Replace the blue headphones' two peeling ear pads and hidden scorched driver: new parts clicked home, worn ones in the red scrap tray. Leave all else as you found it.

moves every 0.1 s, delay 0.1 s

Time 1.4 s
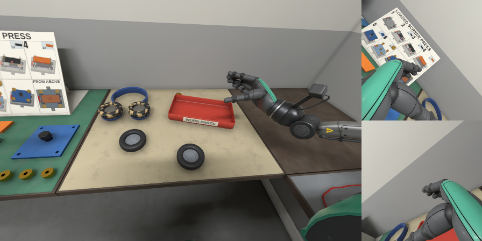C543 R545550350405512530526473593096t515488623i521606624m504606625r487607622l472604602e626513255 L400533305560511579580498439096t515512623i521394624m504394625r487393622l472396602e422600217

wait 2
Li501500500r500511501l500502501
Li502500500m501500500r500542494l502524507
Lm502500500r502563467l506554496
Lr503549448l507560467
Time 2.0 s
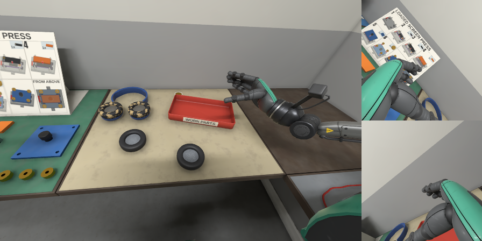C543 R545550350405512530526473593096t515488623i521606624m504606625r487607622l472604602e626513255 L400533305560511579580498439096t515512623i523395624m505394625r487426619l473413608e422600217

Li501500500l504536455
Ll501509467
Lr500500496l500499486
Lr500499495l501500495
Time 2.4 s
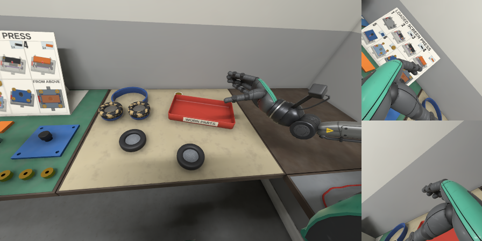C543 R545550350405512530526473593096t515488623i521606624m504606625r487607622l472604602e626513255 L400533305560511579580498439096t515512623i524395624m506394625r490461571l478462565e422600217

Ll501499497
Ri501500500r500489501l500498501 Lr500500498
Ri502500500m501500500r500458494l502476507 Lr500500499
Rm502500500r502437467l506446496
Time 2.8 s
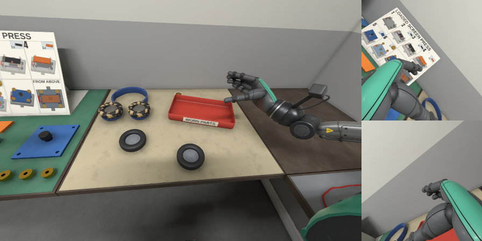C543 R545550350405512530526473593096t515488623i522605624m504606625r487598623l472602604e626513255 L400533305560511579580498439096t515512623i524395624m506394625r490460567l479461560e422600217

Rm502500500r503452448l507440467
Ri501500500l504464455
Rl501491467
Rl500501486
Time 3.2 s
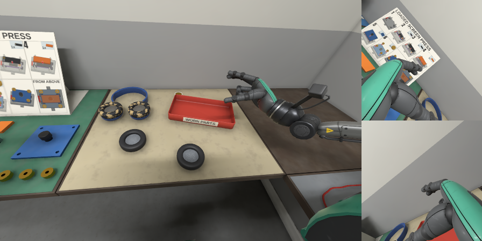C543 R545550350405512530526473593096t515488623i523605624m506606625r490540572l478537569e626513255 L400533305560511579580498439096t515512623i524395624m506394625r490460566l479461560e422600217

Rr500500495l501501494
R500496499 L500496499e499497498
R500489499r500500498e501491499 L500489499e497489494
R500480499501500500500r500500499e502485498 L501480498501500500500e497479491
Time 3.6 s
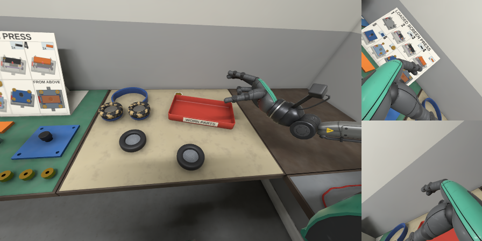C543 R545550350405512530526473593096t515488623i524605624m506606625r490540567l479539560e626513255 L400533305560511579580498439096t515512623i524395624m506394625r490460566l479461560e421600217

R501474498e503481497 L501474498e497474491
R501471499e503479496 L500471498e494471494
R500475500e502482498 L500475499e496473494
R499479501e502484499 L500479501e499476494
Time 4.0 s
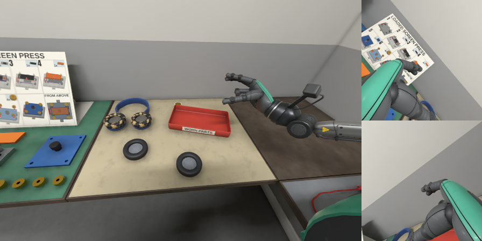C541 R543549354405511529525472593096t515488623i524605624m506606625r490540566l479539559e626516259 L399532309560510579580498440096t515512623i524395624m506394625r490460566l479461560e418601219

R500481501e502485499 L500482502e501477494
R500481500e502484499 L500481501e500476494
R500482500e502485500 L499482500e500477493
R500488500e502488502 L499487500499500500500e503479491
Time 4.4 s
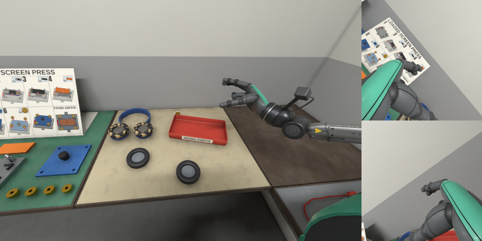C539 R542551358405511529525472593096t515488623i524605624m506606625r490540566l479539559e626520262 L398534313560510579580498440096t515512623i524395624m506394625r490460566l479461560e416601220

R500496501499500500500 L500495501e503487493
L500500501e502496496
hold
hold
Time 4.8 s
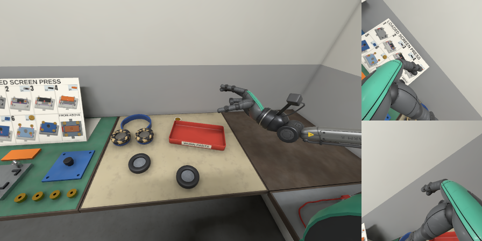C538 R541555360405511529525473593096t515488623i524605624m506606625r490540566l479539559e626522265 L397538315560511579580498440096t515512623i524395624m506394625r490460566l479461560e417600219

hold
hold
B506502497
B515504491
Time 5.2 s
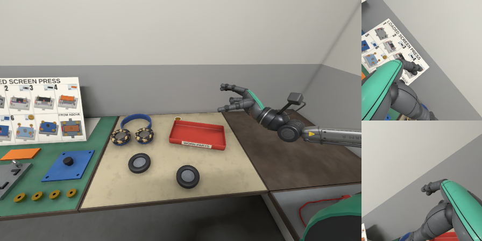C538 R541555360405512529525473593096t515488623i524605624m506606625r490540566l479539559e626522264 L397537315560511579580498440096t515512623i524395624m506394625r490460566l479461560e417600219

B526506485
L497503506 B532507482
B535508481
B532508482
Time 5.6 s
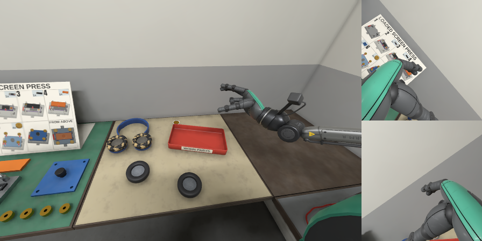C538 R542555360405512529525473593096t515488623i524605624m506606625r490540566l479539559e627522263 L397538315560511579580497440096t515512623i524395624m506394625r490460566l479461560e418600217

B525507485
B515504491
hold
hold
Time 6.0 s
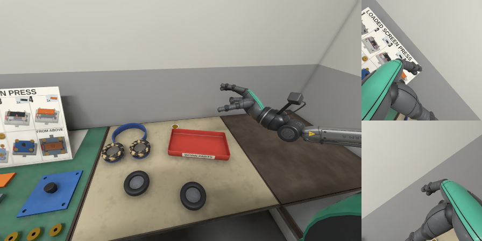C538 R542555360405512529525473593096t515488623i524605624m506606625r490540566l479539559e626522263 L397538315560511579580497440096t515512623i524395624m506394625r490460566l479461560e417600218

hold
hold
hold
hold
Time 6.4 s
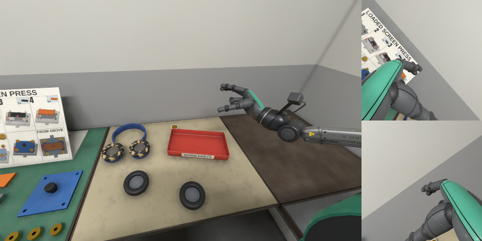C538 R542554360405511529525473593096t515488623i524605624m506606625r490540566l479539559e626522264 L397537315560511579580498440096t515512623i524395624m506394625r490460566l479461560e417600219

hold
hold
hold
hold
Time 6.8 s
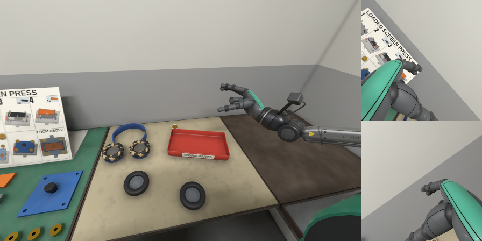C538 R541554360405511529525473593096t515488623i524605624m506606625r490540566l479539559e626522264 L397537315560511579580498440096t515512623i524395624m506394625r490460566l479461560e417600219

hold
R500499500500500501500
R499498500498500504500
R498497501497500508500
R497495502495500512500
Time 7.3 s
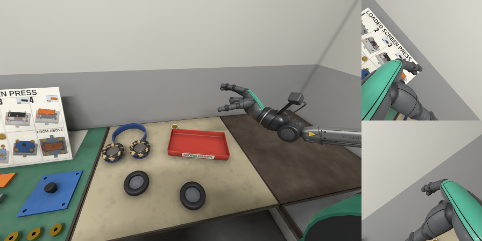C538 R541554360405510529526475593096t515488623i524605624m506606625r490540566l479539559e626522264 L397537315560511579580498440096t515512623i524395624m506394625r490460566l479461560e417600219

R497493503493500516500
R497491504491499521500
R497490505489499526500
R498489506487499530500
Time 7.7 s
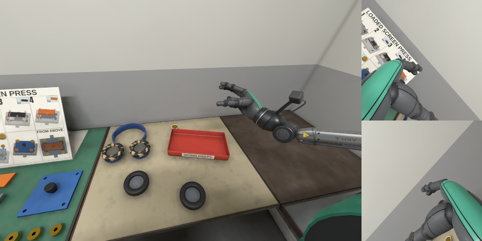C538 R540551361405491528529490595096t515488623i524605624m506606625r490540566l479539559e626526266 L397537315560511579580498440096t515512623i524395624m506394625r490460566l479461560e417600219

R498489507486498533500
R499490508485497537500
R500492509483496541500
R501494510482495544500
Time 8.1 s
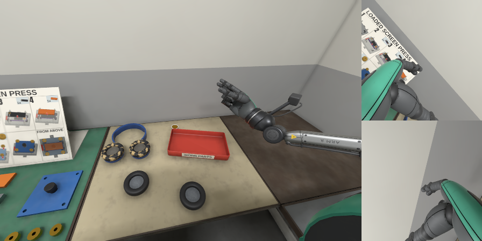C538 R540545364417453531523522595096t515488623i524605624m506606625r490540566l479539559e625534270 L397537315560511579580498440096t515512623i524395624m506394625r490460566l479461560e417600219

R501496511481494547500
R500500512480493550500
R499504512480493552500e489526516
R497509511480492554500
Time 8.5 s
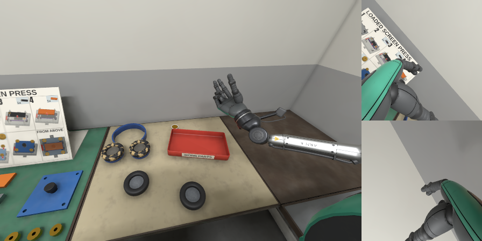C538 R542542370458420543488552585096t515488623i524605624m506606625r490540566l479539559e622545275 L397537315560511579580498440096t515512623i524395624m506394625r490460566l479461560e417600219

R494513511480491556500
R490519510480490557500e483527516
R486521508480490558500e480524517
R481523506481491559500e479523517
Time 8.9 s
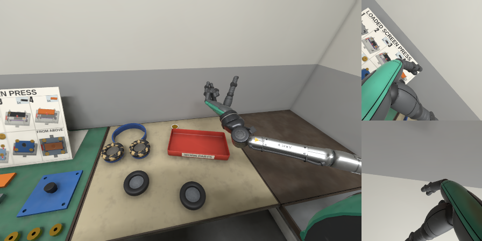C538 R542548375516426565437543564096t515488623i524605624m506606625r490540566l479539559e616556282 L397537315560511579580498440096t515512623i524395624m506394625r490460566l479461560e417600219

R476526505480492560500e477523516
R472527503480493560500e476521516
R468527500480494559500e475518516
R465527498479496558500e475515516
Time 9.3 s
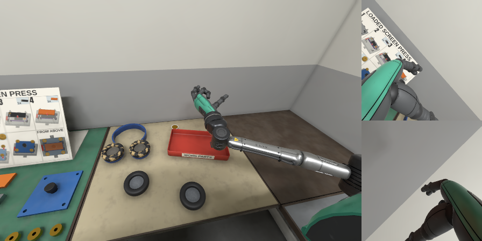C538 R534561378550480584414491550096t515488623i524605624m506606625r490540566l479539559e607566289 L397537315560511579580498440096t515512623i524395624m506394625r490460566l479461560e417600219

R462525495479498556500e475512515
R460523492478500554500e474510515
R459520488478502551500e474508514
R458517485478504548500e474507513
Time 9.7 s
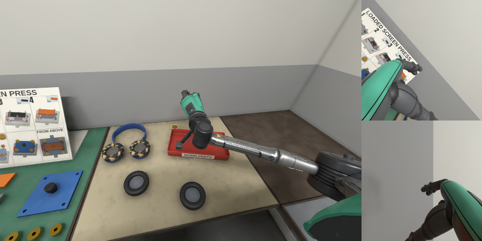C538 R518574376537544582440444557096t515488623i524605624m506606625r490540566l479539559e596571295 L397537315560511579580498440096t515512623i524395624m506394625r490460566l479461560e417600219

R457513483479505544500e475505513
R458510481479506541500e475503512
R461507479480507537500e476502511
R463504478481508533500e478501510
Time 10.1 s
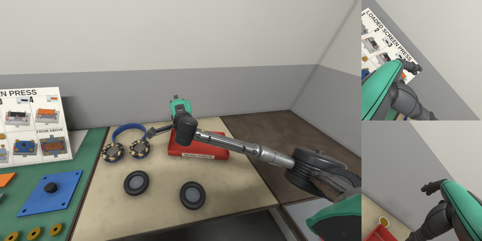C538 R499582369500580560485440579096t515488623i524605624m506606625r490540566l479539559e586573300 L397537315560511579580498440096t515512623i524395624m506394625r490460566l479461560e417600219

R466503478481508529500e479500509
R470501480482508525500e480499507
R474499481484507521500e482499506
R477499482486507518500e485499506
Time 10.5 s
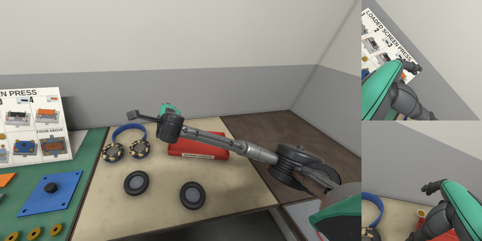C538 R484584359469587540516464592096t515488623i524605624m506606625r490540566l479539559e576574304 L397537315560511579580498440096t515512623i524395624m506394625r490460566l479461560e417600219

R481499483488506515500e487499505
R484499486490505512500e488499504
R488499488491505509500e491499503
R491499491493504507500e492499502
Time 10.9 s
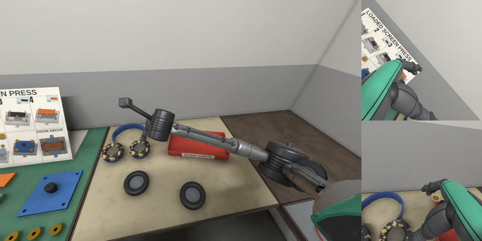C538 R475583352453584528531486594096t515488623i524605624m506606625r490540566l479539559e571573306 L397537315560511579580498440096t515512623i524395624m506394625r490460566l479461560e417600219

R494499495496502504500e496499501
R497499497e498499501
R499499499500500501500
hold
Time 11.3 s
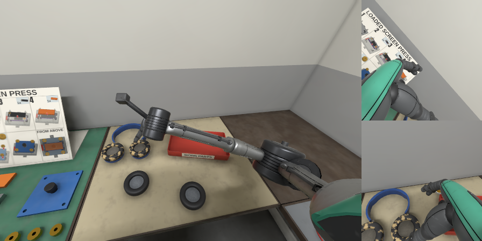C538 R472583349448582524535494594096t515488623i524605624m506606625r490540566l479539559e568573307 L397537315560511579580498440096t515512623i524395624m506394625r490460566l479461560e417600219

hold
hold
R496503497498496501500 L505510504497501503500
R492506494497492502500 L510521509494502507500
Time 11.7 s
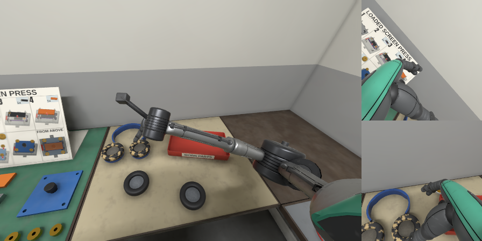C538 R471583349447582524535495594096t515488623i524605624m506606625r490540566l479539559e569573306 L397538315560512579580498440096t515512623i524395624m506394625r490460566l479461560e417600219

R488509491496489504500 L515531514492503510500
R485510489496487505500 L518537517490504511500
R484513488495486506500 L520541518488504512500
R483513488494485506500 L521542519488504513500
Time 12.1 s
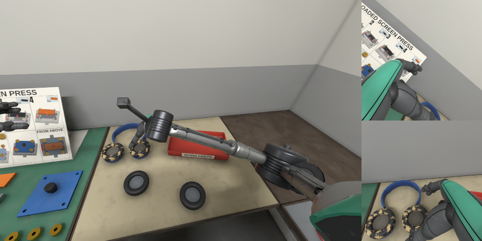C538 R465587344440579510518502598096t515488623i524605624m506606625r490540566l479539559e570575305 L403552321561530573577501436096t515512623i524395624m506394625r490460566l479461560e417601216

R483513488494484506500 L521543519488504514500
R483512488495485506500e504502497 L521543519488504514500
R485511489496487506500e503501498 L521543519488504513500
R487509490496488505500 L522543519488504513500
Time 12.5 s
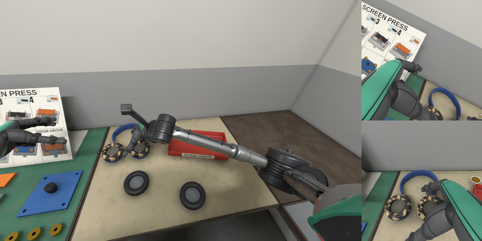C538 R458592339434574490496510599096t515488623i524605624m506606625r490540566l479539559e572577303 L412571329557553563572504431096t515512623i524395624m506394625r490460566l479461560e415600215

R490508493497491503500 L522543519488504513500
R493505495498494503500 L521541519489504513500
R496503497499497502500 L519538518490504512500
L517533515491503511500
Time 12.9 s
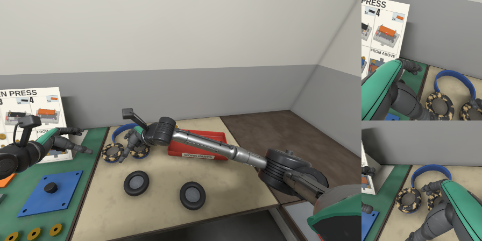C538 R454595335432570479484514598096t515488623i524605624m506606625r490540566l479539559e572578303 L421590336549572549567505426096t515512623i524395624m506394625r490460566l479461560e414599219

L514525511493503508500
L510518508495502506500
L505509504
L502503501499500501500
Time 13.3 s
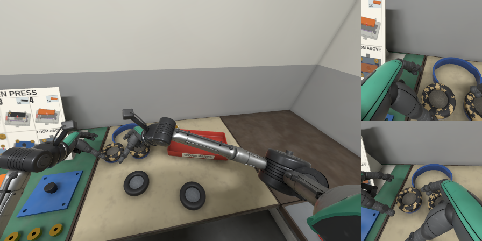C538 R454595335432570479484514598096t515488623i524605624m506606625r490540566l479539559e572578302 L426600340542582540564505423096t515512623i524395624m506394625r490460566l479461560e415599224

L500499500
hold
hold
hold
R502509500499498500500 L507508504
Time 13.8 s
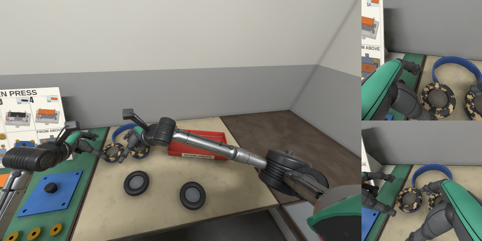C538 R454595335432570479484514598096t515488623i524605624m506606625r490540566l479539559e572578302 L426601340541582540564505423096t515512623i524395624m506394625r490460566l479461560e415599225

R504519501499497500500 L513516507500499500500
R504523501500497499500 L516522509500498500500
R503519501 L514523508
R501515500 L510523505
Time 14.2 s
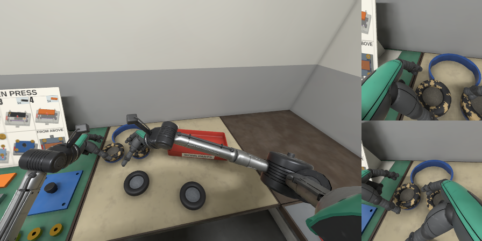C538 R455601335433570476481514597096t515488623i524605624m506606625r490540566l479539559e574579301 L430606343541582540565505424096t515512623i524395624m506394625r490460566l479461560e419601225

R501513500 L504519502
R500512499 L500512500
R500514499
R499514499 L499501501500499500500
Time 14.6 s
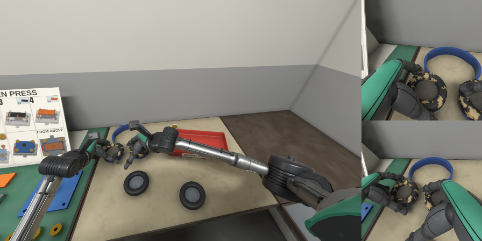C538 R455605336432570478481512597096t515488623i524605624m509606625r490540566l479539559e574581300 L432614345541582541565505424096t515512623i524395624m506394625r490460566l479461560e422602225

hold
Rm495502502
Rm494502502
Rm493503502
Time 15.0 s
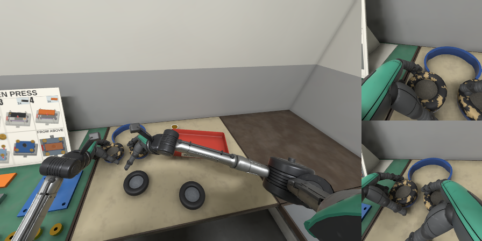C538 R455606337432570479481510598096t515488623i524605624m511605624r490540566l479539559e574581299 L432614345540582541566505425096t515512623i524395624m506394625r490460566l479461560e422602225

Rm492503501
L498500502
Rm491504501 L497501503
Rm490504501
Rm490504501
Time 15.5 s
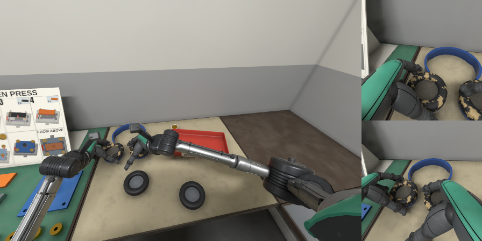C538 R455606337432570480481510598096t515488623i524605624m510605625r490540566l479539559e574581299 L432614345540582541566505425096t515512623i524395624m506394625r490460566l479461560e422602225

Rm489504501
Rm489504501
Rm488504501 Lt500496501i500507501m500504500
Lt500490501i500513501m500510500
Rm488504501 Lt500489501i500514500m500512500
Rm488504500 Lt500487500i500499500m500512500
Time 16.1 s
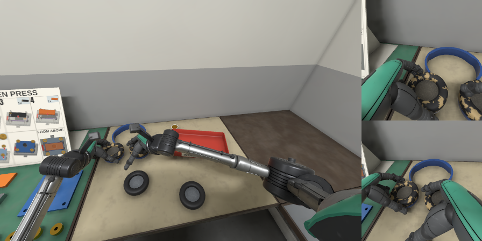C538 R455605336431570480481509598096t515488623i524605624m507606626r490540566l479539559e574581300 L432614345540582541566506425092t515507624i524401625m506399625r490460566l479461560e422602226

Lt500494501i499504501m500501500
Lt501481502i499513502m500506500r500499498l500500498
Rm489505500 Lt502467500i499522501m500515499r500500497
Lt502459497i498526501m500519498r500500497l500500497
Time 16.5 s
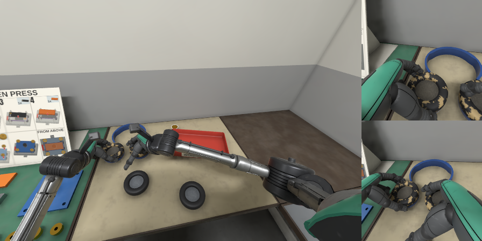C538 R455605336431570480480509598096t515488623i524605624m507606626r490540566l479539559e574581300 L432614345540582541566506425083t515501625i524402625m506405625r490460565l479461559e422602226

Lr500500497
L499500502t503459496i498525500m500518498r500500497l501499498
Rm489505499 L499497501r500500497l501499498
L499493501r500500497l500499498
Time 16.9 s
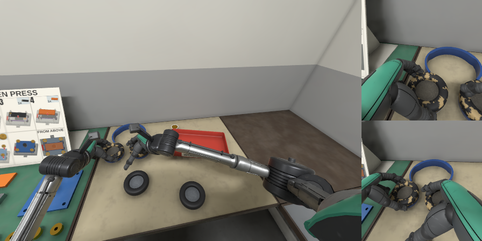C538 R455605336431570480480509598096t515488623i524605624m507606626r490540566l479539559e574581300 L431614345540582541566505425081t514500625i524403625m506406625r490460562l479460556e421602226

Rm488505499 L499490501
L499490502r500499497l500500498
L499487503
L499483502l500499498
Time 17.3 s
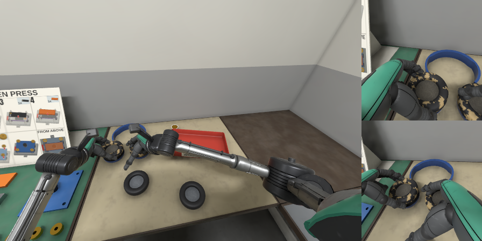C538 R455605336432570480480509598096t515488623i524605624m506607625r490540566l479539559e574581300 L431610345540582541566506425080t515501625i524404625m506407625r490460558l479459553e421602227

Rm489504500 L499479502
L499476502r499499499l500499499
Rm489504501 L499478502
L499487502
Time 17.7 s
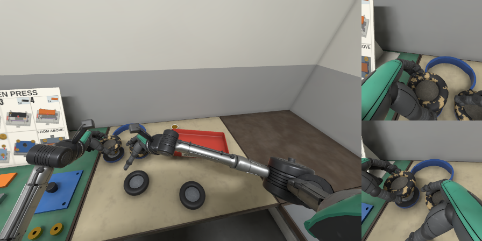C538 R455605336432570480480509598096t515488623i524605624m506607625r490540566l479539559e574581300 L431601345540582541566506425080t515501625i524404625m506407625r490459557l478458551e420600230

Lr500498499
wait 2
Rm489505500
hold
L500502503
hold
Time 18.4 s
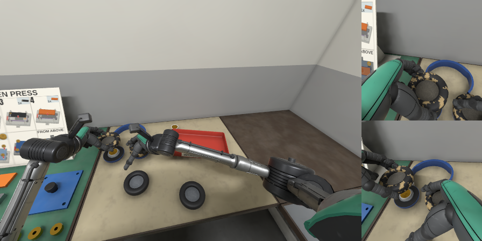C538 R455605336431570480480509598096t515488623i524605624m506606626r490540566l479539559e574581300 L431598345540582541566506425080t515501625i524404625m506407625r490457556l478458551e419600231

hold
Rm489505499
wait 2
R500511501
R500507501
R500503501
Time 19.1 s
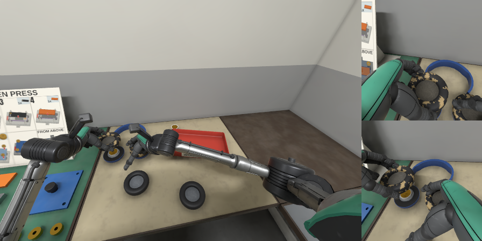C538 R455605336432570480480509598096t515488623i524605624m506607625r490540566l479539559e574581300 L432598345540582541566506425080t515501625i524404625m506407625r490457556l478458551e420600232

R501500501 L499501502
R501495502
R502488502m493502500e500492507
R506479505498502499500m497501500e502488508
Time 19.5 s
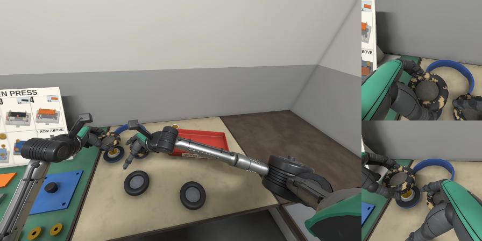C538 R455604335432570478480512597096t515488623i524605624m501609625r490540566l479539559e574580300 L432598345540582541566505425080t515501625i524404625m506407625r490457556l478458551e420600231

R511472508499503499500m504498500 L501500500
R521473517501505498500m507496500 L511500502500502501500
R532481527502507497500m507497500 L525502506499505502500
R539485533503509497500m506498500 L539502511499508503500
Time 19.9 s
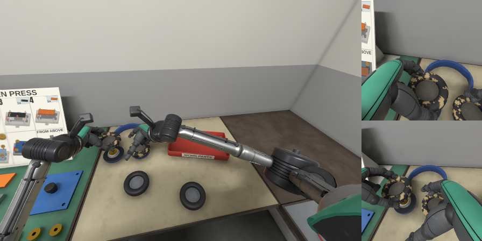C538 R460594339433572480485513598096t515488623i524605624m500608625r490540566l479539559e577576303 L433598345540582540565506424080t515501625i524404625m506407625r490457556l478458551e420600231

R541486534503509497500 L548502513498509504500t504459496i497524501
R541486534503509496500e522484500 L553502514498510504500e513497524
R540486534503510496500e520484500 L554501514498511504500
R540486533503510496500e518486498 L555501514498511504500e512492527
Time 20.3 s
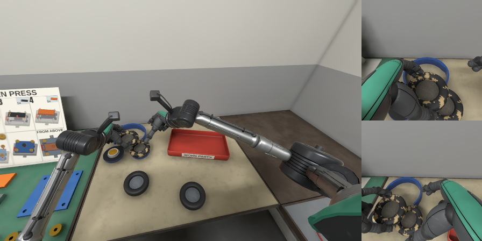C538 R476588354435575492498509600096t515488623i524605624m506606625r490540566l479539559e586570302 L452599350541585533555507416080t516501625i524403625m505407625r490457556l478458551e425599239

R540487533503510496500e517487497 L556501515498511504500e504485531
R540486534504509497500 L556502515498511504500e496478534
R540487534504509497500 L555502515498511504500e496473536
R540486533504509496500 L555502514498511504500t500459496i498525500m501517499e504473536
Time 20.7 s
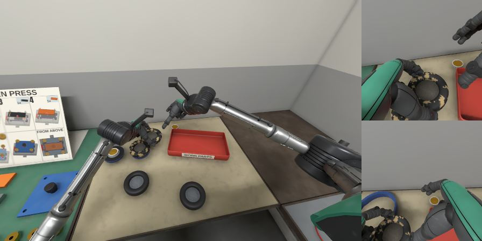C538 R491583366438578503511505599096t515488623i524605624m506606625r490540566l479539559e593564301 L472600355540588525542507409080t517500625i523403625m505407625r490457556l478458551e428593252

R539486533503510496500 L555502514498511504500e518478532
R536488530503509497500 L553505513498511504500
R532489527503508497500 L548509512499510503500
R526491521502506497500 L532519508499506502500
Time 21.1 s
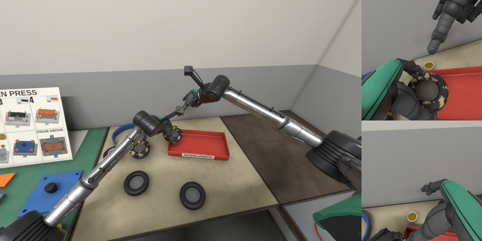C538 R509577382443581516525499597096t515488623i524605624m506606625r490540566l479539559e597560301 L497602361537592515525506403080t516501625i524404625m505407625r490457556l478458551e434584266

R518493515502505498500 L515528503
R510496508 L503530500
L500524500
L499514500
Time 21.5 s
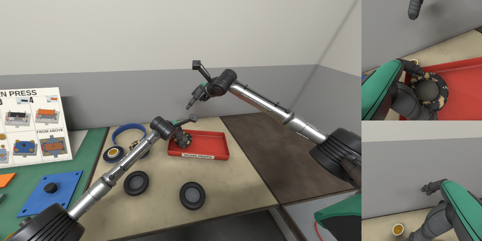C538 R518574389447582522532495595096t515488623i524605624m506606625r490540566l479539559e598558300 L506612363535593512519505402080t516501625i524404625m505407625r490457556l478458551e441584267

hold
hold
hold
hold
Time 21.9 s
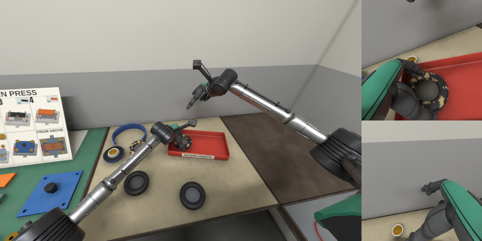C538 R518574389447582522532495595096t515488623i524605624m506606625r490540566l479539559e598558300 L506616364536593512520505402080t516501625i524404625m505407625r490457556l478458551e441585266

L500500500500501500500
Lt500475500i499515501m501511500
R500500500 Lt500496500i500502500m500502500
Lt500501500i500499500m500499500
Lt500501500i500498500m500498500
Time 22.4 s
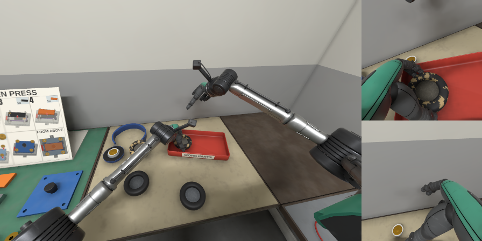C538 R518574389447582522532495595096t515488623i524605624m506606625r490540566l479539559e598558300 L506616364536593512519505402083t515503624i524403625m506406626r490457556l478458551e441585266

Lt500501501m500498500
Lt500501500i499498500m500498500
Lt500506499i499495500m500491500r500502502l500501502
Lt500507498i500494499m500490499r500501504l501502503
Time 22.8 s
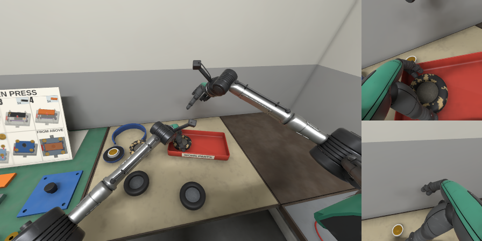C538 R518574389447582522532495595096t515488623i524605624m506606625r490540566l479539559e598558301 L506616364536593512519505402088t515505625i524399625m505403626r490457556l478458551e441585266

Li500496499m501492499r500502507l501502505
Lt500503499m501497500l500501504
Lr500500504
Lr500500502l500500502
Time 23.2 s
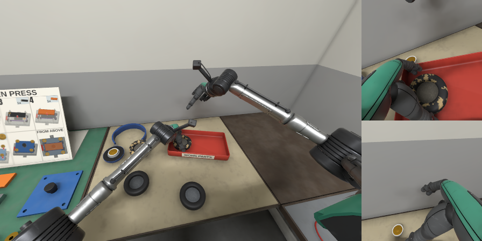C538 R518574389447582522532495595096t515488623i524605624m506606625r490540566l479539559e598558300 L506616364536593512519505402096t515511623i523394624m506394625r490459563l478460557e441585266

Lr500500502
Ll501500502
Lr500500502
Lr500501501
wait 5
L500499499
hold
L500499500
L500498500
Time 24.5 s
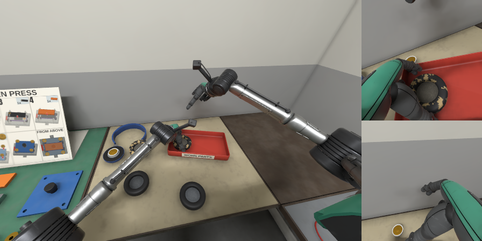C538 R518574389447582522532495595096t515488623i524605624m506606625r490540566l479539559e598558300 L506615363536593512519505402096t515512623i523394624m506394625r490460566l479460559e441585266

L500497500
L500493500
L500482500
R497501497 L496472498500499499500e493494505
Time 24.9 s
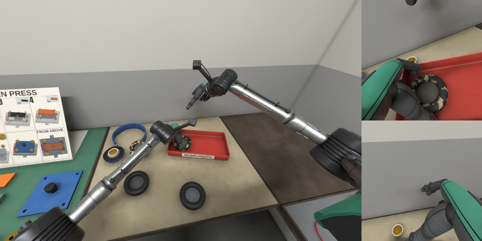C538 R518574389447582522532495595096t515488623i524605624m506606625r490540566l479539559e598558300 L506614363536593512519505402096t515512623i523394624m506394625r490460566l479460559e441585267

R489505491 L485469492500496497500e484498499
R480511483 L473475485500494494500
R472514477 L461487479500492491500
R468517473 L453498475499490489500e461514469
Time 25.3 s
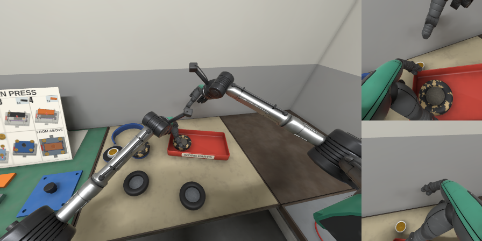C538 R514576386447582522532495595096t515488623i524605624m506606625r490540566l479539559e597560300 L501603360539591514524505403096t515512623i523394624m506394625r490460566l479460559e435585266

R465519471 L451502473499489489500e460512464
R464520470 L451502473499489489500e464511461
R464520469 L452502473499489489500e468511458
R464520469e480514504 L451502473499489489500
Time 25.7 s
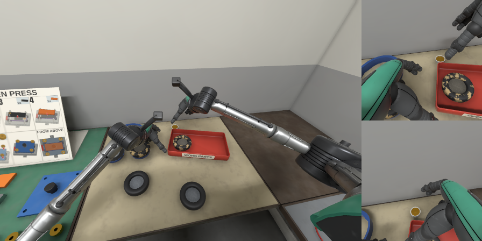C538 R500584374447582522532495595096t515488623i524605624m506606625r490540566l479539559e592565301 L482602350550584521538500408096t515512623i523394624m506394625r490460566l479460559e420591251

R464519470e478514504 L452502473499490489500
R464519469e476515502 L454502475499490489500
R465520469e474517501 L459503477499491491500
R467518472e474515500 L466501481500492492500
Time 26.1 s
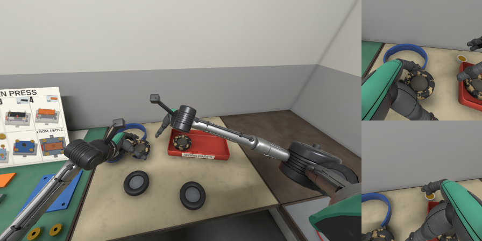C538 R485592362447582522532495595096t515488623i524605624m506606625r490540566l479539559e583572303 L462602340559576528551492415096t515512623i523394624m506394625r490460566l479460559e409592233

R470517475e475514500 L474501485500494494500
R475514479e479511499 L482500491500496496500
R482511484 L492501496
R488506490 L498500499
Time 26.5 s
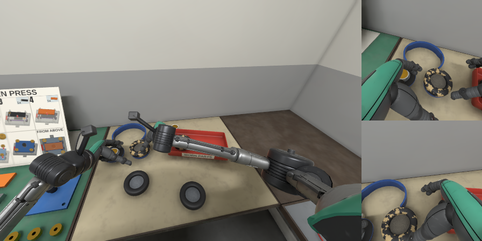C538 R473600351447582522532495595096t515488623i524605624m506606625r490540566l479539559e573577303 L451602333563570534558487420096t515512623i523394624m506394625r490460566l479460559e403591222

R494503495
hold
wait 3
L501499499
L501498498
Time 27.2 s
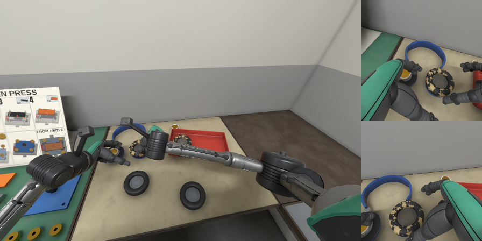C538 R469601348447582522532496595096t515488623i524605624m506606625r490540566l479539559e570579302 L451602333563570534558487420096t515512623i523394624m506394625r490460566l479460559e403591221

hold
hold
hold
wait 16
R494507502 L500510499
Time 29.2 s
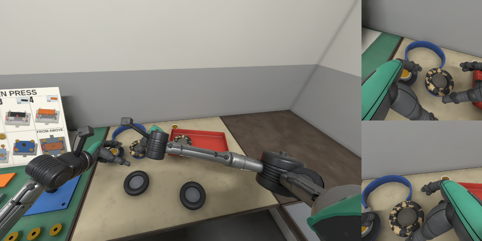C538 R469601348447582522532496595096t515488623i524605624m506606625r490540566l479539559e570579302 L451602333563570534558487420096t515512623i523394624m506394625r490460566l479460559e403591221

R487515504 L499519499
R484522504 L499522499
R486523504 L499518500
R493521502 L500514500
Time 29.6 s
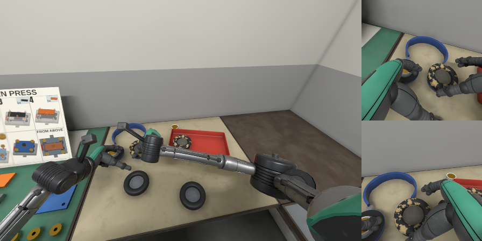C538 R464608350447582522532496595096t515488623i524605624m506606625r490540566l479539559e566581302 L451609332563570534558486420096t515512623i523394624m506394625r490460566l479460559e404592219

R498517501e498502498 L500512500
R500510500 L500511499
L501512499
L501511500m497499500
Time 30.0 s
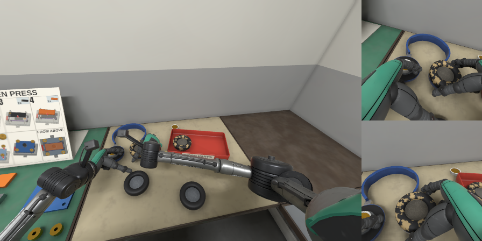C538 R463614351447582522532495595096t515488623i524605624m506606625r490540566l479539559e564582301 L450613333562570535558488420096t515512623i523394624m510394625r490460566l479460559e404593217

hold
Lm495499501
hold
Lm494499501
hold
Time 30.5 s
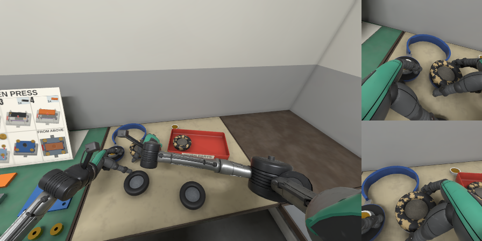C538 R463614351447582522532495595096t515488623i524605624m506606625r490540566l479539559e564582301 L450613333562570537559490420096t515512623i524394624m511395624r490460566l479460559e405593217

R500501502 Lm493498501
R500501503 Lm492498502
Lm492498502
Lm491498501
Lm491498501
Lm490498501
Lm489498501
hold
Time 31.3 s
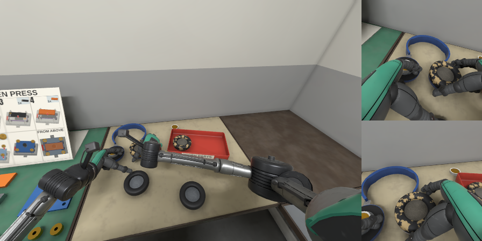C538 R463614351447582522532495595096t515488623i524605624m506606625r490540566l479539559e564582301 L450613333562570537559491420096t515512623i523394624m509395626r490460566l479460559e405593217

L500511500m490497500
Lm490497500
hold
Lm489497500
hold
hold
hold
hold
Lm489497499
hold
hold
Lm488497500
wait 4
Lm489497501
Rt500502500i500496501m500498500
Rt500507501i500490501m500492500
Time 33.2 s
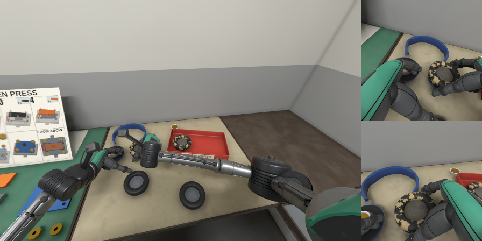C538 R463614351447582522532495595096t515488623i524605624m506606625r490540566l479539559e564582301 L450612333562569537558491419096t515512623i523394624m506394625r490460566l479460559e405593217

Rt500512501i500486500m500488500
Rt500514501i500491500m500488500
Rt500500501i500502500m500488500
Rt500509502i499491502m500496500r500501499l500500499
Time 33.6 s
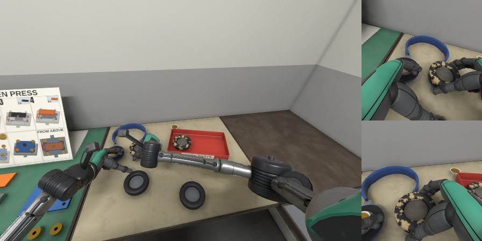C538 R463614351447582522532496595088t515494624i524598624m506595625r490540566l479539559e564582301 L450612333562569537558492419096t515512623i523394624m506394626r490460566l479460559e405593217

Rt500522503i499482502m500490500r500500497l500500498
Rt501540501i499477501m500484499l500500497 Lm489496499
Rm500484498r500500497
R498500501t502539499i498477500m500482498r500500497l501501497
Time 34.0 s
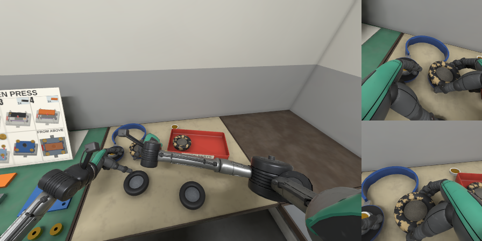C538 R463614351447582522532496595081t515498626i524596626m506592625r490540563l479539557e564582301 L450612333562569537558491419096t515512623i523394624m506394625r490460566l479460559e404593217

R498499501r500500497
R498495501r500500497l501501498
R499491501r500500497l500500498
R499488501
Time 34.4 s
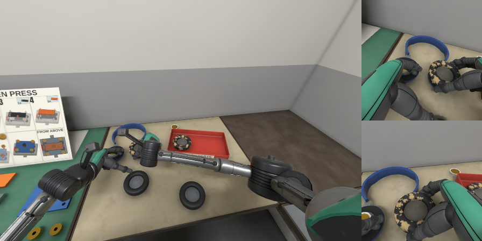C538 R463612351447582522532496595080t514499626i524595625m506592625r491540560l479540554e564582301 L450612333562569537558491419096t515512623i523394624m506394625r490460566l479460559e405593217

R500489502t503538499r500501498l500500498
R499485502
R499481502
R499477502r499501499l500501499
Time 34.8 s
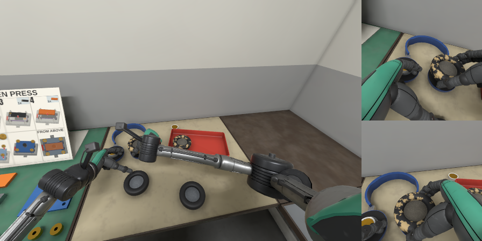C538 R463607351447582522532495595080t515498626i524595625m506592626r491541558l479540552e563581302 L450612333562569537558491419096t515512623i523394624m506394625r490460566l479460559e405593217

R499475501e498490508
R499482501
R499493502r500501499l500501500
hold
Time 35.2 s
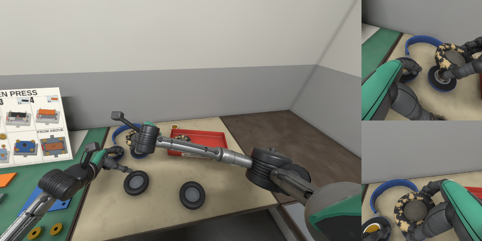C538 R463598351447582522532495595080t515498626i524595625m506592626r490541557l479541551e563578305 L450612333562569537558491419096t515512623i523394624m506394625r490460566l479460559e405593217

hold
Lm489496501
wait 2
R498502502
hold
Lm489496499
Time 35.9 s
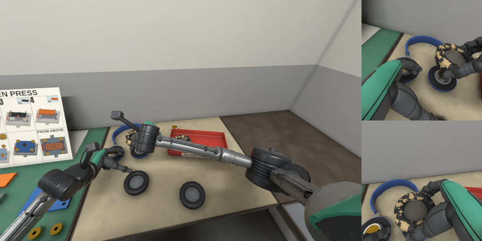C538 R463598351447582522532495595080t515498626i524595625m506592626r490542556l478542551e563578305 L450612333562569537558492419096t515512623i523394624m506394626r490460566l479460559e405593217

hold
hold
hold
hold
hold
hold
hold
Lm489496499
hold
hold
hold
hold
hold
hold
hold
Lm489497500
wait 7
Lm489497501
hold
hold
hold
hold
hold
Rt504538499i497477500r500501499 Lm489496499
hold
hold
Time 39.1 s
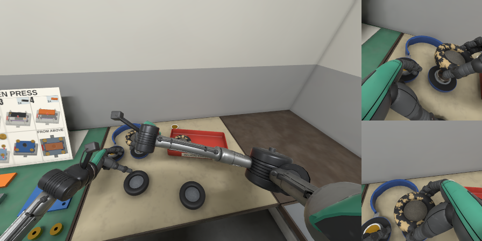C538 R463598351447582522532495595080t516498626i524595625m506592626r490542556l478542551e563578305 L450612333562569537558492419096t515512623i523394624m506394626r490460566l479460559e405593217

hold
Rt500538499m500484498
hold
hold
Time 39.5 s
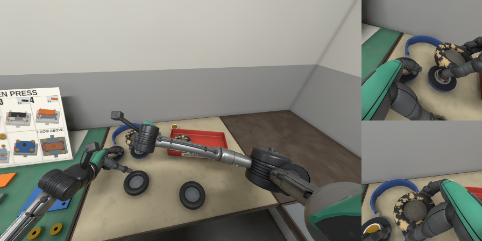C538 R463598351447582522532495595080t517498626i523595625m506591626r490543556l478542551e562578305 L450612333562569537558491419096t515512623i523394624m506394625r490460566l479460559e405593217

hold
hold
Rt499538499i499477500
hold
hold
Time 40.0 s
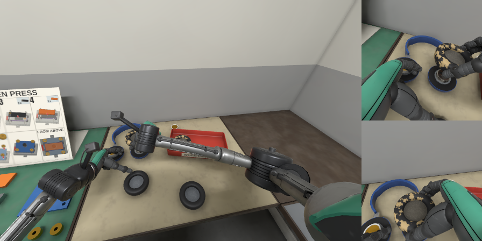C538 R463598351447582522532495595080t515498626i524595625m506591626r490543556l478542551e562578305 L450612333562569537558491419096t515512623i523394624m506394625r490460566l479460559e405593217

hold
hold
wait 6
R512501503499501499500
R526502504499502498500
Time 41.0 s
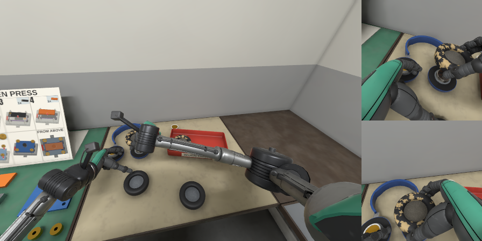C538 R463598351447582522532495595080t514498625i524595625m506591626r490543556l478542551e563578305 L450612333562569537558491419096t515512623i523394624m506394625r490460566l479460559e405593217

R540503506499503497500
R546503507498503496500e538493495
R551503507498503496500e542490493
R552503507498503496500t503538499e543488490
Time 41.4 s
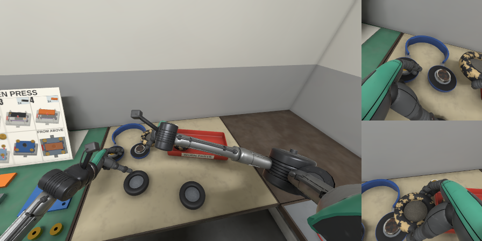C538 R480598353452585523536496593080t514498625i524595625m506591626r490543556l478542551e574577303 L450612333562569537558491419096t515512623i523394624m506393625r490460566l479460559e404593217

R553504507498503496500e542487487
R553503508498504496500e541484486
R553503508498504496500
R553503507497503495500
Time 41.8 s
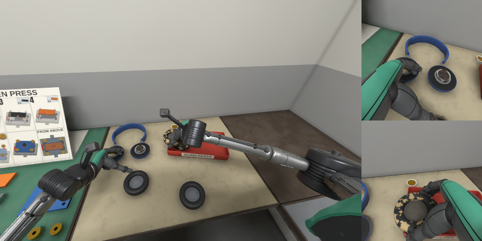C538 R503599355457587523540495591080t515498625i524595625m506591626r490543556l478542551e593571298 L450612333562569537558491419096t515512623i523394624m506393625r490460566l479460559e404593217

R553503507497503495500
R553503507498504496500
R553503507498504496500
R553504507498504496500
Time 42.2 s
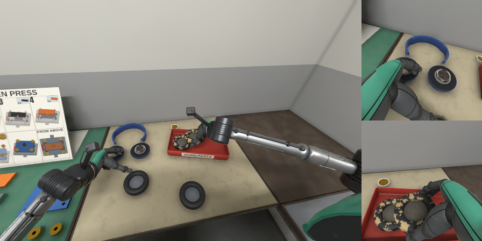C538 R526601357464590523545496589080t515498625i524595625m506591626r490543556l478542551e608562290 L450612333562569537558491419096t515512623i523394624m506393625r490460566l479460559e404593217

R548507507498503496500
R541513506498503497500
R525523504
R509530502499501498500
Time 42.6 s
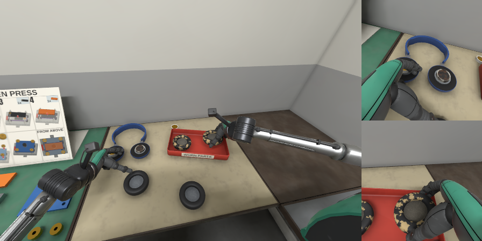C538 R545604359469592522548495587080t515498625i524595625m506591626r490543556l478542551e618551281 L450612333562569537558491419096t515512623i523394624m506393625r490460566l479460559e404593217

R500529502e498507502 Lm489497500
R499522502
R499512502500500500500
hold
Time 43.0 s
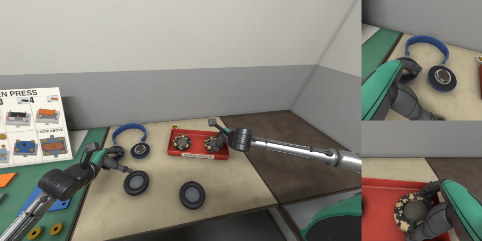C538 R546615359470593522548495587080t515498625i524595625m506591626r490543556l478542551e618553281 L450612333562569537558491419096t515512623i523394624m506394625r490460566l479460559e405593217

hold
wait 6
Rt501538499m501484498
hold
hold
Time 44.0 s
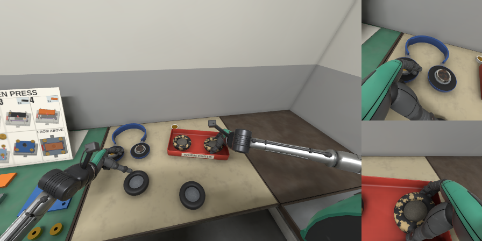C538 R546615359470593522548495587080t515498625i524595625m506591626r490543556l478542551e618553281 L450612333562569537558491419096t515512623i523394624m506394625r490460566l479460559e404593217

hold
hold
hold
hold
hold
hold
hold
hold
hold
hold
hold
hold
hold
Lm490497501
hold
hold
hold
hold
Lm489496499
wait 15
Lm490497499
hold
hold
hold
hold
hold
Lm490497501
hold
hold
hold
hold
hold
hold
hold
hold
hold
hold
hold
Lm489496500
hold
hold
Rt502537499i497477500
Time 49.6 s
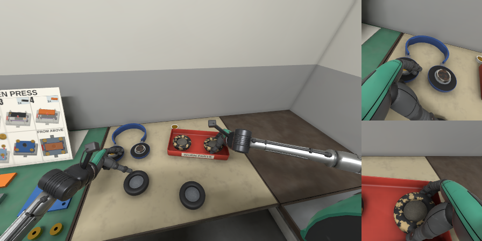C538 R546615359470593522548495587080t515498625i524595625m507591626r490543556l478542551e618553281 L450612333562569537558491419096t515512623i523394624m506394625r490460566l479460559e405593217

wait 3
R499501502500500500500t501528501i498483501m500488499
Rt500509501i499494501m500496500
Rt500499500i500501500m500501500
Rt500499500i500501500m500501500
Rt500499500i500502500m500502500
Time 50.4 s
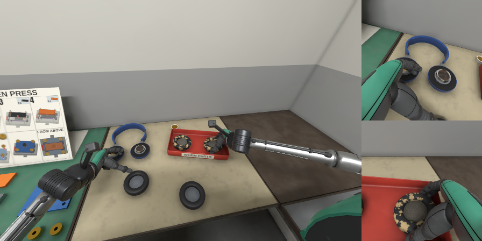C538 R546615360470593522548495587084t515495625i524596625m506592626r490543556l478542551e618553281 L450612333562569537558491419096t515512623i523394624m506394625r490460566l479460559e405593217

R499500501t500499500i500502500m500502500 Lm490497499
Rt500497499i500506500m500507500r500499501l500499501
Rt500495499m500513500r500499502l500500503
Ri500506499r500498506l500499503
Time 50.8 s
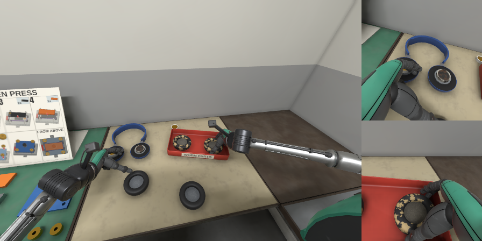C538 R546615359470593522548495587092t515493624i524602625m506598626r490542556l478541552e618553281 L450612333562569537558491419096t515512623i523394624m506393625r490460566l479460559e405593217

Rt500497499r500499504l501498506
hold
Rr500498503l500500503
Rt500499500r500498503l500500502 Lm489497501
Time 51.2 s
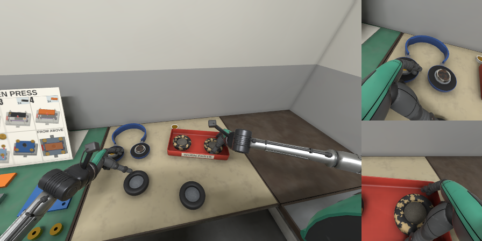C538 R546615359470593522548495587096t515489623i524604625m506606626r490541561l479539558e618553281 L450612333562569537558491419096t515512623i523394624m506393625r490460566l479460559e405593217

R499500502r500499503
hold
R499499502r500501501
R499496501r500501501
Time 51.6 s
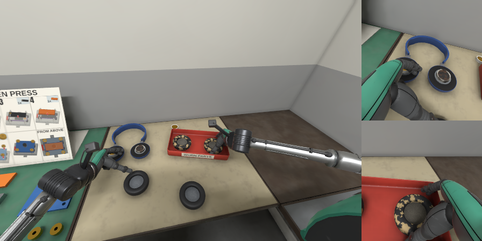C538 R546615360470593522548495587096t515488623i524604625m506606626r490539565l478539559e618553281 L450612333562569537558491419096t515512623i523394624m506394625r490460566l479460559e405593217

R499486501r500501501
R498476502500499500500
R489471501500495498500
R478472501500490497500
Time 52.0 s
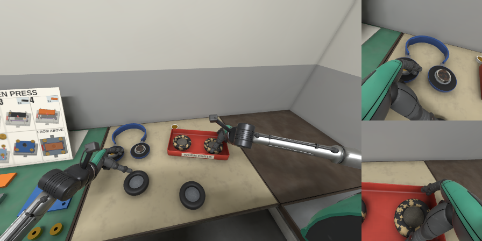C538 R546608360470593522547495588096t515488623i524604625m506606626r490540566l478539559e618551280 L450612333562569537558491419096t515512623i523394624m506394626r490460566l479460559e405593217

R468483500500486496500
R462494500500484495500
R460501499500483495500
R460501499500483495500
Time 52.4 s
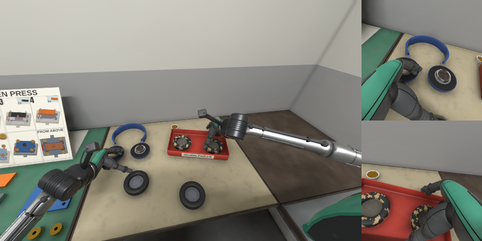C538 R533602358472595516528492596096t515488623i524604625m506606626r490540566l478539559e615554285 L450612333562569537558492419096t515512623i523394624m506394626r490460566l479460559e405593217

R460501499500482494500 Lm490496499
R460501498500482494500
R460501499500483495500
R460501499500483495500e478508518
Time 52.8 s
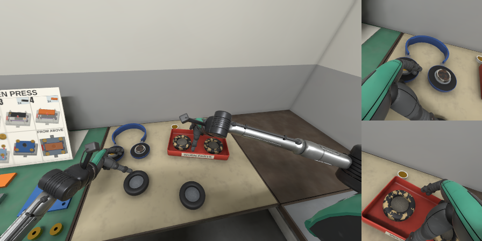C538 R517602357477597509502491600096t515488623i524604625m506606626r490540566l478539559e607561292 L450612333562569537558491419096t515512623i523394624m506393625r490460566l479460559e405593217

R460501499500482495500
R460500499501482495500
R460501498501483495500
R460501498500483495500
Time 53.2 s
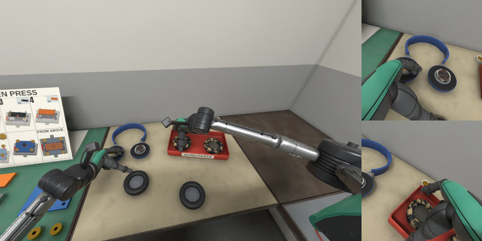C538 R501602356482598505476491597096t515488623i524604625m506606626r490540566l478539559e597564299 L450612333562569537558491419096t515512623i523394624m506393625r490460566l479460559e405593217

R460501498500483495500
R460501498500483495500
R460501498501482495500 Lm489497500
R460501499501482495500e469496514
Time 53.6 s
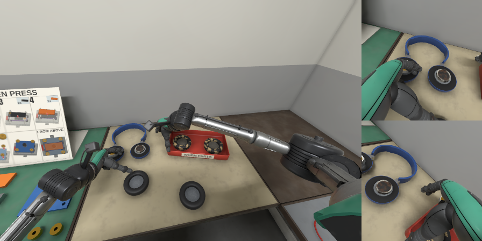C538 R485602354489599501452494588096t515488623i524604625m506606626r490540566l478539559e584566306 L450612333562569537558491419096t515512623i523394624m506393625r490460566l479460559e405593217

R461501499500483495500
R462501498500484495500 Lm490497501
R465501498500485496500
R470501499501487496500
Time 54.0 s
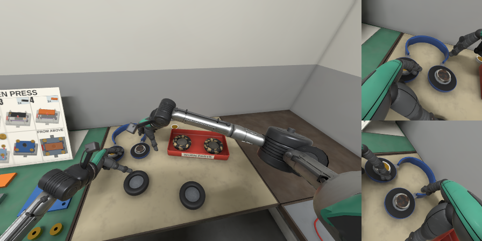C538 R469602353497600500432498573096t515488623i524604625m506606626r490540566l478539559e570565311 L450612333562569537558491419096t515512623i523394624m506394625r490460566l479460559e405593217

R477501500501490497500
R483501500500493498500
R490500501500496499500
hold
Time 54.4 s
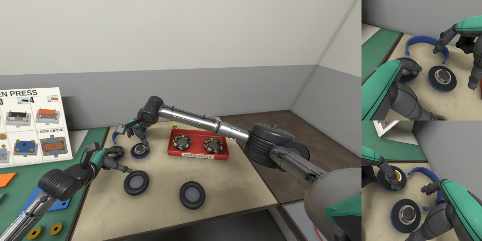C538 R461602352501600500423501563096t515488623i524604625m506606626r490540566l478539559e560564313 L450612333562569537558492419096t515512623i523394624m506394626r490460566l479460559e405593217

Lm489496499
hold
hold
hold
hold
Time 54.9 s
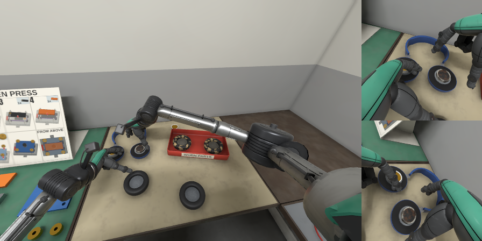C538 R460602352501600500422500563096t515488623i524604625m506606626r490540566l478539559e560563313 L450612333562569537558491419096t515512623i523394624m506393625r490460566l479460559e405593217

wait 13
R499510501t500504501i500496501m500496500
R499519500t500509502i500490501m500490500
R500524499t500511501i500490500m500489500
R499523500t500512500i500493499m500489500
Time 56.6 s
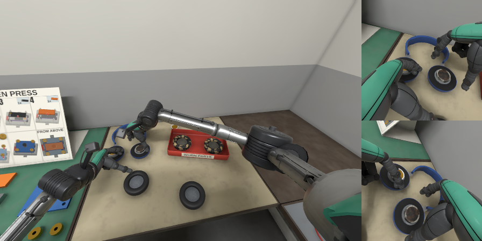C538 R460607352501600500422500563088t515495625i524596627m506599626r490540566l478539559e560565312 L450612333562569537558491419096t515512623i523394624m506393625r490460566l479460559e405593217

R499521501t500510500i500492499m500489500 Lm490497500
R499516501t500510500i500489500m500489500
R500510501t500503500i500499500m500499500e501500500
Rt500516499i500495500m500494499r500500499l500500499
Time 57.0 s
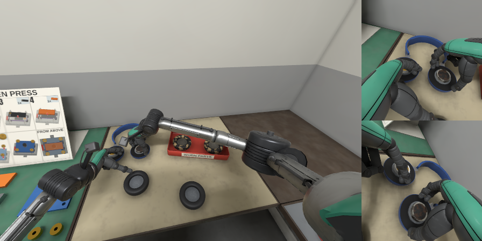C538 R460614351500600501422500563062t515508625i524584626m506586625r490540566l478539559e560568311 L450612333562569537558491419096t515512623i523394624m506394625r490460566l479460559e405593217

R500505501t501529495i499488499m500486497r500500497l501500497
Rt503539491i499480498m499480496
Rt503531491i499481497m499483497r500500497l501501497
Rt501520494i500489498m500487498r500500497
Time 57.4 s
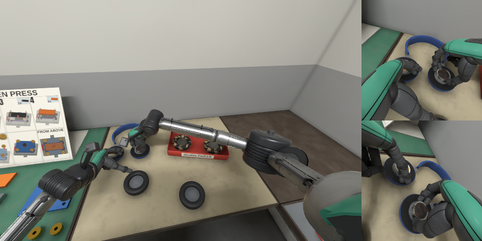C538 R460614351500600501422500563034t516526623i523575625m506576623r490540563l479539557e560568311 L450612333562569537558491419096t515512623i523394624m506393625r490460566l479460559e404593217

Rt501511497i500494499m500491499l500500498
Rt500503500i500499500m501496500r500500497l500500498 Lm489498501
Rt499494501i500503501m500500501l500500498
hold
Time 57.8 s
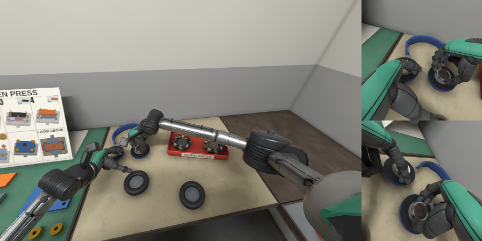C538 R460614351500600501422500563035t516524623i524573625m506575624r491540559l479540554e560567311 L450612333562569537558491419096t515512623i523394624m506393625r490460566l479460559e404593217

Rm500501501r499501502l500500502 Lm490498500
Rr499501504l500500503
Rr500500504l500499504
Rr500500503
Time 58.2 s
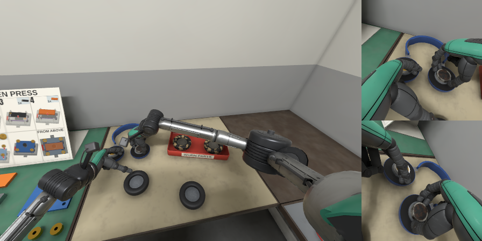C538 R460614351500600501422499563039t515520624i524574625m506575625r490541562l479540556e560568311 L450612333562569537558492419096t515512623i523394624m506393626r490460566l479460559e404593217

Rt500499500r500500502
Rl500500501
Rr500500501
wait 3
Lm490498499
hold
hold
Rt500504500i500499500m500499500
Rt500506499i500498499m500497499r500500499
Rt500507499i500497499m500496499l501500499 Lm490499501
R500504502499500499500
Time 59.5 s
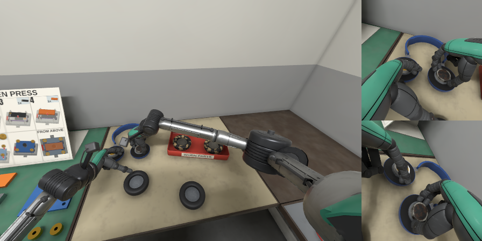C538 R460614351500600501422500563038t515521624i524574625m506575625r490541564l478539558e560568311 L450612333562569537558491419096t515512623i523394624m506393624r490460566l479460559e405593217

R500503502r500500499
R500502502t501507499i499497500m500496500
R500500501t501508499m500495500r500500499l500500499
R500496501t501509499i499496500m500495499
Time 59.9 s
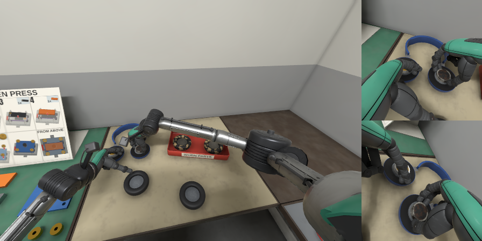C538 R460614351500600500422500563036t515523624i524573625m506574625r490540563l479539557e560567311 L450612333562569537558491419096t515512623i523394624m506394625r490460566l479460559e405593217

R500492501t500510498i500495499m500493498r500501499l500501499
R499486502t500511498i500493499m500491498r500501499 Lm489498501
R499482502t500512497i500493499
R499478502t501514497i499493499m500491498r500500499l500500499
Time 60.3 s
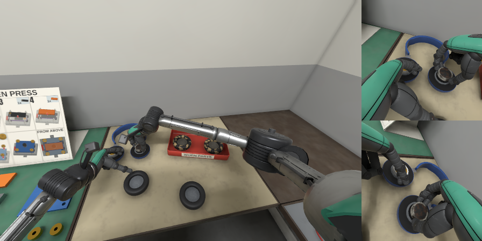C538 R461610351501600500422501563033t515524624i524572625m506573625r490541562l479540556e560566312 L450612333562569537558491419096t515512623i523394624m506394625r490460566l479460559e405593217

R499479502t501516496i499492498
R499487501t501517496m500490497r500500499
R499496501t501519495i499491498r500500499
Lm490497499
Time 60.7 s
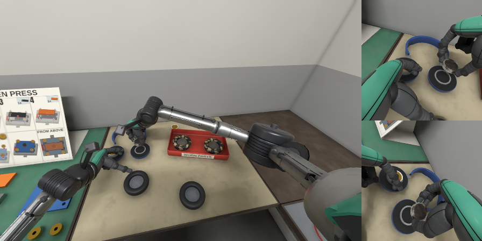C538 R460602351501600500422500563033t515524624i524571625m507573625r490541561l478540555e560563313 L450612333562569537558492419096t515512623i523394624m506394626r490460566l479460559e405593217

Rt502521494i499491498m499489496l500500499
hold
Rt502523493i499490498m499488496r500501499
hold
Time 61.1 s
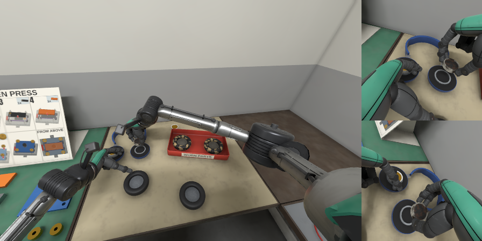C538 R461602351501600500422501563032t515524624i524571625m506572625r490541560l478540554e560563313 L450612333562569537558491419096t515512623i523394624m506394625r490460566l479460559e405593217

Rt502525492i498488497m500487496r500501499l501501499
hold
Rt502527491i498487497m500486495r500500499
hold
Rt502529491i499486497m500485495r499500499l500500499 Lm489498501
Rt502526491i499487497m500486495r499501498
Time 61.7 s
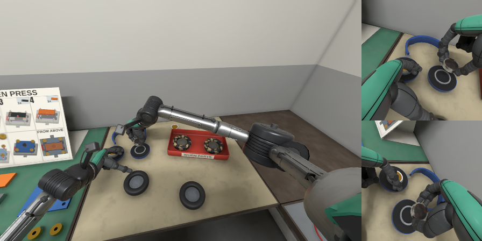C538 R461602351501600500422501563032t515525624i523571625m506572625r490542559l479541553e560563313 L450612333562569537558491419096t515512623i523394624m506394625r490460566l479460559e405593217

Rl500501498
Rr500501498
hold
hold
hold
hold
hold
Lm490497499
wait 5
Lm489497501
hold
hold
hold
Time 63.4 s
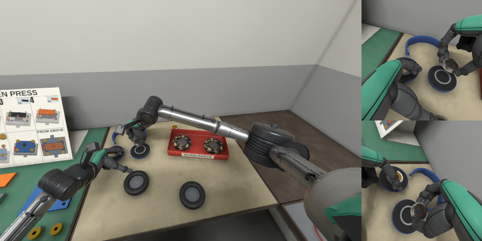C538 R461602351501600500422501563032t515525624i524571625m506572625r490543556l478542551e560563313 L450612333562569537558491419096t515512623i523394624m506394625r490460566l479460559e405593217

hold
hold
hold
hold
hold
hold
hold
Lm490497499
hold
hold
hold
hold
hold
hold
Lm489497501
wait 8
R508501503499505501500 L499508500
R518501504499509502500 L499505500m490497499
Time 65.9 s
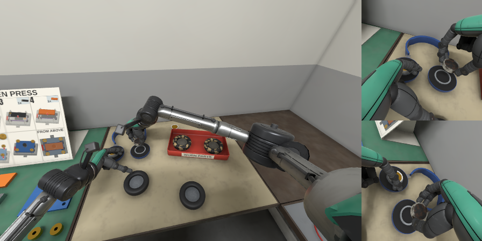C538 R461602351501600500423500563032t515525624i524571625m506572625r490543556l478542551e560563313 L450612333562569537558491419096t515512623i523394624m506394626r490460566l479460559e405593217

R528501505499513503500 L499502500m490497499
R532501505499516504500 L499499500
R536502505498518504500t503526492e531501492 L498495499
R537501505498518504500t504530490i498485496m499484494 L498491499
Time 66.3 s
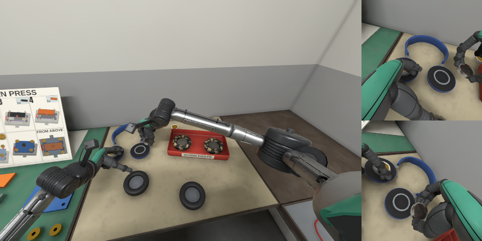C538 R473602352495600499437498578032t515525624i524571625m506572625r490543556l478542551e570565310 L451611333562570535558489419096t515512623i523394624m501392625r490460566l479460559e404593217

R537500504498518504500t503529490i498486496r500500499 L498484500m498499500
R538501504498518504500t503528491m499485495 L497477500m502500500
R538500505498518504500t503532489i498484496m500483495 L492474497m506502500
R538501505498518504500t503535486i498483495m500482493 L486475495m507503500
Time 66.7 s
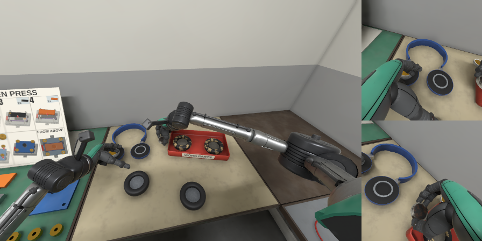C538 R489603354489599498460497592032t516525624i524571625m505572625r490543556l478542551e583566306 L450604332563570534558487420096t515512623i523394624m499391625r490460566l479460559e403591219

R538501504499518504500t503537485i498482495m500481493 L484481495m506502500
R538501504499519503500t502534487i498483495m500482493 L485488496
R538501504498519503500t502528491i498487497m500485495e524493488 L492494497
R538501504498518504500e523491488 L497498499
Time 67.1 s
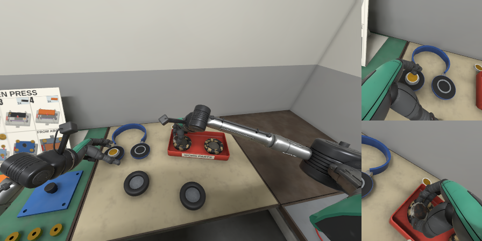C538 R504603356483598501486497599031t516525624i524570625m506572625r490543556l478542551e594565300 L443597331563570534558487420096t515512623i523394624m506393625r490460566l479460559e399587218

R538501504498518504500t501527491m499486495e523491486 L500500500
R538501504498518504500
R536505504499517504500t502528491m500485495
R531512503499515503500t501526492m500486495
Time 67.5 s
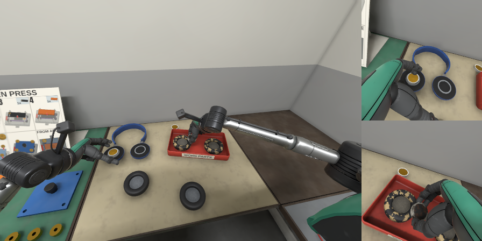C538 R520603358477597504512499599032t516525624i524571625m506572625r490543556l478542551e604561294 L443597330563570534558487420096t515512623i523394624m506393625r490460566l479460559e398587218

R519521502499510502500
R508529501
R502528500
R500522499
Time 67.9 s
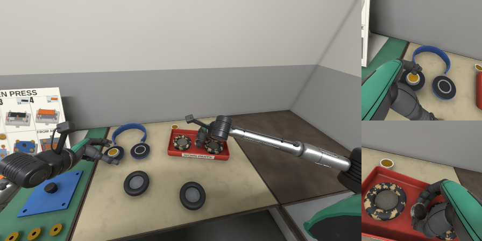C538 R527613359475597505524501597032t515524624i524570625m506572625r490543556l478542551e608562290 L443597330563570534558487420096t515512623i523394624m506393625r490460566l479460559e398587218

R500512499
hold
Rt502529490
Rt503533488i498485496m500484495
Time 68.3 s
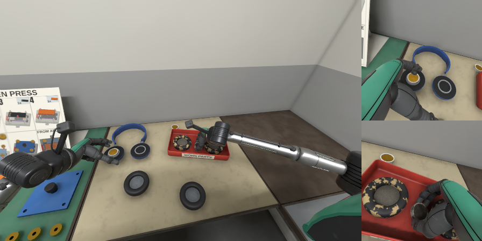C538 R527617359475597506524500597032t515524624i524570625m506572625r490543556l478542551e607564290 L443597330563570534558487420096t515512623i523394624m506393625r490460566l479460559e398587218

Rt503536486i498483495m500482494
Rt503538485i498482495m500481493
Rt503537485
hold
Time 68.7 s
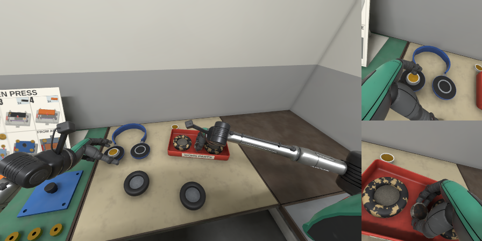C538 R527617359475597506524500597031t516525624i525570625m506572625r490543556l478542551e607564289 L443597330563570534558487420096t515512623i523394624m506393625r490460566l479460559e398587218

hold
hold
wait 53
Ri496482494m499482493
hold
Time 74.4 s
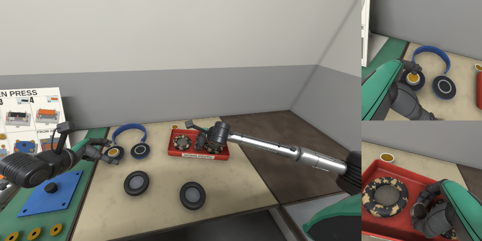C538 R527617359475597506524500597031t516525624i525570625m506572625r490543556l478542551e607564289 L443597330563570534558487420096t515512623i523394624m506393625r490460566l479460559e398587218

hold
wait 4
Rt502537485
hold
hold
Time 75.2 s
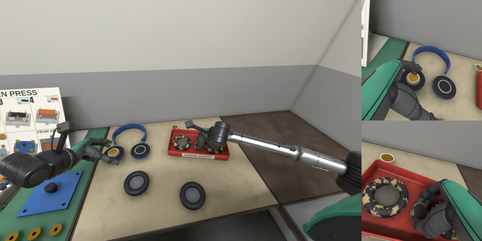C538 R527617359475597506524500597031t516525624i523570625m505572625r490543556l478542551e607564289 L443597330563570534558487420096t515512623i523394624m506393625r490460566l479460559e399587218

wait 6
Rt501537485m501482494
hold
hold
hold
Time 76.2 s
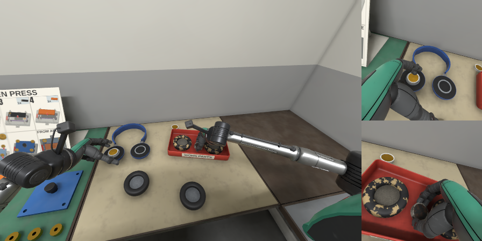C538 R526617359475597506524500597031t515525624i523570625m507572625r490543556l478542551e607564290 L443597330563570534558487420096t515512623i523394624m506393625r490460566l479460559e398587218

hold
hold
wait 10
Rt503531489i499485496m499485495
Rt501512497i500494499m499494499
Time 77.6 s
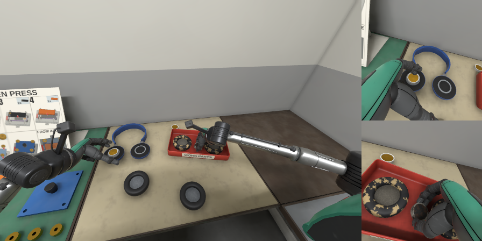C538 R526617359475597506524501597031t514525624i523570625m507572625r490543556l478542551e607564290 L443597330563570534558487420096t515512623i523394624m506393625r490460566l479460559e399587218

Rt500499500i499500500m500501500
Ri499501500
Rt500499500i499502500m501502500
Rt500499500i500503500m500503500
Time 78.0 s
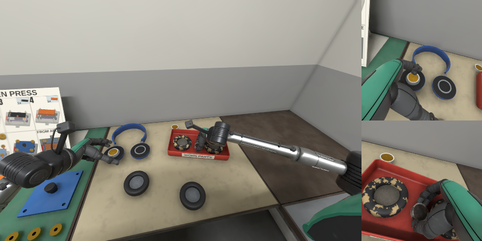C538 R527617359475597506524501597036t514521624i523572625m507573625r490543556l478542551e607564289 L443597330563570534558487420096t515512623i523394624m506393625r490460566l479460559e398587218

R500500500t500495500i500505500m500506501r500500501l500500501
Rt500488499i500510500m499512500r500498504l500498504
Rt500487500i500512500m499518500r500499503l500499503
Rt500492500i501508500m499517500r500498506l501498505
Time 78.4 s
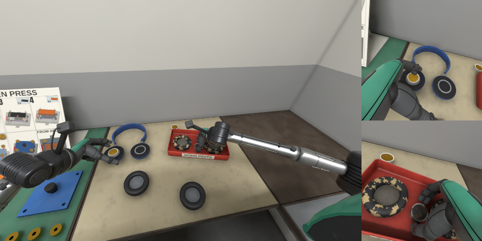C538 R527617359475597506524500597052t514513624i523580625m507581625r490542559l478541553e607564289 L443597330563570534558487420096t515512623i523394624m506393625r490460566l479460559e398587218

Rm499512500l500500503
Rr500500504l500500503
Rt501500500m499502500r500500502l500500502
Rm499500500r500500502
R500500500m500498501
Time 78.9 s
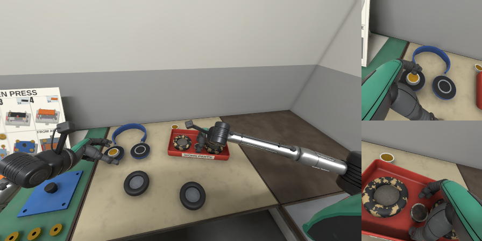C538 R527617359475597506524500597067t515508624i524586625m506595625r490540565l478540558e607564289 L443597330563570534558487420096t515512623i523394624m506393625r490460566l479460559e398587218

Rm500497501r500500501l501500501
R500499500m500496501r500500501
R500499500m500495500l500499501
R500496500m500495500
R500487500m500496500
R499476501m500497500
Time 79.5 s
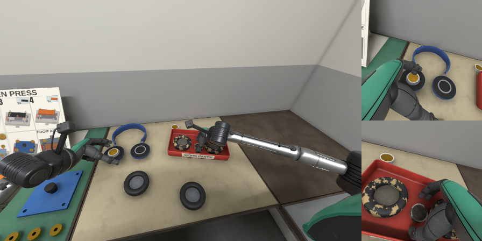C538 R527616359475597506524501597065t515508624i524586625m506590625r490540566l478539560e607563289 L443597330563570534558487420096t515512623i523394624m506393625r490460566l479460559e398587218

R495470506500496499500m500497500
R490471512500491497500
R486480518501487496500e489496514
R483491522501484496500e486499515
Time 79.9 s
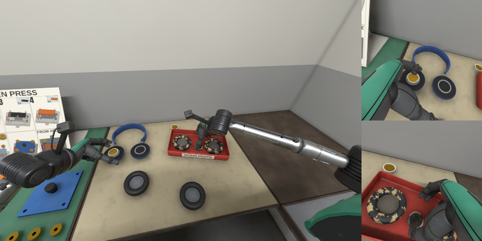C538 R525606361476597504518500598063t515508624i524586625m506586625r490540566l478539560e606561292 L443597330563570534558487420096t515512623i523394624m506393625r490460566l479460559e398587218

R482498523501483496500e483502515
R481500523502483495500e482503514
R482500523502483495500
R482500522502483495500
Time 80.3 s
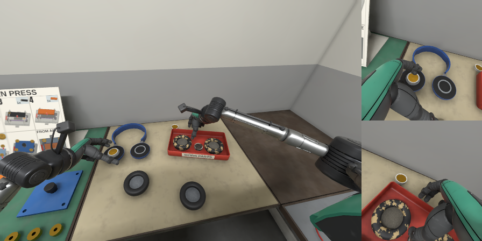C538 R518603370482598501494498600063t515508624i524586625m506586625r490540566l478539560e599561298 L443596330563570534558487420096t515512623i523394624m506393625r490460566l479460559e398587218

R482500522502483496500
R481500523502483496500
R482500523501483496500
R482500522501483495500
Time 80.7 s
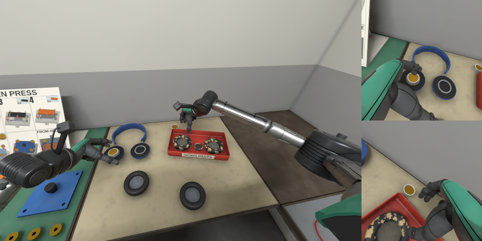C538 R510604380489599499470498595063t515508624i524586625m506586625r490540566l478539560e590562304 L443597330563570534558487420096t515512623i523394624m506393625r490460566l479460559e398587218

R482500522502484495500
R482500522502484496500
R484500520502485496500
R487500516501487496500
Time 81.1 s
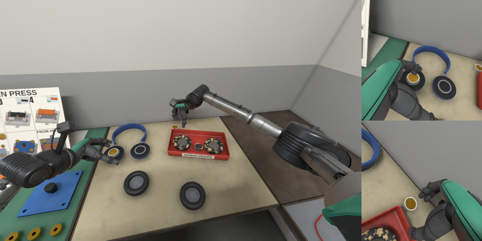C538 R503604389496600498448499585063t515508624i524586625m506586625r490540566l478539560e578560310 L443597330563570534558487420096t515512623i523394624m506393625r490460566l479460559e398587218

R490500512501491497500
R493500509501493499500
R496500505501496499500
hold
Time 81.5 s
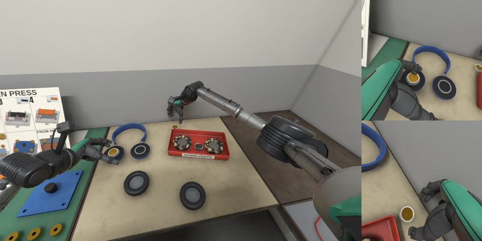C538 R499604395500600499435501576063t515508624i524586625m506586625r490540566l478539560e569558313 L443597330563570534558487420096t515512623i523394624m506393625r490460566l479460559e399587218

hold
hold
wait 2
R501499499
hold
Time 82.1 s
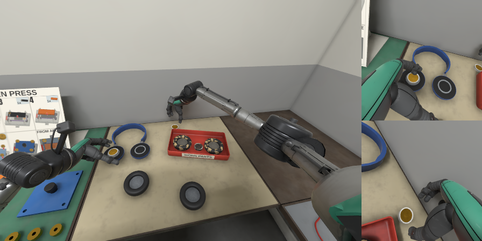C538 R498604395501600500434501575063t515508624i524586625m506586625r490540566l478539560e568558313 L443597330563570534558487420096t515512623i523394624m506393625r490460566l479460559e398587218

hold
hold
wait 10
R500510499t500501500
R499520498t500507500i500497500m500497500r500500499l501500499
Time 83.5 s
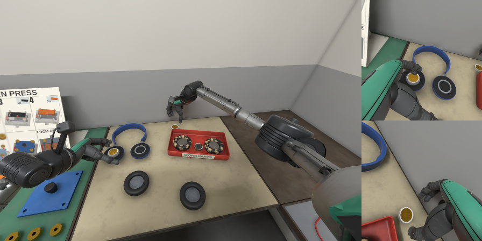C538 R498604395501600500434501575063t515508624i524586625m506586625r490540566l478539560e568558313 L443597330563570534558487420096t515512623i523394624m506393625r490460566l479460559e398587218

R499528498t500503500i500498500m500498500r499500500l501500500
R499528499t500507500i500496500m500496500r500500499
R499525499t500499500i500499500m500499500r500500501
R499519499
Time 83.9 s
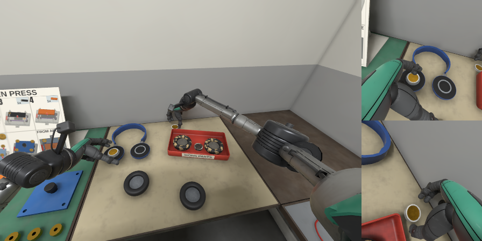C538 R498614395501600499434501576055t515513624i524583625m506583625r490540566l479539559e567562312 L443597330563570534558487420096t515512623i523394624m506393625r490460566l479460559e398587218

R500510499e500501500
R500504500t500498500
Ri500501500m501501500
hold
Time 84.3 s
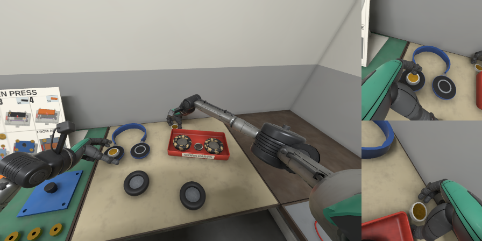C538 R498618395501600500434500576056t515511624i524582625m506583625r490540566l479539560e566563312 L443596330563570534558487420096t515512623i523394624m506393625r490460566l479460559e398587218

hold
hold
Ri500502500
hold
hold
Rm500501501
hold
Ri500503501
hold
hold
Ri500502500m500502500
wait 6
Ri500502499
hold
Rt500501500
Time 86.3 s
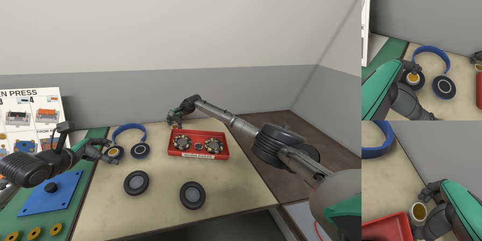C538 R498618395500600500434500576057t515511624i524583625m506583625r490540566l479539560e566563312 L443596330563570534558487420096t515512623i523394624m506393625r490460566l479460559e398587218

Rt500507500i500494500m500494500
R501502499t500512500i500487500m500489500
Rt500512500i500487500m500488500
Rt500511500i500488500m500488500
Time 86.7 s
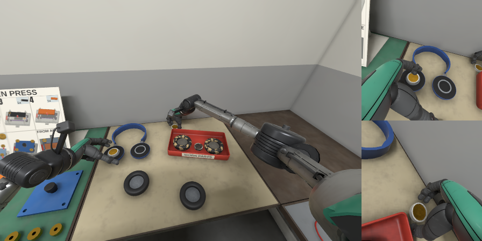C538 R497618395501600500434500575048t515516624i524578625m506579625r490540566l479539560e566563312 L443596330563570534558487420096t515512623i523394624m506393625r490460566l479460559e398587218

Rt500511499i500489500m500489500
Rt500505500i500499500m500499500
Rt501507498i499498499m500498498r500500499l500500499
Rt501516496i499496498m500495497r500500497l500500497
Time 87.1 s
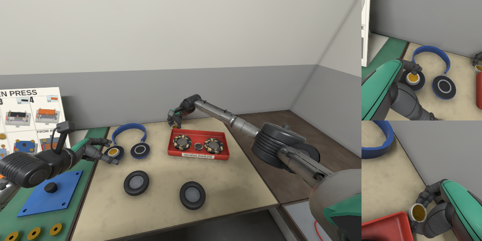C538 R498618395501600500434501576035t515519625i524569626m506569626r490540566l479539560e566563312 L443596330563570534558487420096t515512623i523394624m506393625r490460566l479460559e398587218

Rt502521495i499492498m500491497l501500497
Rr500500497
R501495500t502520495i499490498m499490497r500500497l501501497
R500484500r500500497
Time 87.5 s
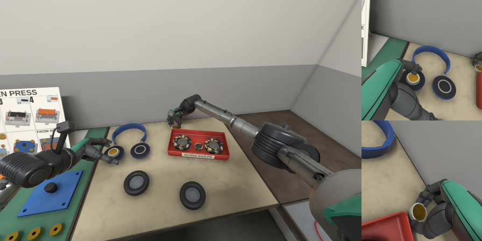C538 R498618395501600500434501576033t515521624i524570625m507570625r490540563l479539557e566563312 L443596330563570534558487420096t515512623i523394624m506393625r490460566l479460559e398587218

R497470497r500500497l500500498
R492462491500499500500t501519495r500500497l500500498
R484468480500497500500
R473482469500495500500
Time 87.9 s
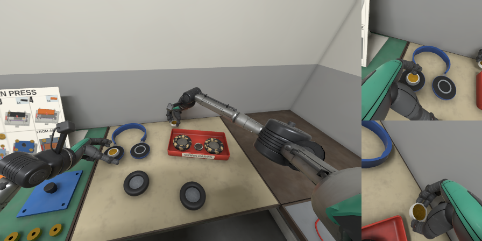C538 R496608393501600500434501575033t516522624i524569625m506570625r490540559l479539554e569560313 L443596330563570534558487420096t515512623i523394624m506393625r490460566l479460559e398587218

R466494460500495500500r500501498l500501499
R464498458499495500500e498503499
R464498458499494500500e495502500
R464498458499494500500r499501499l500501499e492503500
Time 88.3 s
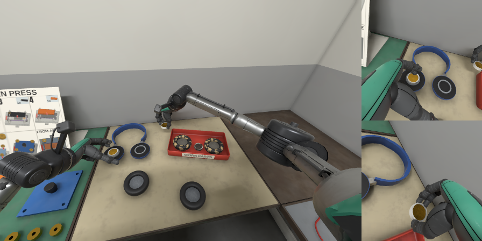C538 R484604378501600500429501571033t516522624i524569625m506570625r490541557l479540552e570561312 L443596330563570534558487420096t515512623i523394624m506393625r490460566l479460559e398587218

R466499460500495500500e490504500
R470499465500496500500
R476499471499496500500r500502499
R483499478499497500500
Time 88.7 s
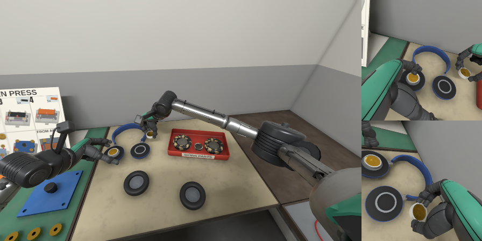C538 R470603362501600500424501565033t516522624i524569625m506570625r490542556l478541551e565562312 L443596330563570534558487420096t515512623i523394624m506393625r490460566l479460559e398587218

R490499487
R496500495500499501500
R499500499
hold
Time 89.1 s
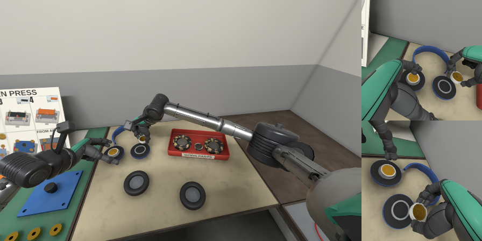C538 R465603356501600500422501563033t516522624i524569625m506570625r490543556l478541551e563563312 L443596330563570534558487420096t515512623i523394624m506393625r490460566l479460559e398587218

hold
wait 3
Rt500519496i498490498
hold
hold
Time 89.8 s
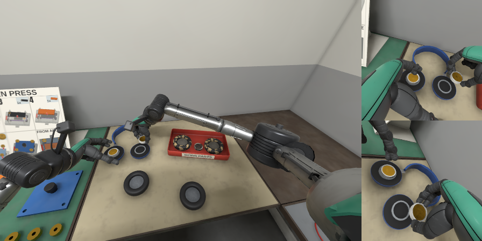C538 R465603356500600500422500563033t515521624i524569625m506570625r490543556l478541551e563563312 L443596330563570534558487420096t515512623i523394624m506393625r490460566l479460559e398587218

hold
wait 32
R499501499
R494507493500500499500
R488514488
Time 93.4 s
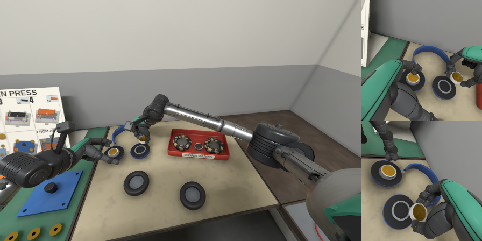C538 R464603355500600500422500563033t515521624i523569625m506569625r490543556l478541551e563563312 L443596330563570534558487420096t515512623i523394624m506393625r490460566l479460559e398587218

R488517488
R491516492
R496515496
R499513498
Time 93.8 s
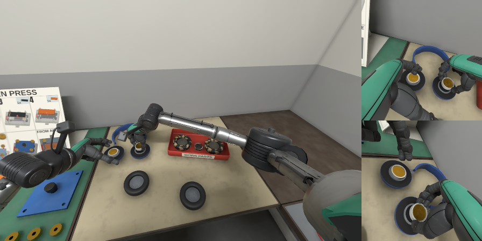C538 R460610351501600500422501563033t515521624i523569625m506569625r490543556l478541551e560566311 L443597330563570534558487420096t515512623i523394624m506393625r490460566l479460559e399587218

hold
R500503500
R500500500
hold
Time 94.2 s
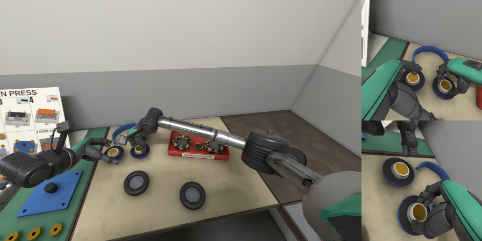C538 R460613351501600500422501563033t514521624i523569625m506569625r490543556l478541551e560568311 L443596330563570534558487420096t515512623i523394624m506393625r490460566l479460559e398587218

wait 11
Ri499489497m501491497
hold
hold
hold
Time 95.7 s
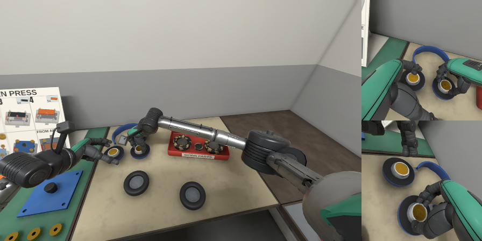C538 R460613351501600500422501563033t514521624i524569625m507569625r490543556l478541551e560568310 L443597330563570534558487420096t515512623i523394624m506393625r490460566l479460559e398587218

hold
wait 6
Rt502517496i499491498m499492498
Rt501507499i499496499m500497499
Rt500499500i500501500m501500500
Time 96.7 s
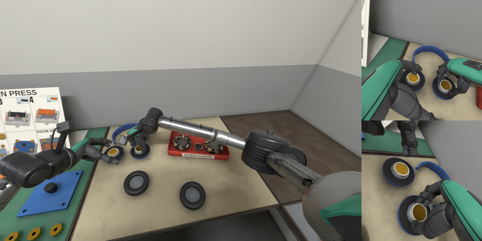C538 R460613351501600500422501563033t514521624i524569625m507569625r490543556l478541551e560568310 L443597330563570534558487420096t515512623i523394624m506393625r490460566l479460559e398587218

Rt500499500i500501500m500501500
Rt500499500i500502500m500502500
Rt500498500i500502500m500502500
Rt500496500i500505500m500505500
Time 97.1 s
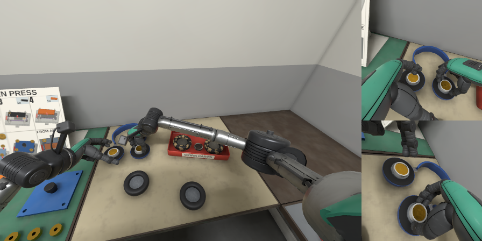C538 R460613351501600500422501563038t514518625i524571625m507571625r490543556l478541551e560568310 L443597330563570534558487420096t515512623i523394624m506393625r490460566l479460559e398587218

Rt501492500i500510500m500512500r500499502l501498503
Rt501494500i500509500r500498506l501498506
Rm499505500r500499504l500499504
Rr500497504l500500502
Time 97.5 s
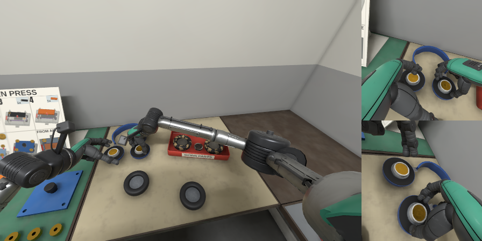C538 R460613351501600500422501563055t515512625i524581625m507583625r490541560l479539555e560568310 L443597330563570534558487420096t515512623i523394624m506393625r490460566l479460559e398587218

Ri500501500r500498504l500500502
R500499500
R498492501501500501500
R496484503502500503500r500501502l500500502
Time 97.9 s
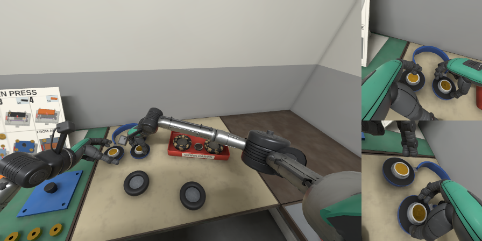C538 R460613351501600500422501563056t515511624i524582625m506582625r490539564l478539558e560568310 L443597330563570534558487420096t515512623i523394624m506393625r490460566l479460559e398587218

R493484506504500505500
R491491508506500507500
R490497508506500508500l501500501
R492501506505500507500
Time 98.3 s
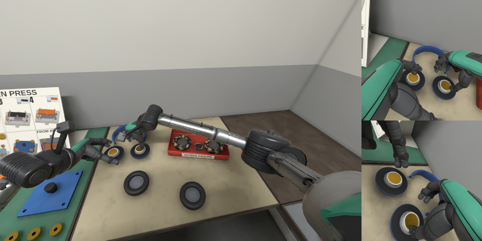C538 R457608354493600506423491563056t515511624i524582625m506582625r490540566l478539559e560567311 L443596330563570534558487420096t515512623i523394624m506393625r490460566l479460559e398587218

R495506504504500505500
R497511502
R499513501501500501500e500503499
R500516500e500503498
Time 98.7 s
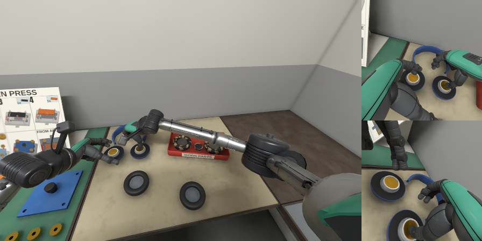C538 R454609356487599511423483562057t514510624i524582625m506582625r490540566l479539560e560570310 L443596330563570534558487420096t515512623i523394624m506393625r490460566l479460559e398587218

R501517501t501502500
hold
R501509501
R501499501500500500500t502501501
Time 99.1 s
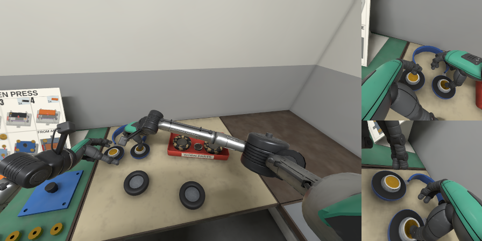C537 R454610356488599510423484562056t514511624i524582625m506582625r490540566l479539560e559569311 L443597331563570534558487420096t515512623i523394624m506393625r490460566l479460559e398587219

R506496497498500497500
R512495491495500493500
R514499488494500492500
R512505489494500493500t500499500
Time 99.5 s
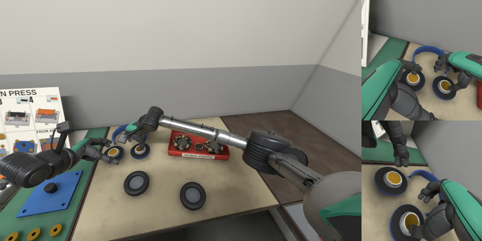C538 R458609353495600505422493563055t516512625i524582625m506582625r490540566l479539560e561568310 L443597330563570534558486420096t515512623i523394624m506393625r490460566l479460559e399587217

R508512493496500495500
R504516497498500497500
R501512499499500499500
R500504500
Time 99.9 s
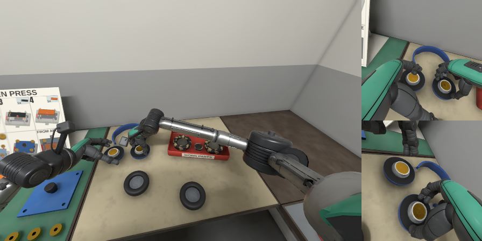C538 R461613351501600500422500563056t516511625i524582625m506582625r490540566l479539560e561568310 L443597330563570534558487420096t515512623i523394624m506393625r490460566l479460559e398587218

hold
Rt499500500
hold
Ri499501501m501501501
hold
hold
Ri500502500
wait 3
Ri500501499
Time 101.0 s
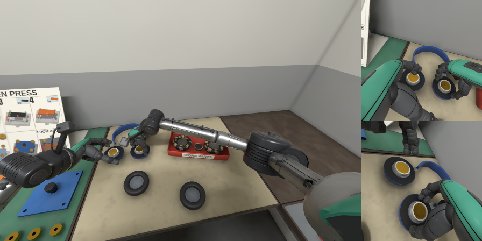C538 R461614351500600500422500563057t515511625i523583625m507582625r490540566l479539560e561568310 L443597330563570534558487420096t515512623i523394624m506393625r490460566l479460559e398587218

R500502500m499501500
hold
Ri500499500
Rt501500500
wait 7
Rt501501500
hold
hold
Rm500501501
hold
hold
hold
Rt500499500
hold
hold
hold
hold
hold
hold
Rt500502500i500498501m500499501
Rt500507500i500493500m500493500
Rt500512500i500488500m500488500
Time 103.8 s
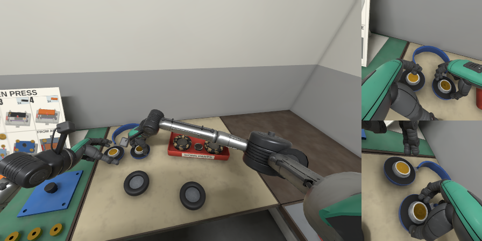C538 R461614351500600500422500563056t515511624i523582625m506582625r490540566l479539560e561568310 L443597330563570534558487420096t515512623i523394624m506393625r490460566l479460559e398587218

Rt500511500i500488500m500488500
Rt500511500i500492500m500491500
Ri500503500m500501500
Rt500503499i500498499m500497499r500500499l500500499
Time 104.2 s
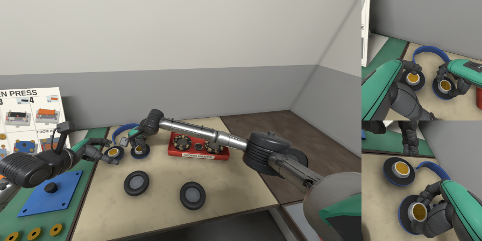C538 R461614351500600500422500563036t515521625i524571626m506573626r490540566l479539560e561568310 L443597330563570534558487420096t515512623i523394624m506393625r490460566l479460559e398587218

Rt500505498i500495499m500495498r500500497l500500497
hold
R501501500t500506499i499494499m500493499r500500497l501500497
R501499499t500507499m500495499r500500497
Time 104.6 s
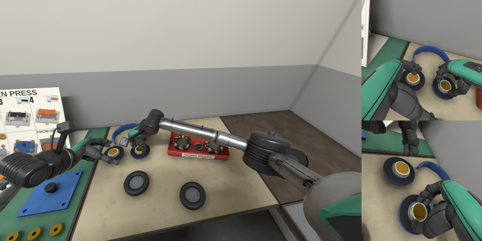C538 R461614351500600500422500563036t515522624i524571625m507573625r490540563l479539557e561568310 L443597330563570534558487420096t515512623i523394624m506393625r490460566l479460559e399587218

Rr500500497l500500498
Rr500500497l500500498
R501498500
R500496500r500501498l500501498
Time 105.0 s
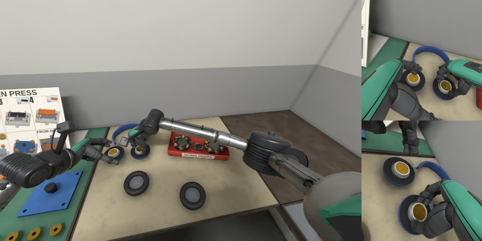C538 R461613351500600500422500563035t515522624i524571625m507573625r490540560l479540554e561568310 L443597330563570534558487420096t515512623i523394624m506393625r490460566l479460559e398587218

R500495500
R500494500
Rr499501499l500501499
hold
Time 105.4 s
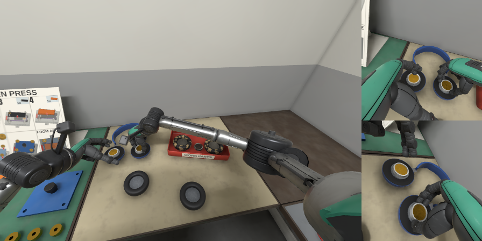C538 R461612351501600500422500563035t515522624i524571625m507573625r490541558l478541553e561568310 L443597330563570534558487420096t515512623i523394624m506393625r490460566l479460559e398587218

R500499499
hold
hold
R500499500
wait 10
Rt501504500i500497500m500497500
Rr500500501l501499501
Rt502505499
Rr500500501
hold
hold
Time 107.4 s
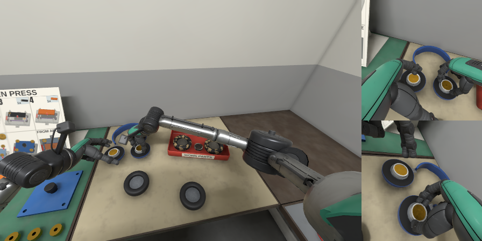C538 R461612351501600500422501563035t516521624i524571626m507572626r490541559l479540553e561568310 L443597330563570534558487420096t515512623i523394624m506393625r490460566l479460559e398587218

hold
hold
hold
hold
hold
hold
hold
hold
hold
hold
hold
hold
hold
hold
hold
hold
hold
hold
hold
hold
hold
Rt500505499r500500501l500500501
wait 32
R500502500t500503500i500498500
R500505500t500501500i500499500m500499500
Rt500499500i500501500m500501500
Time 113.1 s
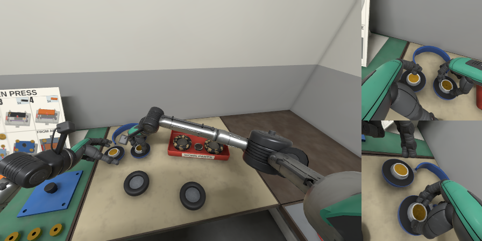C538 R461612351501600500422500563035t515521624i524571626m507572626r490541560l478540554e561568310 L443597330563570534558487420096t515512623i523394624m506393625r490460566l479460559e398587218

R500501499t500499500i500502500m500503500
Rt500498500i500503500m500504500
R500500500t500498500i500504500m500504500
Rt500493500i500509500m500507500r500500502l500500502
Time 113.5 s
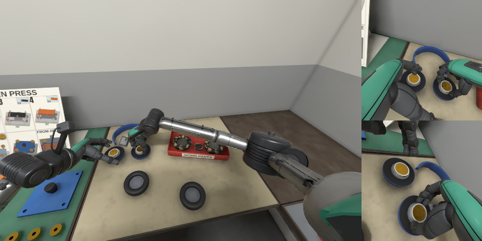C538 R461613350501600500422500563039t515519625i524572626m507575626r490541560l478540554e561568310 L443597330563570534558487420096t515512623i523394624m506393625r490460566l479460559e398587218

R500499500t500488500i500513500m500511500l501498503
R500497500t500484500i500516499m500514499r500500502
R500495500t500483500i500516499m500516499r500500502l501499503 L502500499500501500500
R500485500t500483499i499513500m500516500r500500502 L511501496501504501500
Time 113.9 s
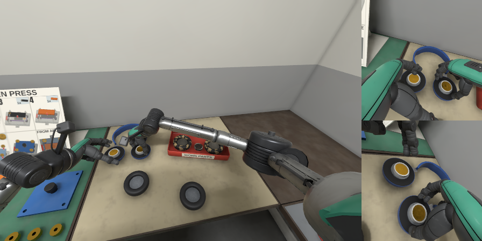C538 R461613351501600500422501563065t515507625i524587626m507587626r490541562l479539557e561568310 L443597330563570534558487420096t515512623i523394624m506393625r490460566l479460559e398587218

R502475500499501501500t500487498i499513499m500514500r500500502e504488505 L522502492502509501500
R513471499497503504500r500500502l500500501 L533502488502513502500
R526473499494504507500i500504499 L540503486503515502500
R537481498491506511500r500499501 L546504485503517502500
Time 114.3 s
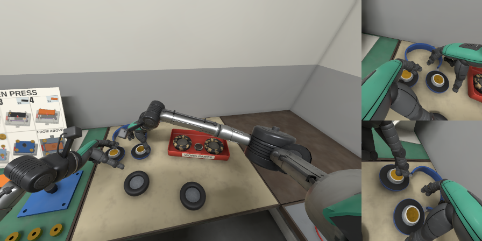C538 R463604351498600499423500564096t515489623i523605625m507605626r490541565l479539559e564565312 L452598327565570528549489414096t515512623i523394624m506393625r490460566l479460559e399587217

R542488498490507513500r500499501 L548504484504518503500
R544492498490508513500 L547503484504519503500
R543493497489507513500 L546504484504518502500e504503510
R542493497489507513500 L546503484503518502500e506505513
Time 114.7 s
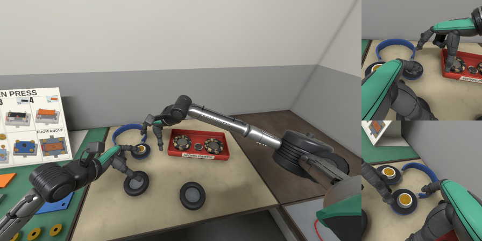C538 R478598349481597487430495571096t515488623i523606624m507606625r490540566l479539559e582566306 L471599320568572515526495404096t515512623i523394624m506393625r490460566l479460559e401590219

R543493497489507514500 L547504483503518503500e510507515
R543492498489508514500 L547503484504518503500
R542493498490508513500 L546504484504518502500
R538494498491506511500 L542503485503516502500
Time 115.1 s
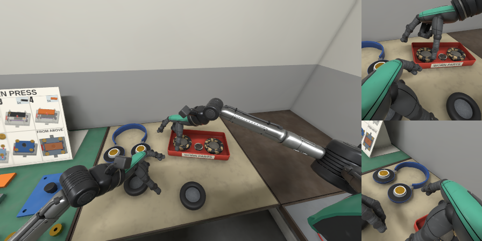C538 R495594347460589476439494579096t515488623i523606624m507606625r490540566l479539559e601563296 L490601313567574501500501400096t515512623i523394624m506393625r490460566l479460559e405592225

R532495497492505510500 L536503488502514502500
R525496498494504508500 L528502491502511501500
R518498499495503506500 L520501493502508501500
R509499500 L510501496501504500500
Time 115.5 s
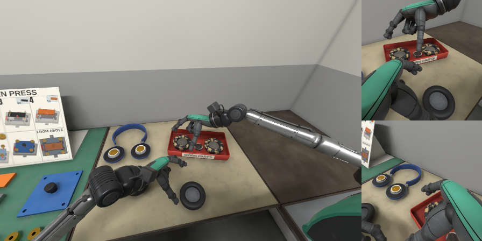C538 R508592346446579471447494585096t515488623i523606624m507606625r490540566l479539559e613557286 L506602307564576490480505402096t515512623i523394624m506393625r490460566l479460559e411594232

R503500500 L503500499
hold
hold
hold
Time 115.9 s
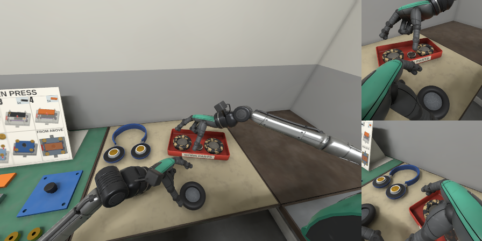C538 R510591346444577470448495585096t515488623i523606624m507606625r490540566l479539559e614556284 L508603306564576489476506403096t515512623i523394624m506393625r490460566l479460559e412595233

R500499500
hold
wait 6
L506509498
L511519496
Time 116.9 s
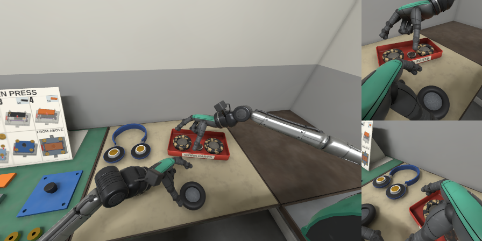C538 R510591346444577470448495585096t515488623i523606624m507606625r490540566l479539559e614556284 L508603306564576489476506403096t515512623i523394624m506393625r490460566l479460559e412595233

L514527495
L513528496
L508525498
L503520499
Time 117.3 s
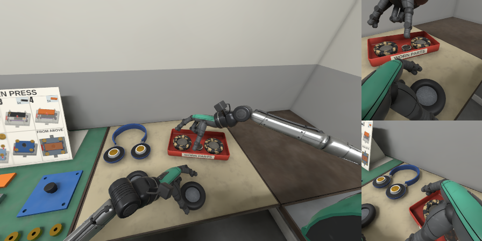C538 R510591346444577470448495585096t515488623i523606624m507606625r490540566l479539559e614556284 L514614304564576488476505403096t515512623i523394624m506393625r490460566l479460559e415598230

L500512500
hold
hold
hold
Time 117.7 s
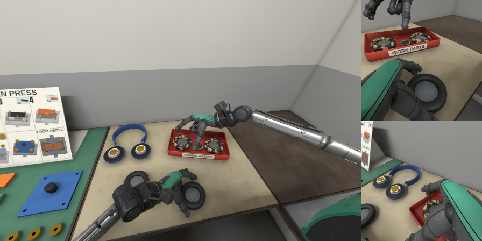C538 R510591346444577470448495585096t515488623i523606624m507606625r490540566l479539559e614556284 L514618304564576489476506403096t515512623i523394624m506393625r490460566l479460559e416599229

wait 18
Lt500492501i500507501m500503500
Lt500487501i500513501m500509500
Lt500485501i500515501m500513500
Lt500492500i500511500m500513500
Lt500497501i500503501m500502501
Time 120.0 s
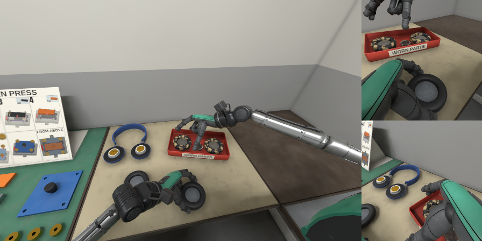C538 R510591346444577470448495585096t515488623i523606624m507606625r490540566l479539559e614556284 L514618304564576489476506403084t515502624i524404625m506403625r490460566l479460559e416599228

Lt500480501i499510501m500505500r500500499l500500499
Lt501462498i499518501m500513499r500500497l500500497
Lt503451493i498525500m500521498
L500498500r500500497l501500498
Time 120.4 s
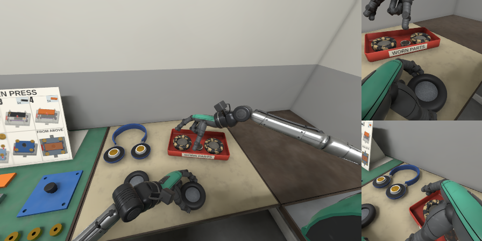C538 R510591346444577470448495585096t515488623i523606624m507606625r490540566l479539559e614556284 L514618304564576489476506403080t515500624i524405625m506405625r490460564l479460558e416599229

L500489500i497526500r500500497l501499498
L499477500l501499498
L493466502500498500500m500522497r500500497l500500498
L484463505500496500500l500500498
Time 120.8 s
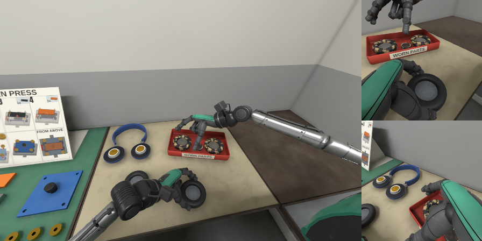C538 R510591346444577470448495585096t515488623i523606624m507606625r490540566l479539559e614556284 L514613304564576489476506403079t515498625i524405625m505404625r490460561l479460555e416598230

L468474510500492500500r500499497l500500498
L455488513500488500500
L448497515500486500500l500499498
L447499515500486500500r499499499e475485481
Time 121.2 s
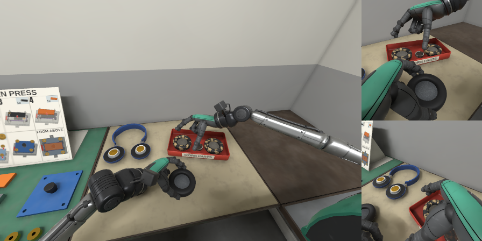C538 R510591346444577470448495585096t515488623i523606624m507606625r490540566l479539559e614556284 L502603308564576496487506401079t515498625i524405625m505405625r490459558l479460552e410595228

L447500516500486500500e477484482
L447499516500486500500
L447499516500486500500r500499499
L447499516500486500500
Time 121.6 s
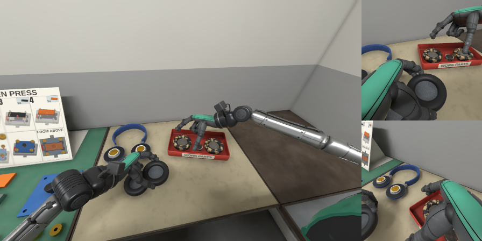C538 R510591346444577470448495585096t515488623i523606624m507606625r490540566l479539559e614556284 L480603316564576509508506400079t515498625i524405625m505405625r490459557l478459551e401589220

L448499516500486500500
L448499516500486500500
L448499515500486500500
L447500516500485501500
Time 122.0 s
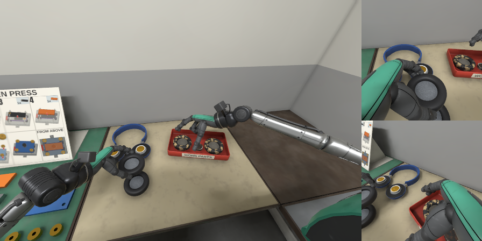C538 R510591346444577470448495585096t515488623i523606624m507606625r490540566l479539559e614556284 L458602323561576522527505404079t515498625i524405625m505405625r490458556l478459551e395584214

L448499516500485501500
L449499516500486500500
L453499514500487500500
L459499512500489500500
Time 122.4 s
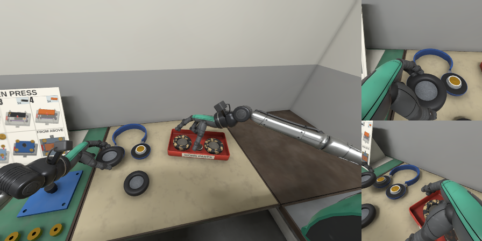C538 R510591346444577470448495585096t515488623i523606624m507606625r490540566l479539559e614556284 L438602329556576533545506411079t515498625i524405625m505405625r490458556l478459551e393581212

L469499509500491501500m502522497r500499500
L478499507500494501500
L488500504500496500500
hold
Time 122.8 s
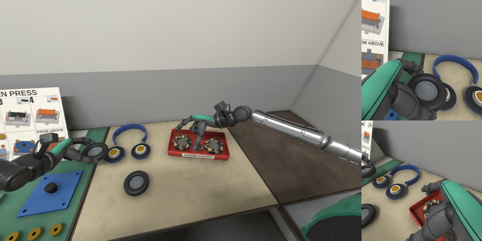C538 R510591346444577470448495585096t515488623i523606624m507606625r490540566l479539559e614556284 L421602334550576540558505418079t515499625i524405625m506405625r490457556l478459551e393580212

hold
hold
hold
hold
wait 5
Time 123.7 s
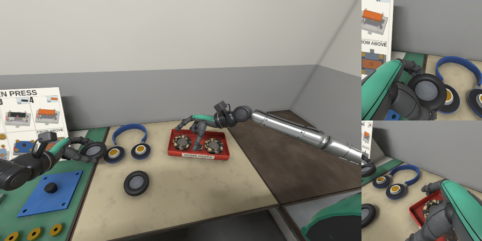C538 R510591346444577470448495585096t515488623i523606624m507606625r490540566l479539559e614556284 L420602335550576541559505419079t515499625i524405625m506405625r490457556l478459551e393581212

hold
hold
hold
hold
hold
hold
hold
hold
hold
hold
hold
Lt504455492i496527499m501522498
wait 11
L509502507
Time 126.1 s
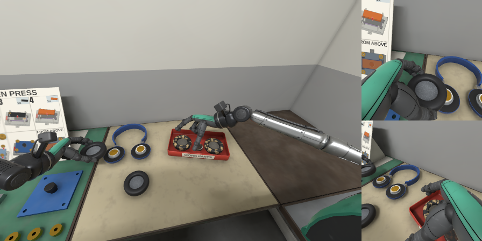C538 R510591346444577470448495585096t515488623i523606624m507606625r490540566l479539559e614556284 L420602335550576541559505419079t516499624i524405625m506405625r490457556l478459551e393581212

L519505514
L527506519
L527508519t502455493e515514522
L520513514
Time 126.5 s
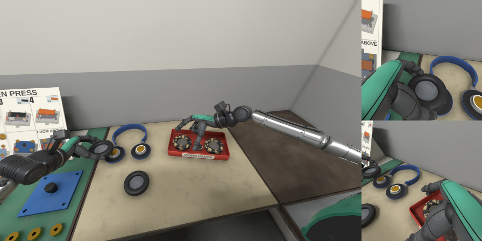C538 R510591346444577470448495585096t515488623i523606624m507606625r490540566l479539559e614556285 L427604340550576541559505419079t516499624i524405625m506405625r490457556l478459551e397585218

L511518507
L504518502
L501516500
L500515499
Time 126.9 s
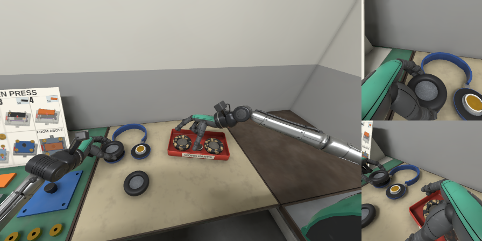C538 R510591346444577470448495585096t515488623i523606624m507606625r490540566l479539559e614556284 L432610344550576541559505419079t516499625i524405625m506405625r490457556l478459551e401589222

L500515499
L500515500
L500519500
L500519500t501453492i498525500m499521498
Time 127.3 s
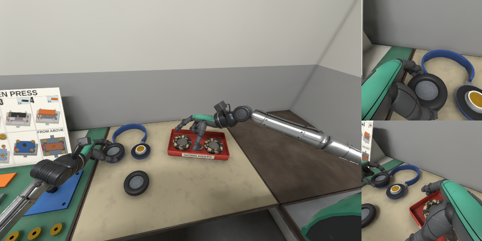C538 R510591346444577470448495585096t515488623i523606624m507606625r490540566l479539559e614556285 L432614344550575543559507419079t518499625i525405625m507405625r490457556l478459551e402590222

L501516500
L501509501
L501501501
L501494501
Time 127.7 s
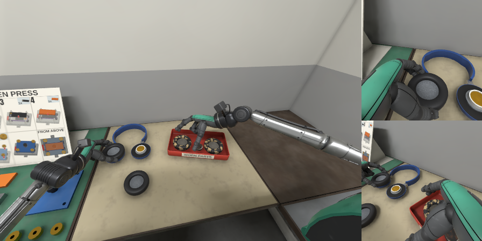C538 R510591346444577470448495585096t515488623i523606624m507606625r490540566l479539559e614556285 L432614344550575543559508419079t519499625i526405625m507405625r490457556l478459551e402590222

L500489501
L500489500
hold
Lt504454492
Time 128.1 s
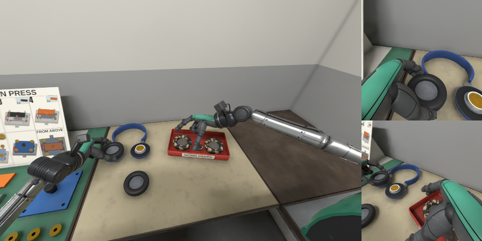C538 R510591346444577470448495585096t515488623i523606624m507606625r490540566l479539559e614556284 L432611344549576542559506419078t516498625i525405625m505404626r490457556l478459551e402590221

hold
L500499500
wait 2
L500498500t505454492
hold
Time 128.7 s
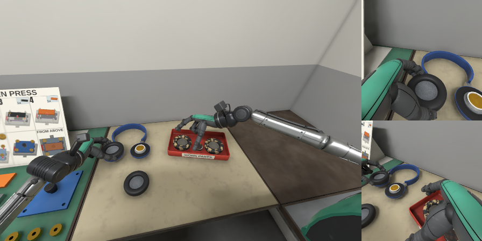C538 R510591346444577470448495585096t515488623i523606624m507606625r490540566l479539559e614556284 L432611344550576541559505419078t516498625i525406625m505404626r490457556l478459551e402590222

hold
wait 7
Lt505454492
hold
hold
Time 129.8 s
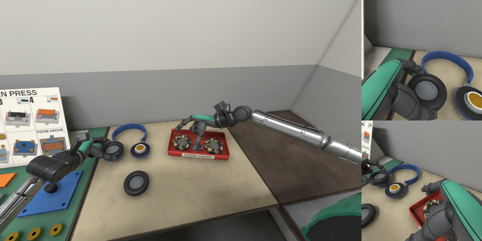C538 R510591346444577470448495585096t515488623i523606624m507606625r490540566l479539559e614556284 L432610344550576541559505419078t517498625i525406625m505405626r490457556l478459551e402589222

hold
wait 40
R498500498 L500500500t504455493i497523500m501521498
R491503493 L500505500t502478500i498511501m500510500
R481505486 L500509499t500501500i501500500m500500501
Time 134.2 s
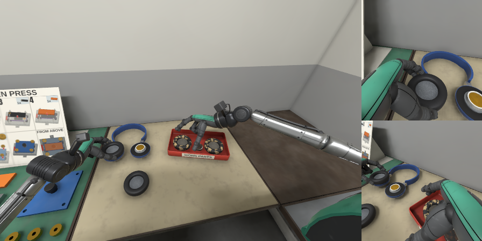C538 R510592346444577470448495585096t515488623i523606624m507606625r490540566l479539559e614556284 L432610344550576541559505419078t518498625i525406625m505405626r490457556l478459551e402589222

R472508479 L500508499i500499500m500499500
R467509475e491510507 Lt500501500i500499500m500498500
R463511473e487514509 Lt500501500i500498500m500498499
R461511472 Lt501502500i500497500m500497500
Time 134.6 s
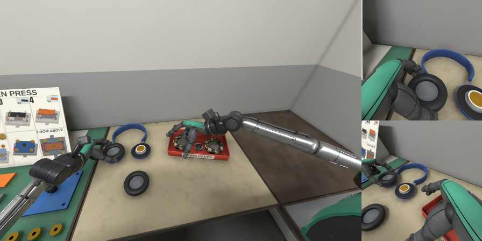C538 R500595338444577470448495585096t515488623i523606624m507606625r490540566l479539559e612560286 L432613344550576542559506419083t517502624i525404625m505403626r490457556l478459551e402590221

R461512471 L500498501t500509499i499494500m501492500r500502504l501502502
R462511472 L500494500t499511499i499494500r500501504l500502505
R466510475 L500486500t498507499i499495499r500503504l500501504
R471507478 L500477500r500501505l500500503
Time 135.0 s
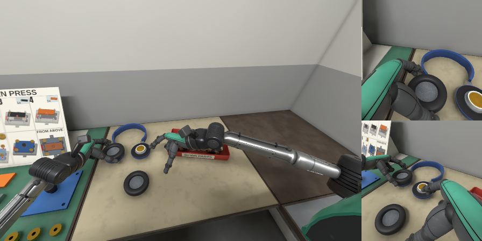C538 R484600327444577470448496585096t515488623i523606624m507606625r490540566l479539559e603569290 L432612344550576541559505419096t517510623i524397625m506395626r490459559l479460553e402590222

R478506483 L498470499500501499500t499500500r500501505e490489505
R484505488 L495467498500502498500r500499503l500500502e487486504
R491502494 L491468498500503496500r500500502e485485501
L489474497500505494500l500500502
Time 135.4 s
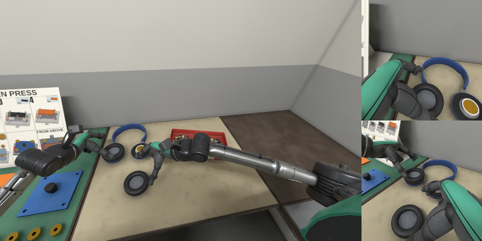C538 R474602320443577470448495585096t515488623i523606624m507606625r490540566l479539559e596576291 L431601343551576541558505419096t516513623i524396625m506394626r490460565l478461557e399586223

L489480497501505494500
L491486498500504495500
L494492499500502497500l501500501
hold
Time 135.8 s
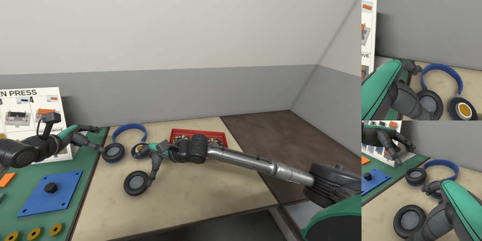C538 R473603319444577470448495585096t515488623i523606624m507606625r490540566l479539559e595577291 L428592342559571538553501415096t515513623i524396625m506394626r490460566l478461559e394581223

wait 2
R500500499
hold
L501500499
R500500500
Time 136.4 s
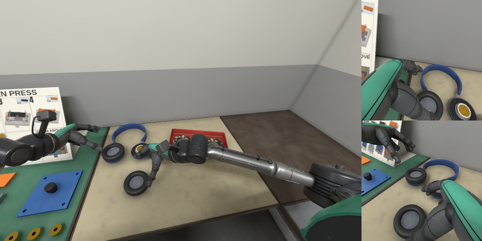C538 R473603319444577470448495585096t515488623i523606624m507606625r490540566l479539559e595577291 L427591342560571537553500415096t515513623i524396625m506394626r490460566l479461559e393581222

hold
hold
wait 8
R495509496
R489519493
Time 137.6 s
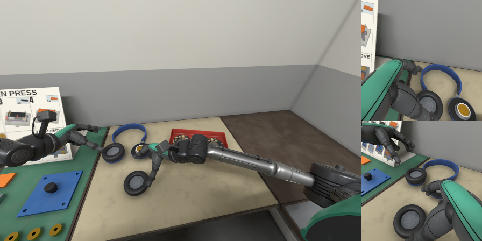C538 R473603319443577470448495585096t515488623i523606624m507606625r490540566l479539559e595577291 L427591342560571537553500415096t515513623i524396625m506394626r490460566l479461559e393581222

R487526491
R488527493
R493526495
R498520498
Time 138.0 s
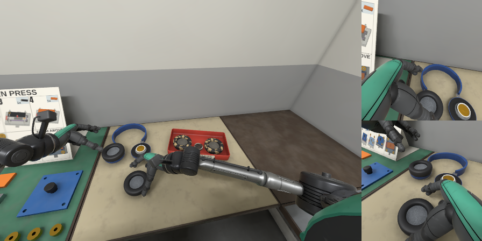C538 R469612316444577470448496585096t515488623i523606624m507606625r490540566l479539559e591582289 L427591342560571537553500415096t515513623i524396625m506394626r490460566l479461559e394581222

R500511499
R500504500
hold
hold
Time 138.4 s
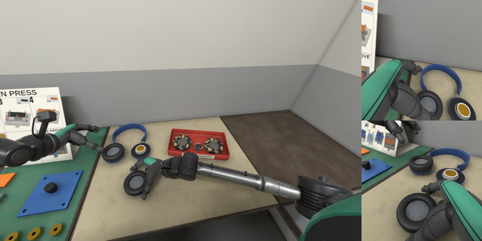C538 R468618316443577470448495585096t515488623i523606624m507606625r490540566l479539559e590585287 L427591342560571537553500415096t515513623i524396625m506394626r490460566l479461559e393581222

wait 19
Rt500509502i500497501m500497500
Rt500514502i500491501m500491500
Rt500516501i500489501m500488500
Rt500511500i500489500m500488500
Rt500501500i500500501m499500500
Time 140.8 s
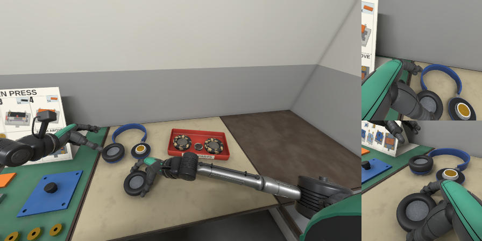C538 R468618316443577470448495585084t515499625i523598625m507598625r490540566l479539559e590585287 L427591342560571537553500415096t515513623i524396625m506394626r490460566l479461559e393581222

Rt501519501i500493502m499493500r500500498l500501499
Rt502536499i499484502m499485500r500500497l501500497
Rt502546494i499477501m500478498r500500497l501500497
R500497500t502544494r500500497l501501497
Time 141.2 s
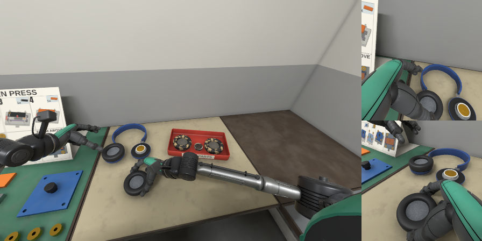C538 R468618316443577470448495585082t515501625i524597626m506598625r490540564l479539558e590585287 L427591342560571537553500415096t515513623i524396625m506394626r490460566l479461559e393581222

R500487500t502545494i498476501m500477498r500500497l501501497e502494506
R501476501500501500500t503545493r500500497
R502467506500504500500r500500497l500500498
R504465511500508500500
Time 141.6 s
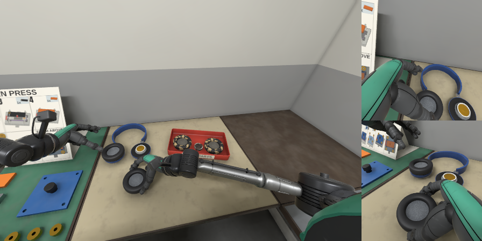C538 R468613316443577470449495586081t514501625i524597626m507597625r490540560l479540554e591583289 L427591342560571537553500415096t515513623i524396625m506394626r490460566l479461559e393581222

R506475518500514500500r500501498l500501498
R508488522500518500500
R509496524500519500500
R509498524500519500500t504545493r500501498l500501499
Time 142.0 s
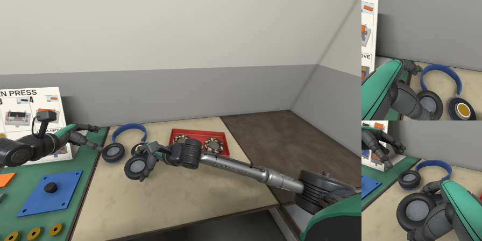C538 R470603323439577481465495594081t515501625i524597626m507597625r490541558l479541552e590583289 L427591342560571537553500415096t515513623i524396625m506394626r490460566l479461559e393581222

R509499524500519500500
R509499524500519500500e491507498
R509500524500519500500r499502499e489507499
R508499523501519500500e486508499
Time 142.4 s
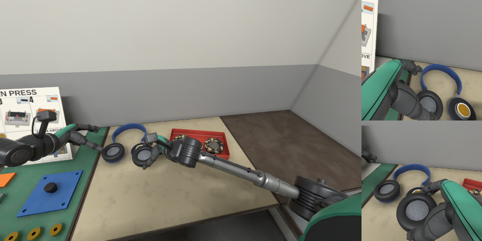C538 R474602334436577498492496600081t515501625i524597626m507597625r490542556l478542551e587586287 L427591342560571537553500415096t515513623i524396625m506394626r490460566l479461559e393581222

R507499521500518499500e485508500
R505499518500515499500
R504499514500511500500 L500500500
R503500509501508500500
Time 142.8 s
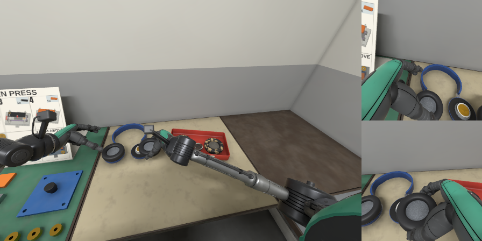C538 R477602343438577514517496599081t515501625i524597626m507597625r490543556l478542551e582589287 L427591342560571537553500415096t515513623i524396625m506394626r490460566l479461559e393581222

R502500505
hold
R500499500
hold
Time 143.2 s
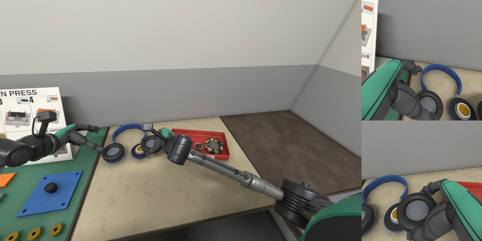C538 R478602346439577519524495597081t515501625i524597626m507597625r490543556l478542551e580590287 L427591342560571537553500415096t515513623i524396625m506394626r490460566l479461559e393581222

hold
R498500500
R489502503
R478505506
R470507508
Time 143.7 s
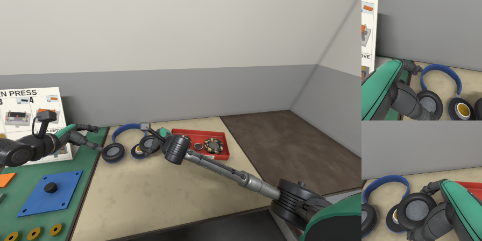C538 R475602347439577519524495597081t515501625i524597626m507597625r490543556l478542551e578591288 L427591342560571537553500415096t515513623i524396625m506394626r490460566l479461559e393581222

R468509508
R477513506e479501505
R487518503499500500500
R496518502
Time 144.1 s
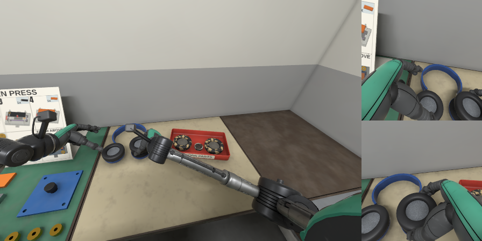C538 R464607350439577519524495597081t515501625i524597626m507597625r490543556l478542551e567592290 L427592342560571537553500415096t515513623i524396625m506394626r490460566l479461559e394581222

R500516500500500500500
R501515499
R500515499
R500515500
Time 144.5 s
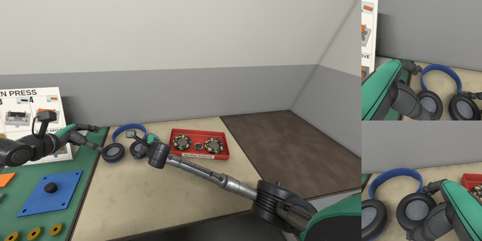C538 R463613350438577519523495597081t517501625i524597626m507597625r490543556l478542551e566593288 L427591342560571537553500415096t515513623i524396625m506394626r490460566l479461559e393581222

R500519500t500545493
R500519500
R499517500498500498500
R499509500
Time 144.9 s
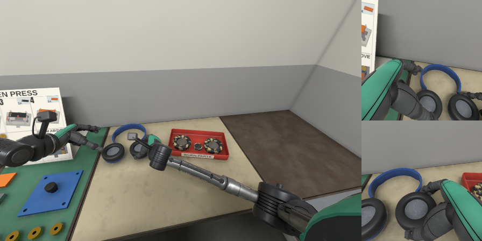C538 R463614351437575519523494597081t520502625i525597626m508597625r490543556l478542551e566594288 L427591342560571538553501415096t515513623i524396625m506394626r490460566l479461559e393581223

R499502500
R498495501
R499489500t500545493i498476501e498495506
R499489500
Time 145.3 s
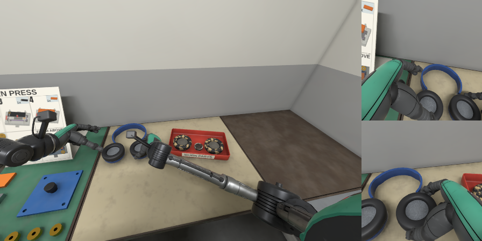C538 R464613350439577518523496597081t517502625i523597626m507597625r490543556l478542551e566594288 L427591342560571537553500415096t515513623i524396625m506394626r490460566l479461559e394581222

hold
hold
hold
R500503500t503534497i499482501m500483499 L492497494
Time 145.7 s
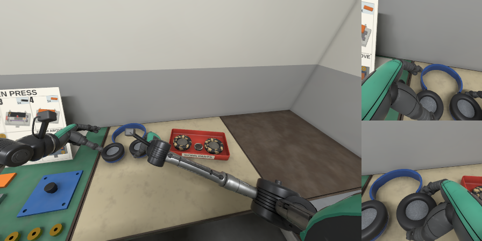C538 R463611350439577518523496597081t516502625i524597626m507597625r490543556l478542551e566593289 L427591342560571537553500415096t515513623i524396625m506394626r490460566l479461559e393581222

R501507500t501512501i500494501m500494500 L483495488
R500506499t500499500i500501500m500501500 L475493482
R500502499i500502500 L472493479
Rt500499500i500502500m500502500 L473492479
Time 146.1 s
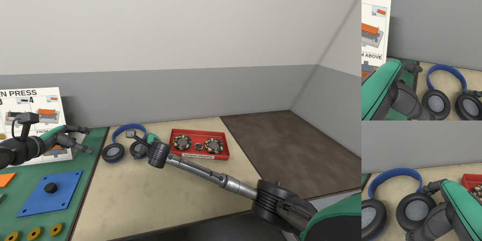C538 R463613350439577518523496597085t516499625i524599626m507598625r490543556l478542551e566593288 L420589337560571538553500415096t515513623i524396625m506394626r490460566l479461559e390578217

Rt500499500i500502500m500502500 L476493482
R500498500t500494499i500505499m500505500r500499501l500499501 L481495486
R501494500t499490498m500507500r500499502 L486496490
R500483500i500503499m500505500r500498506l500498505 L493498495
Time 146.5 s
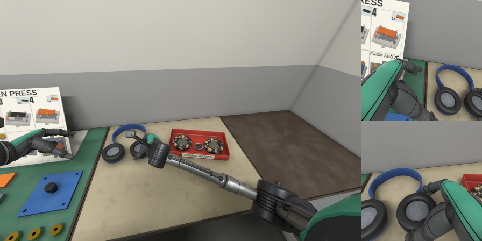C538 R463613350439577518523496597093t516495624i524603625m507603625r490542556l478541551e566593289 L410587330560571538553500415096t515513623i524396625m506394626r490460566l479461559e386570208

R502473500r500499504l500499504 L498499498
R512466501i500501500r500499507l501498503
R525464501l501499503e520489508
R538467502r500499503e532488505 L500500500
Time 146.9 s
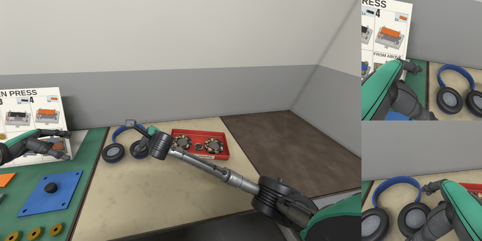C538 R467601350439577518523496597096t515488623i524606624m507606625r490540564l478539556e567592290 L409586329560570538553500415096t515513623i524396625m506394626r490460566l479461559e386569206

R546472502r500500501e539488500
R545479501r500500501l500500501e539488496
R539481501l500500501e535487495
R530486501e527488495
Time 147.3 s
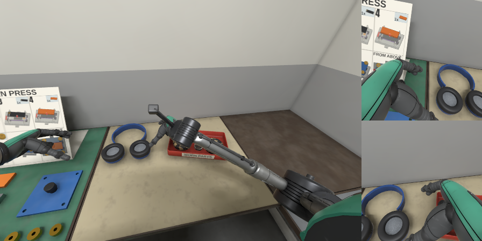C538 R484590351439577518523495597096t515488623i524606624m507606625r490540566l478538558e581586291 L409586329560571537553500415096t515513623i524396625m506394626r490460566l479461559e385569206

R522489501l501501501 L500500500
R512495500
R504498500
hold
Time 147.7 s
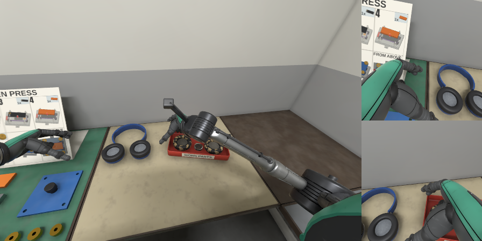C538 R492587351439577518523495597096t515488623i524606624m507606625r490540566l479539559e590583289 L409587329560571537553500415096t515513623i524396625m506394626r490460566l479461559e385569206

hold
hold
hold
hold
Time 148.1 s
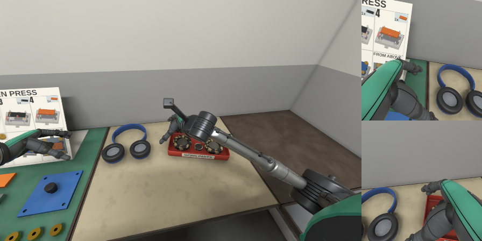C538 R492586351439577518523496597096t515488623i524606624m507606625r490540566l479539559e590583289 L409587329560571537553500415096t515513623i524396625m506394626r490460566l479461559e385569206

hold
hold
hold
hold
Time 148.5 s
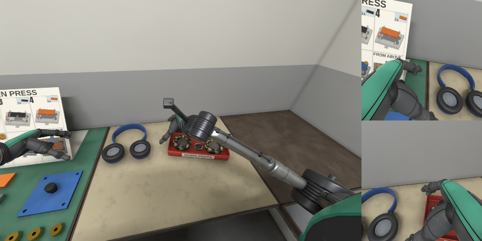C538 R492587351439577518523496597096t515488623i524606624m507606625r490540566l479539559e590583289 L409587329560571537553500415096t515513623i524396625m506394626r490460566l479461559e385569206

hold
hold
hold
hold
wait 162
done
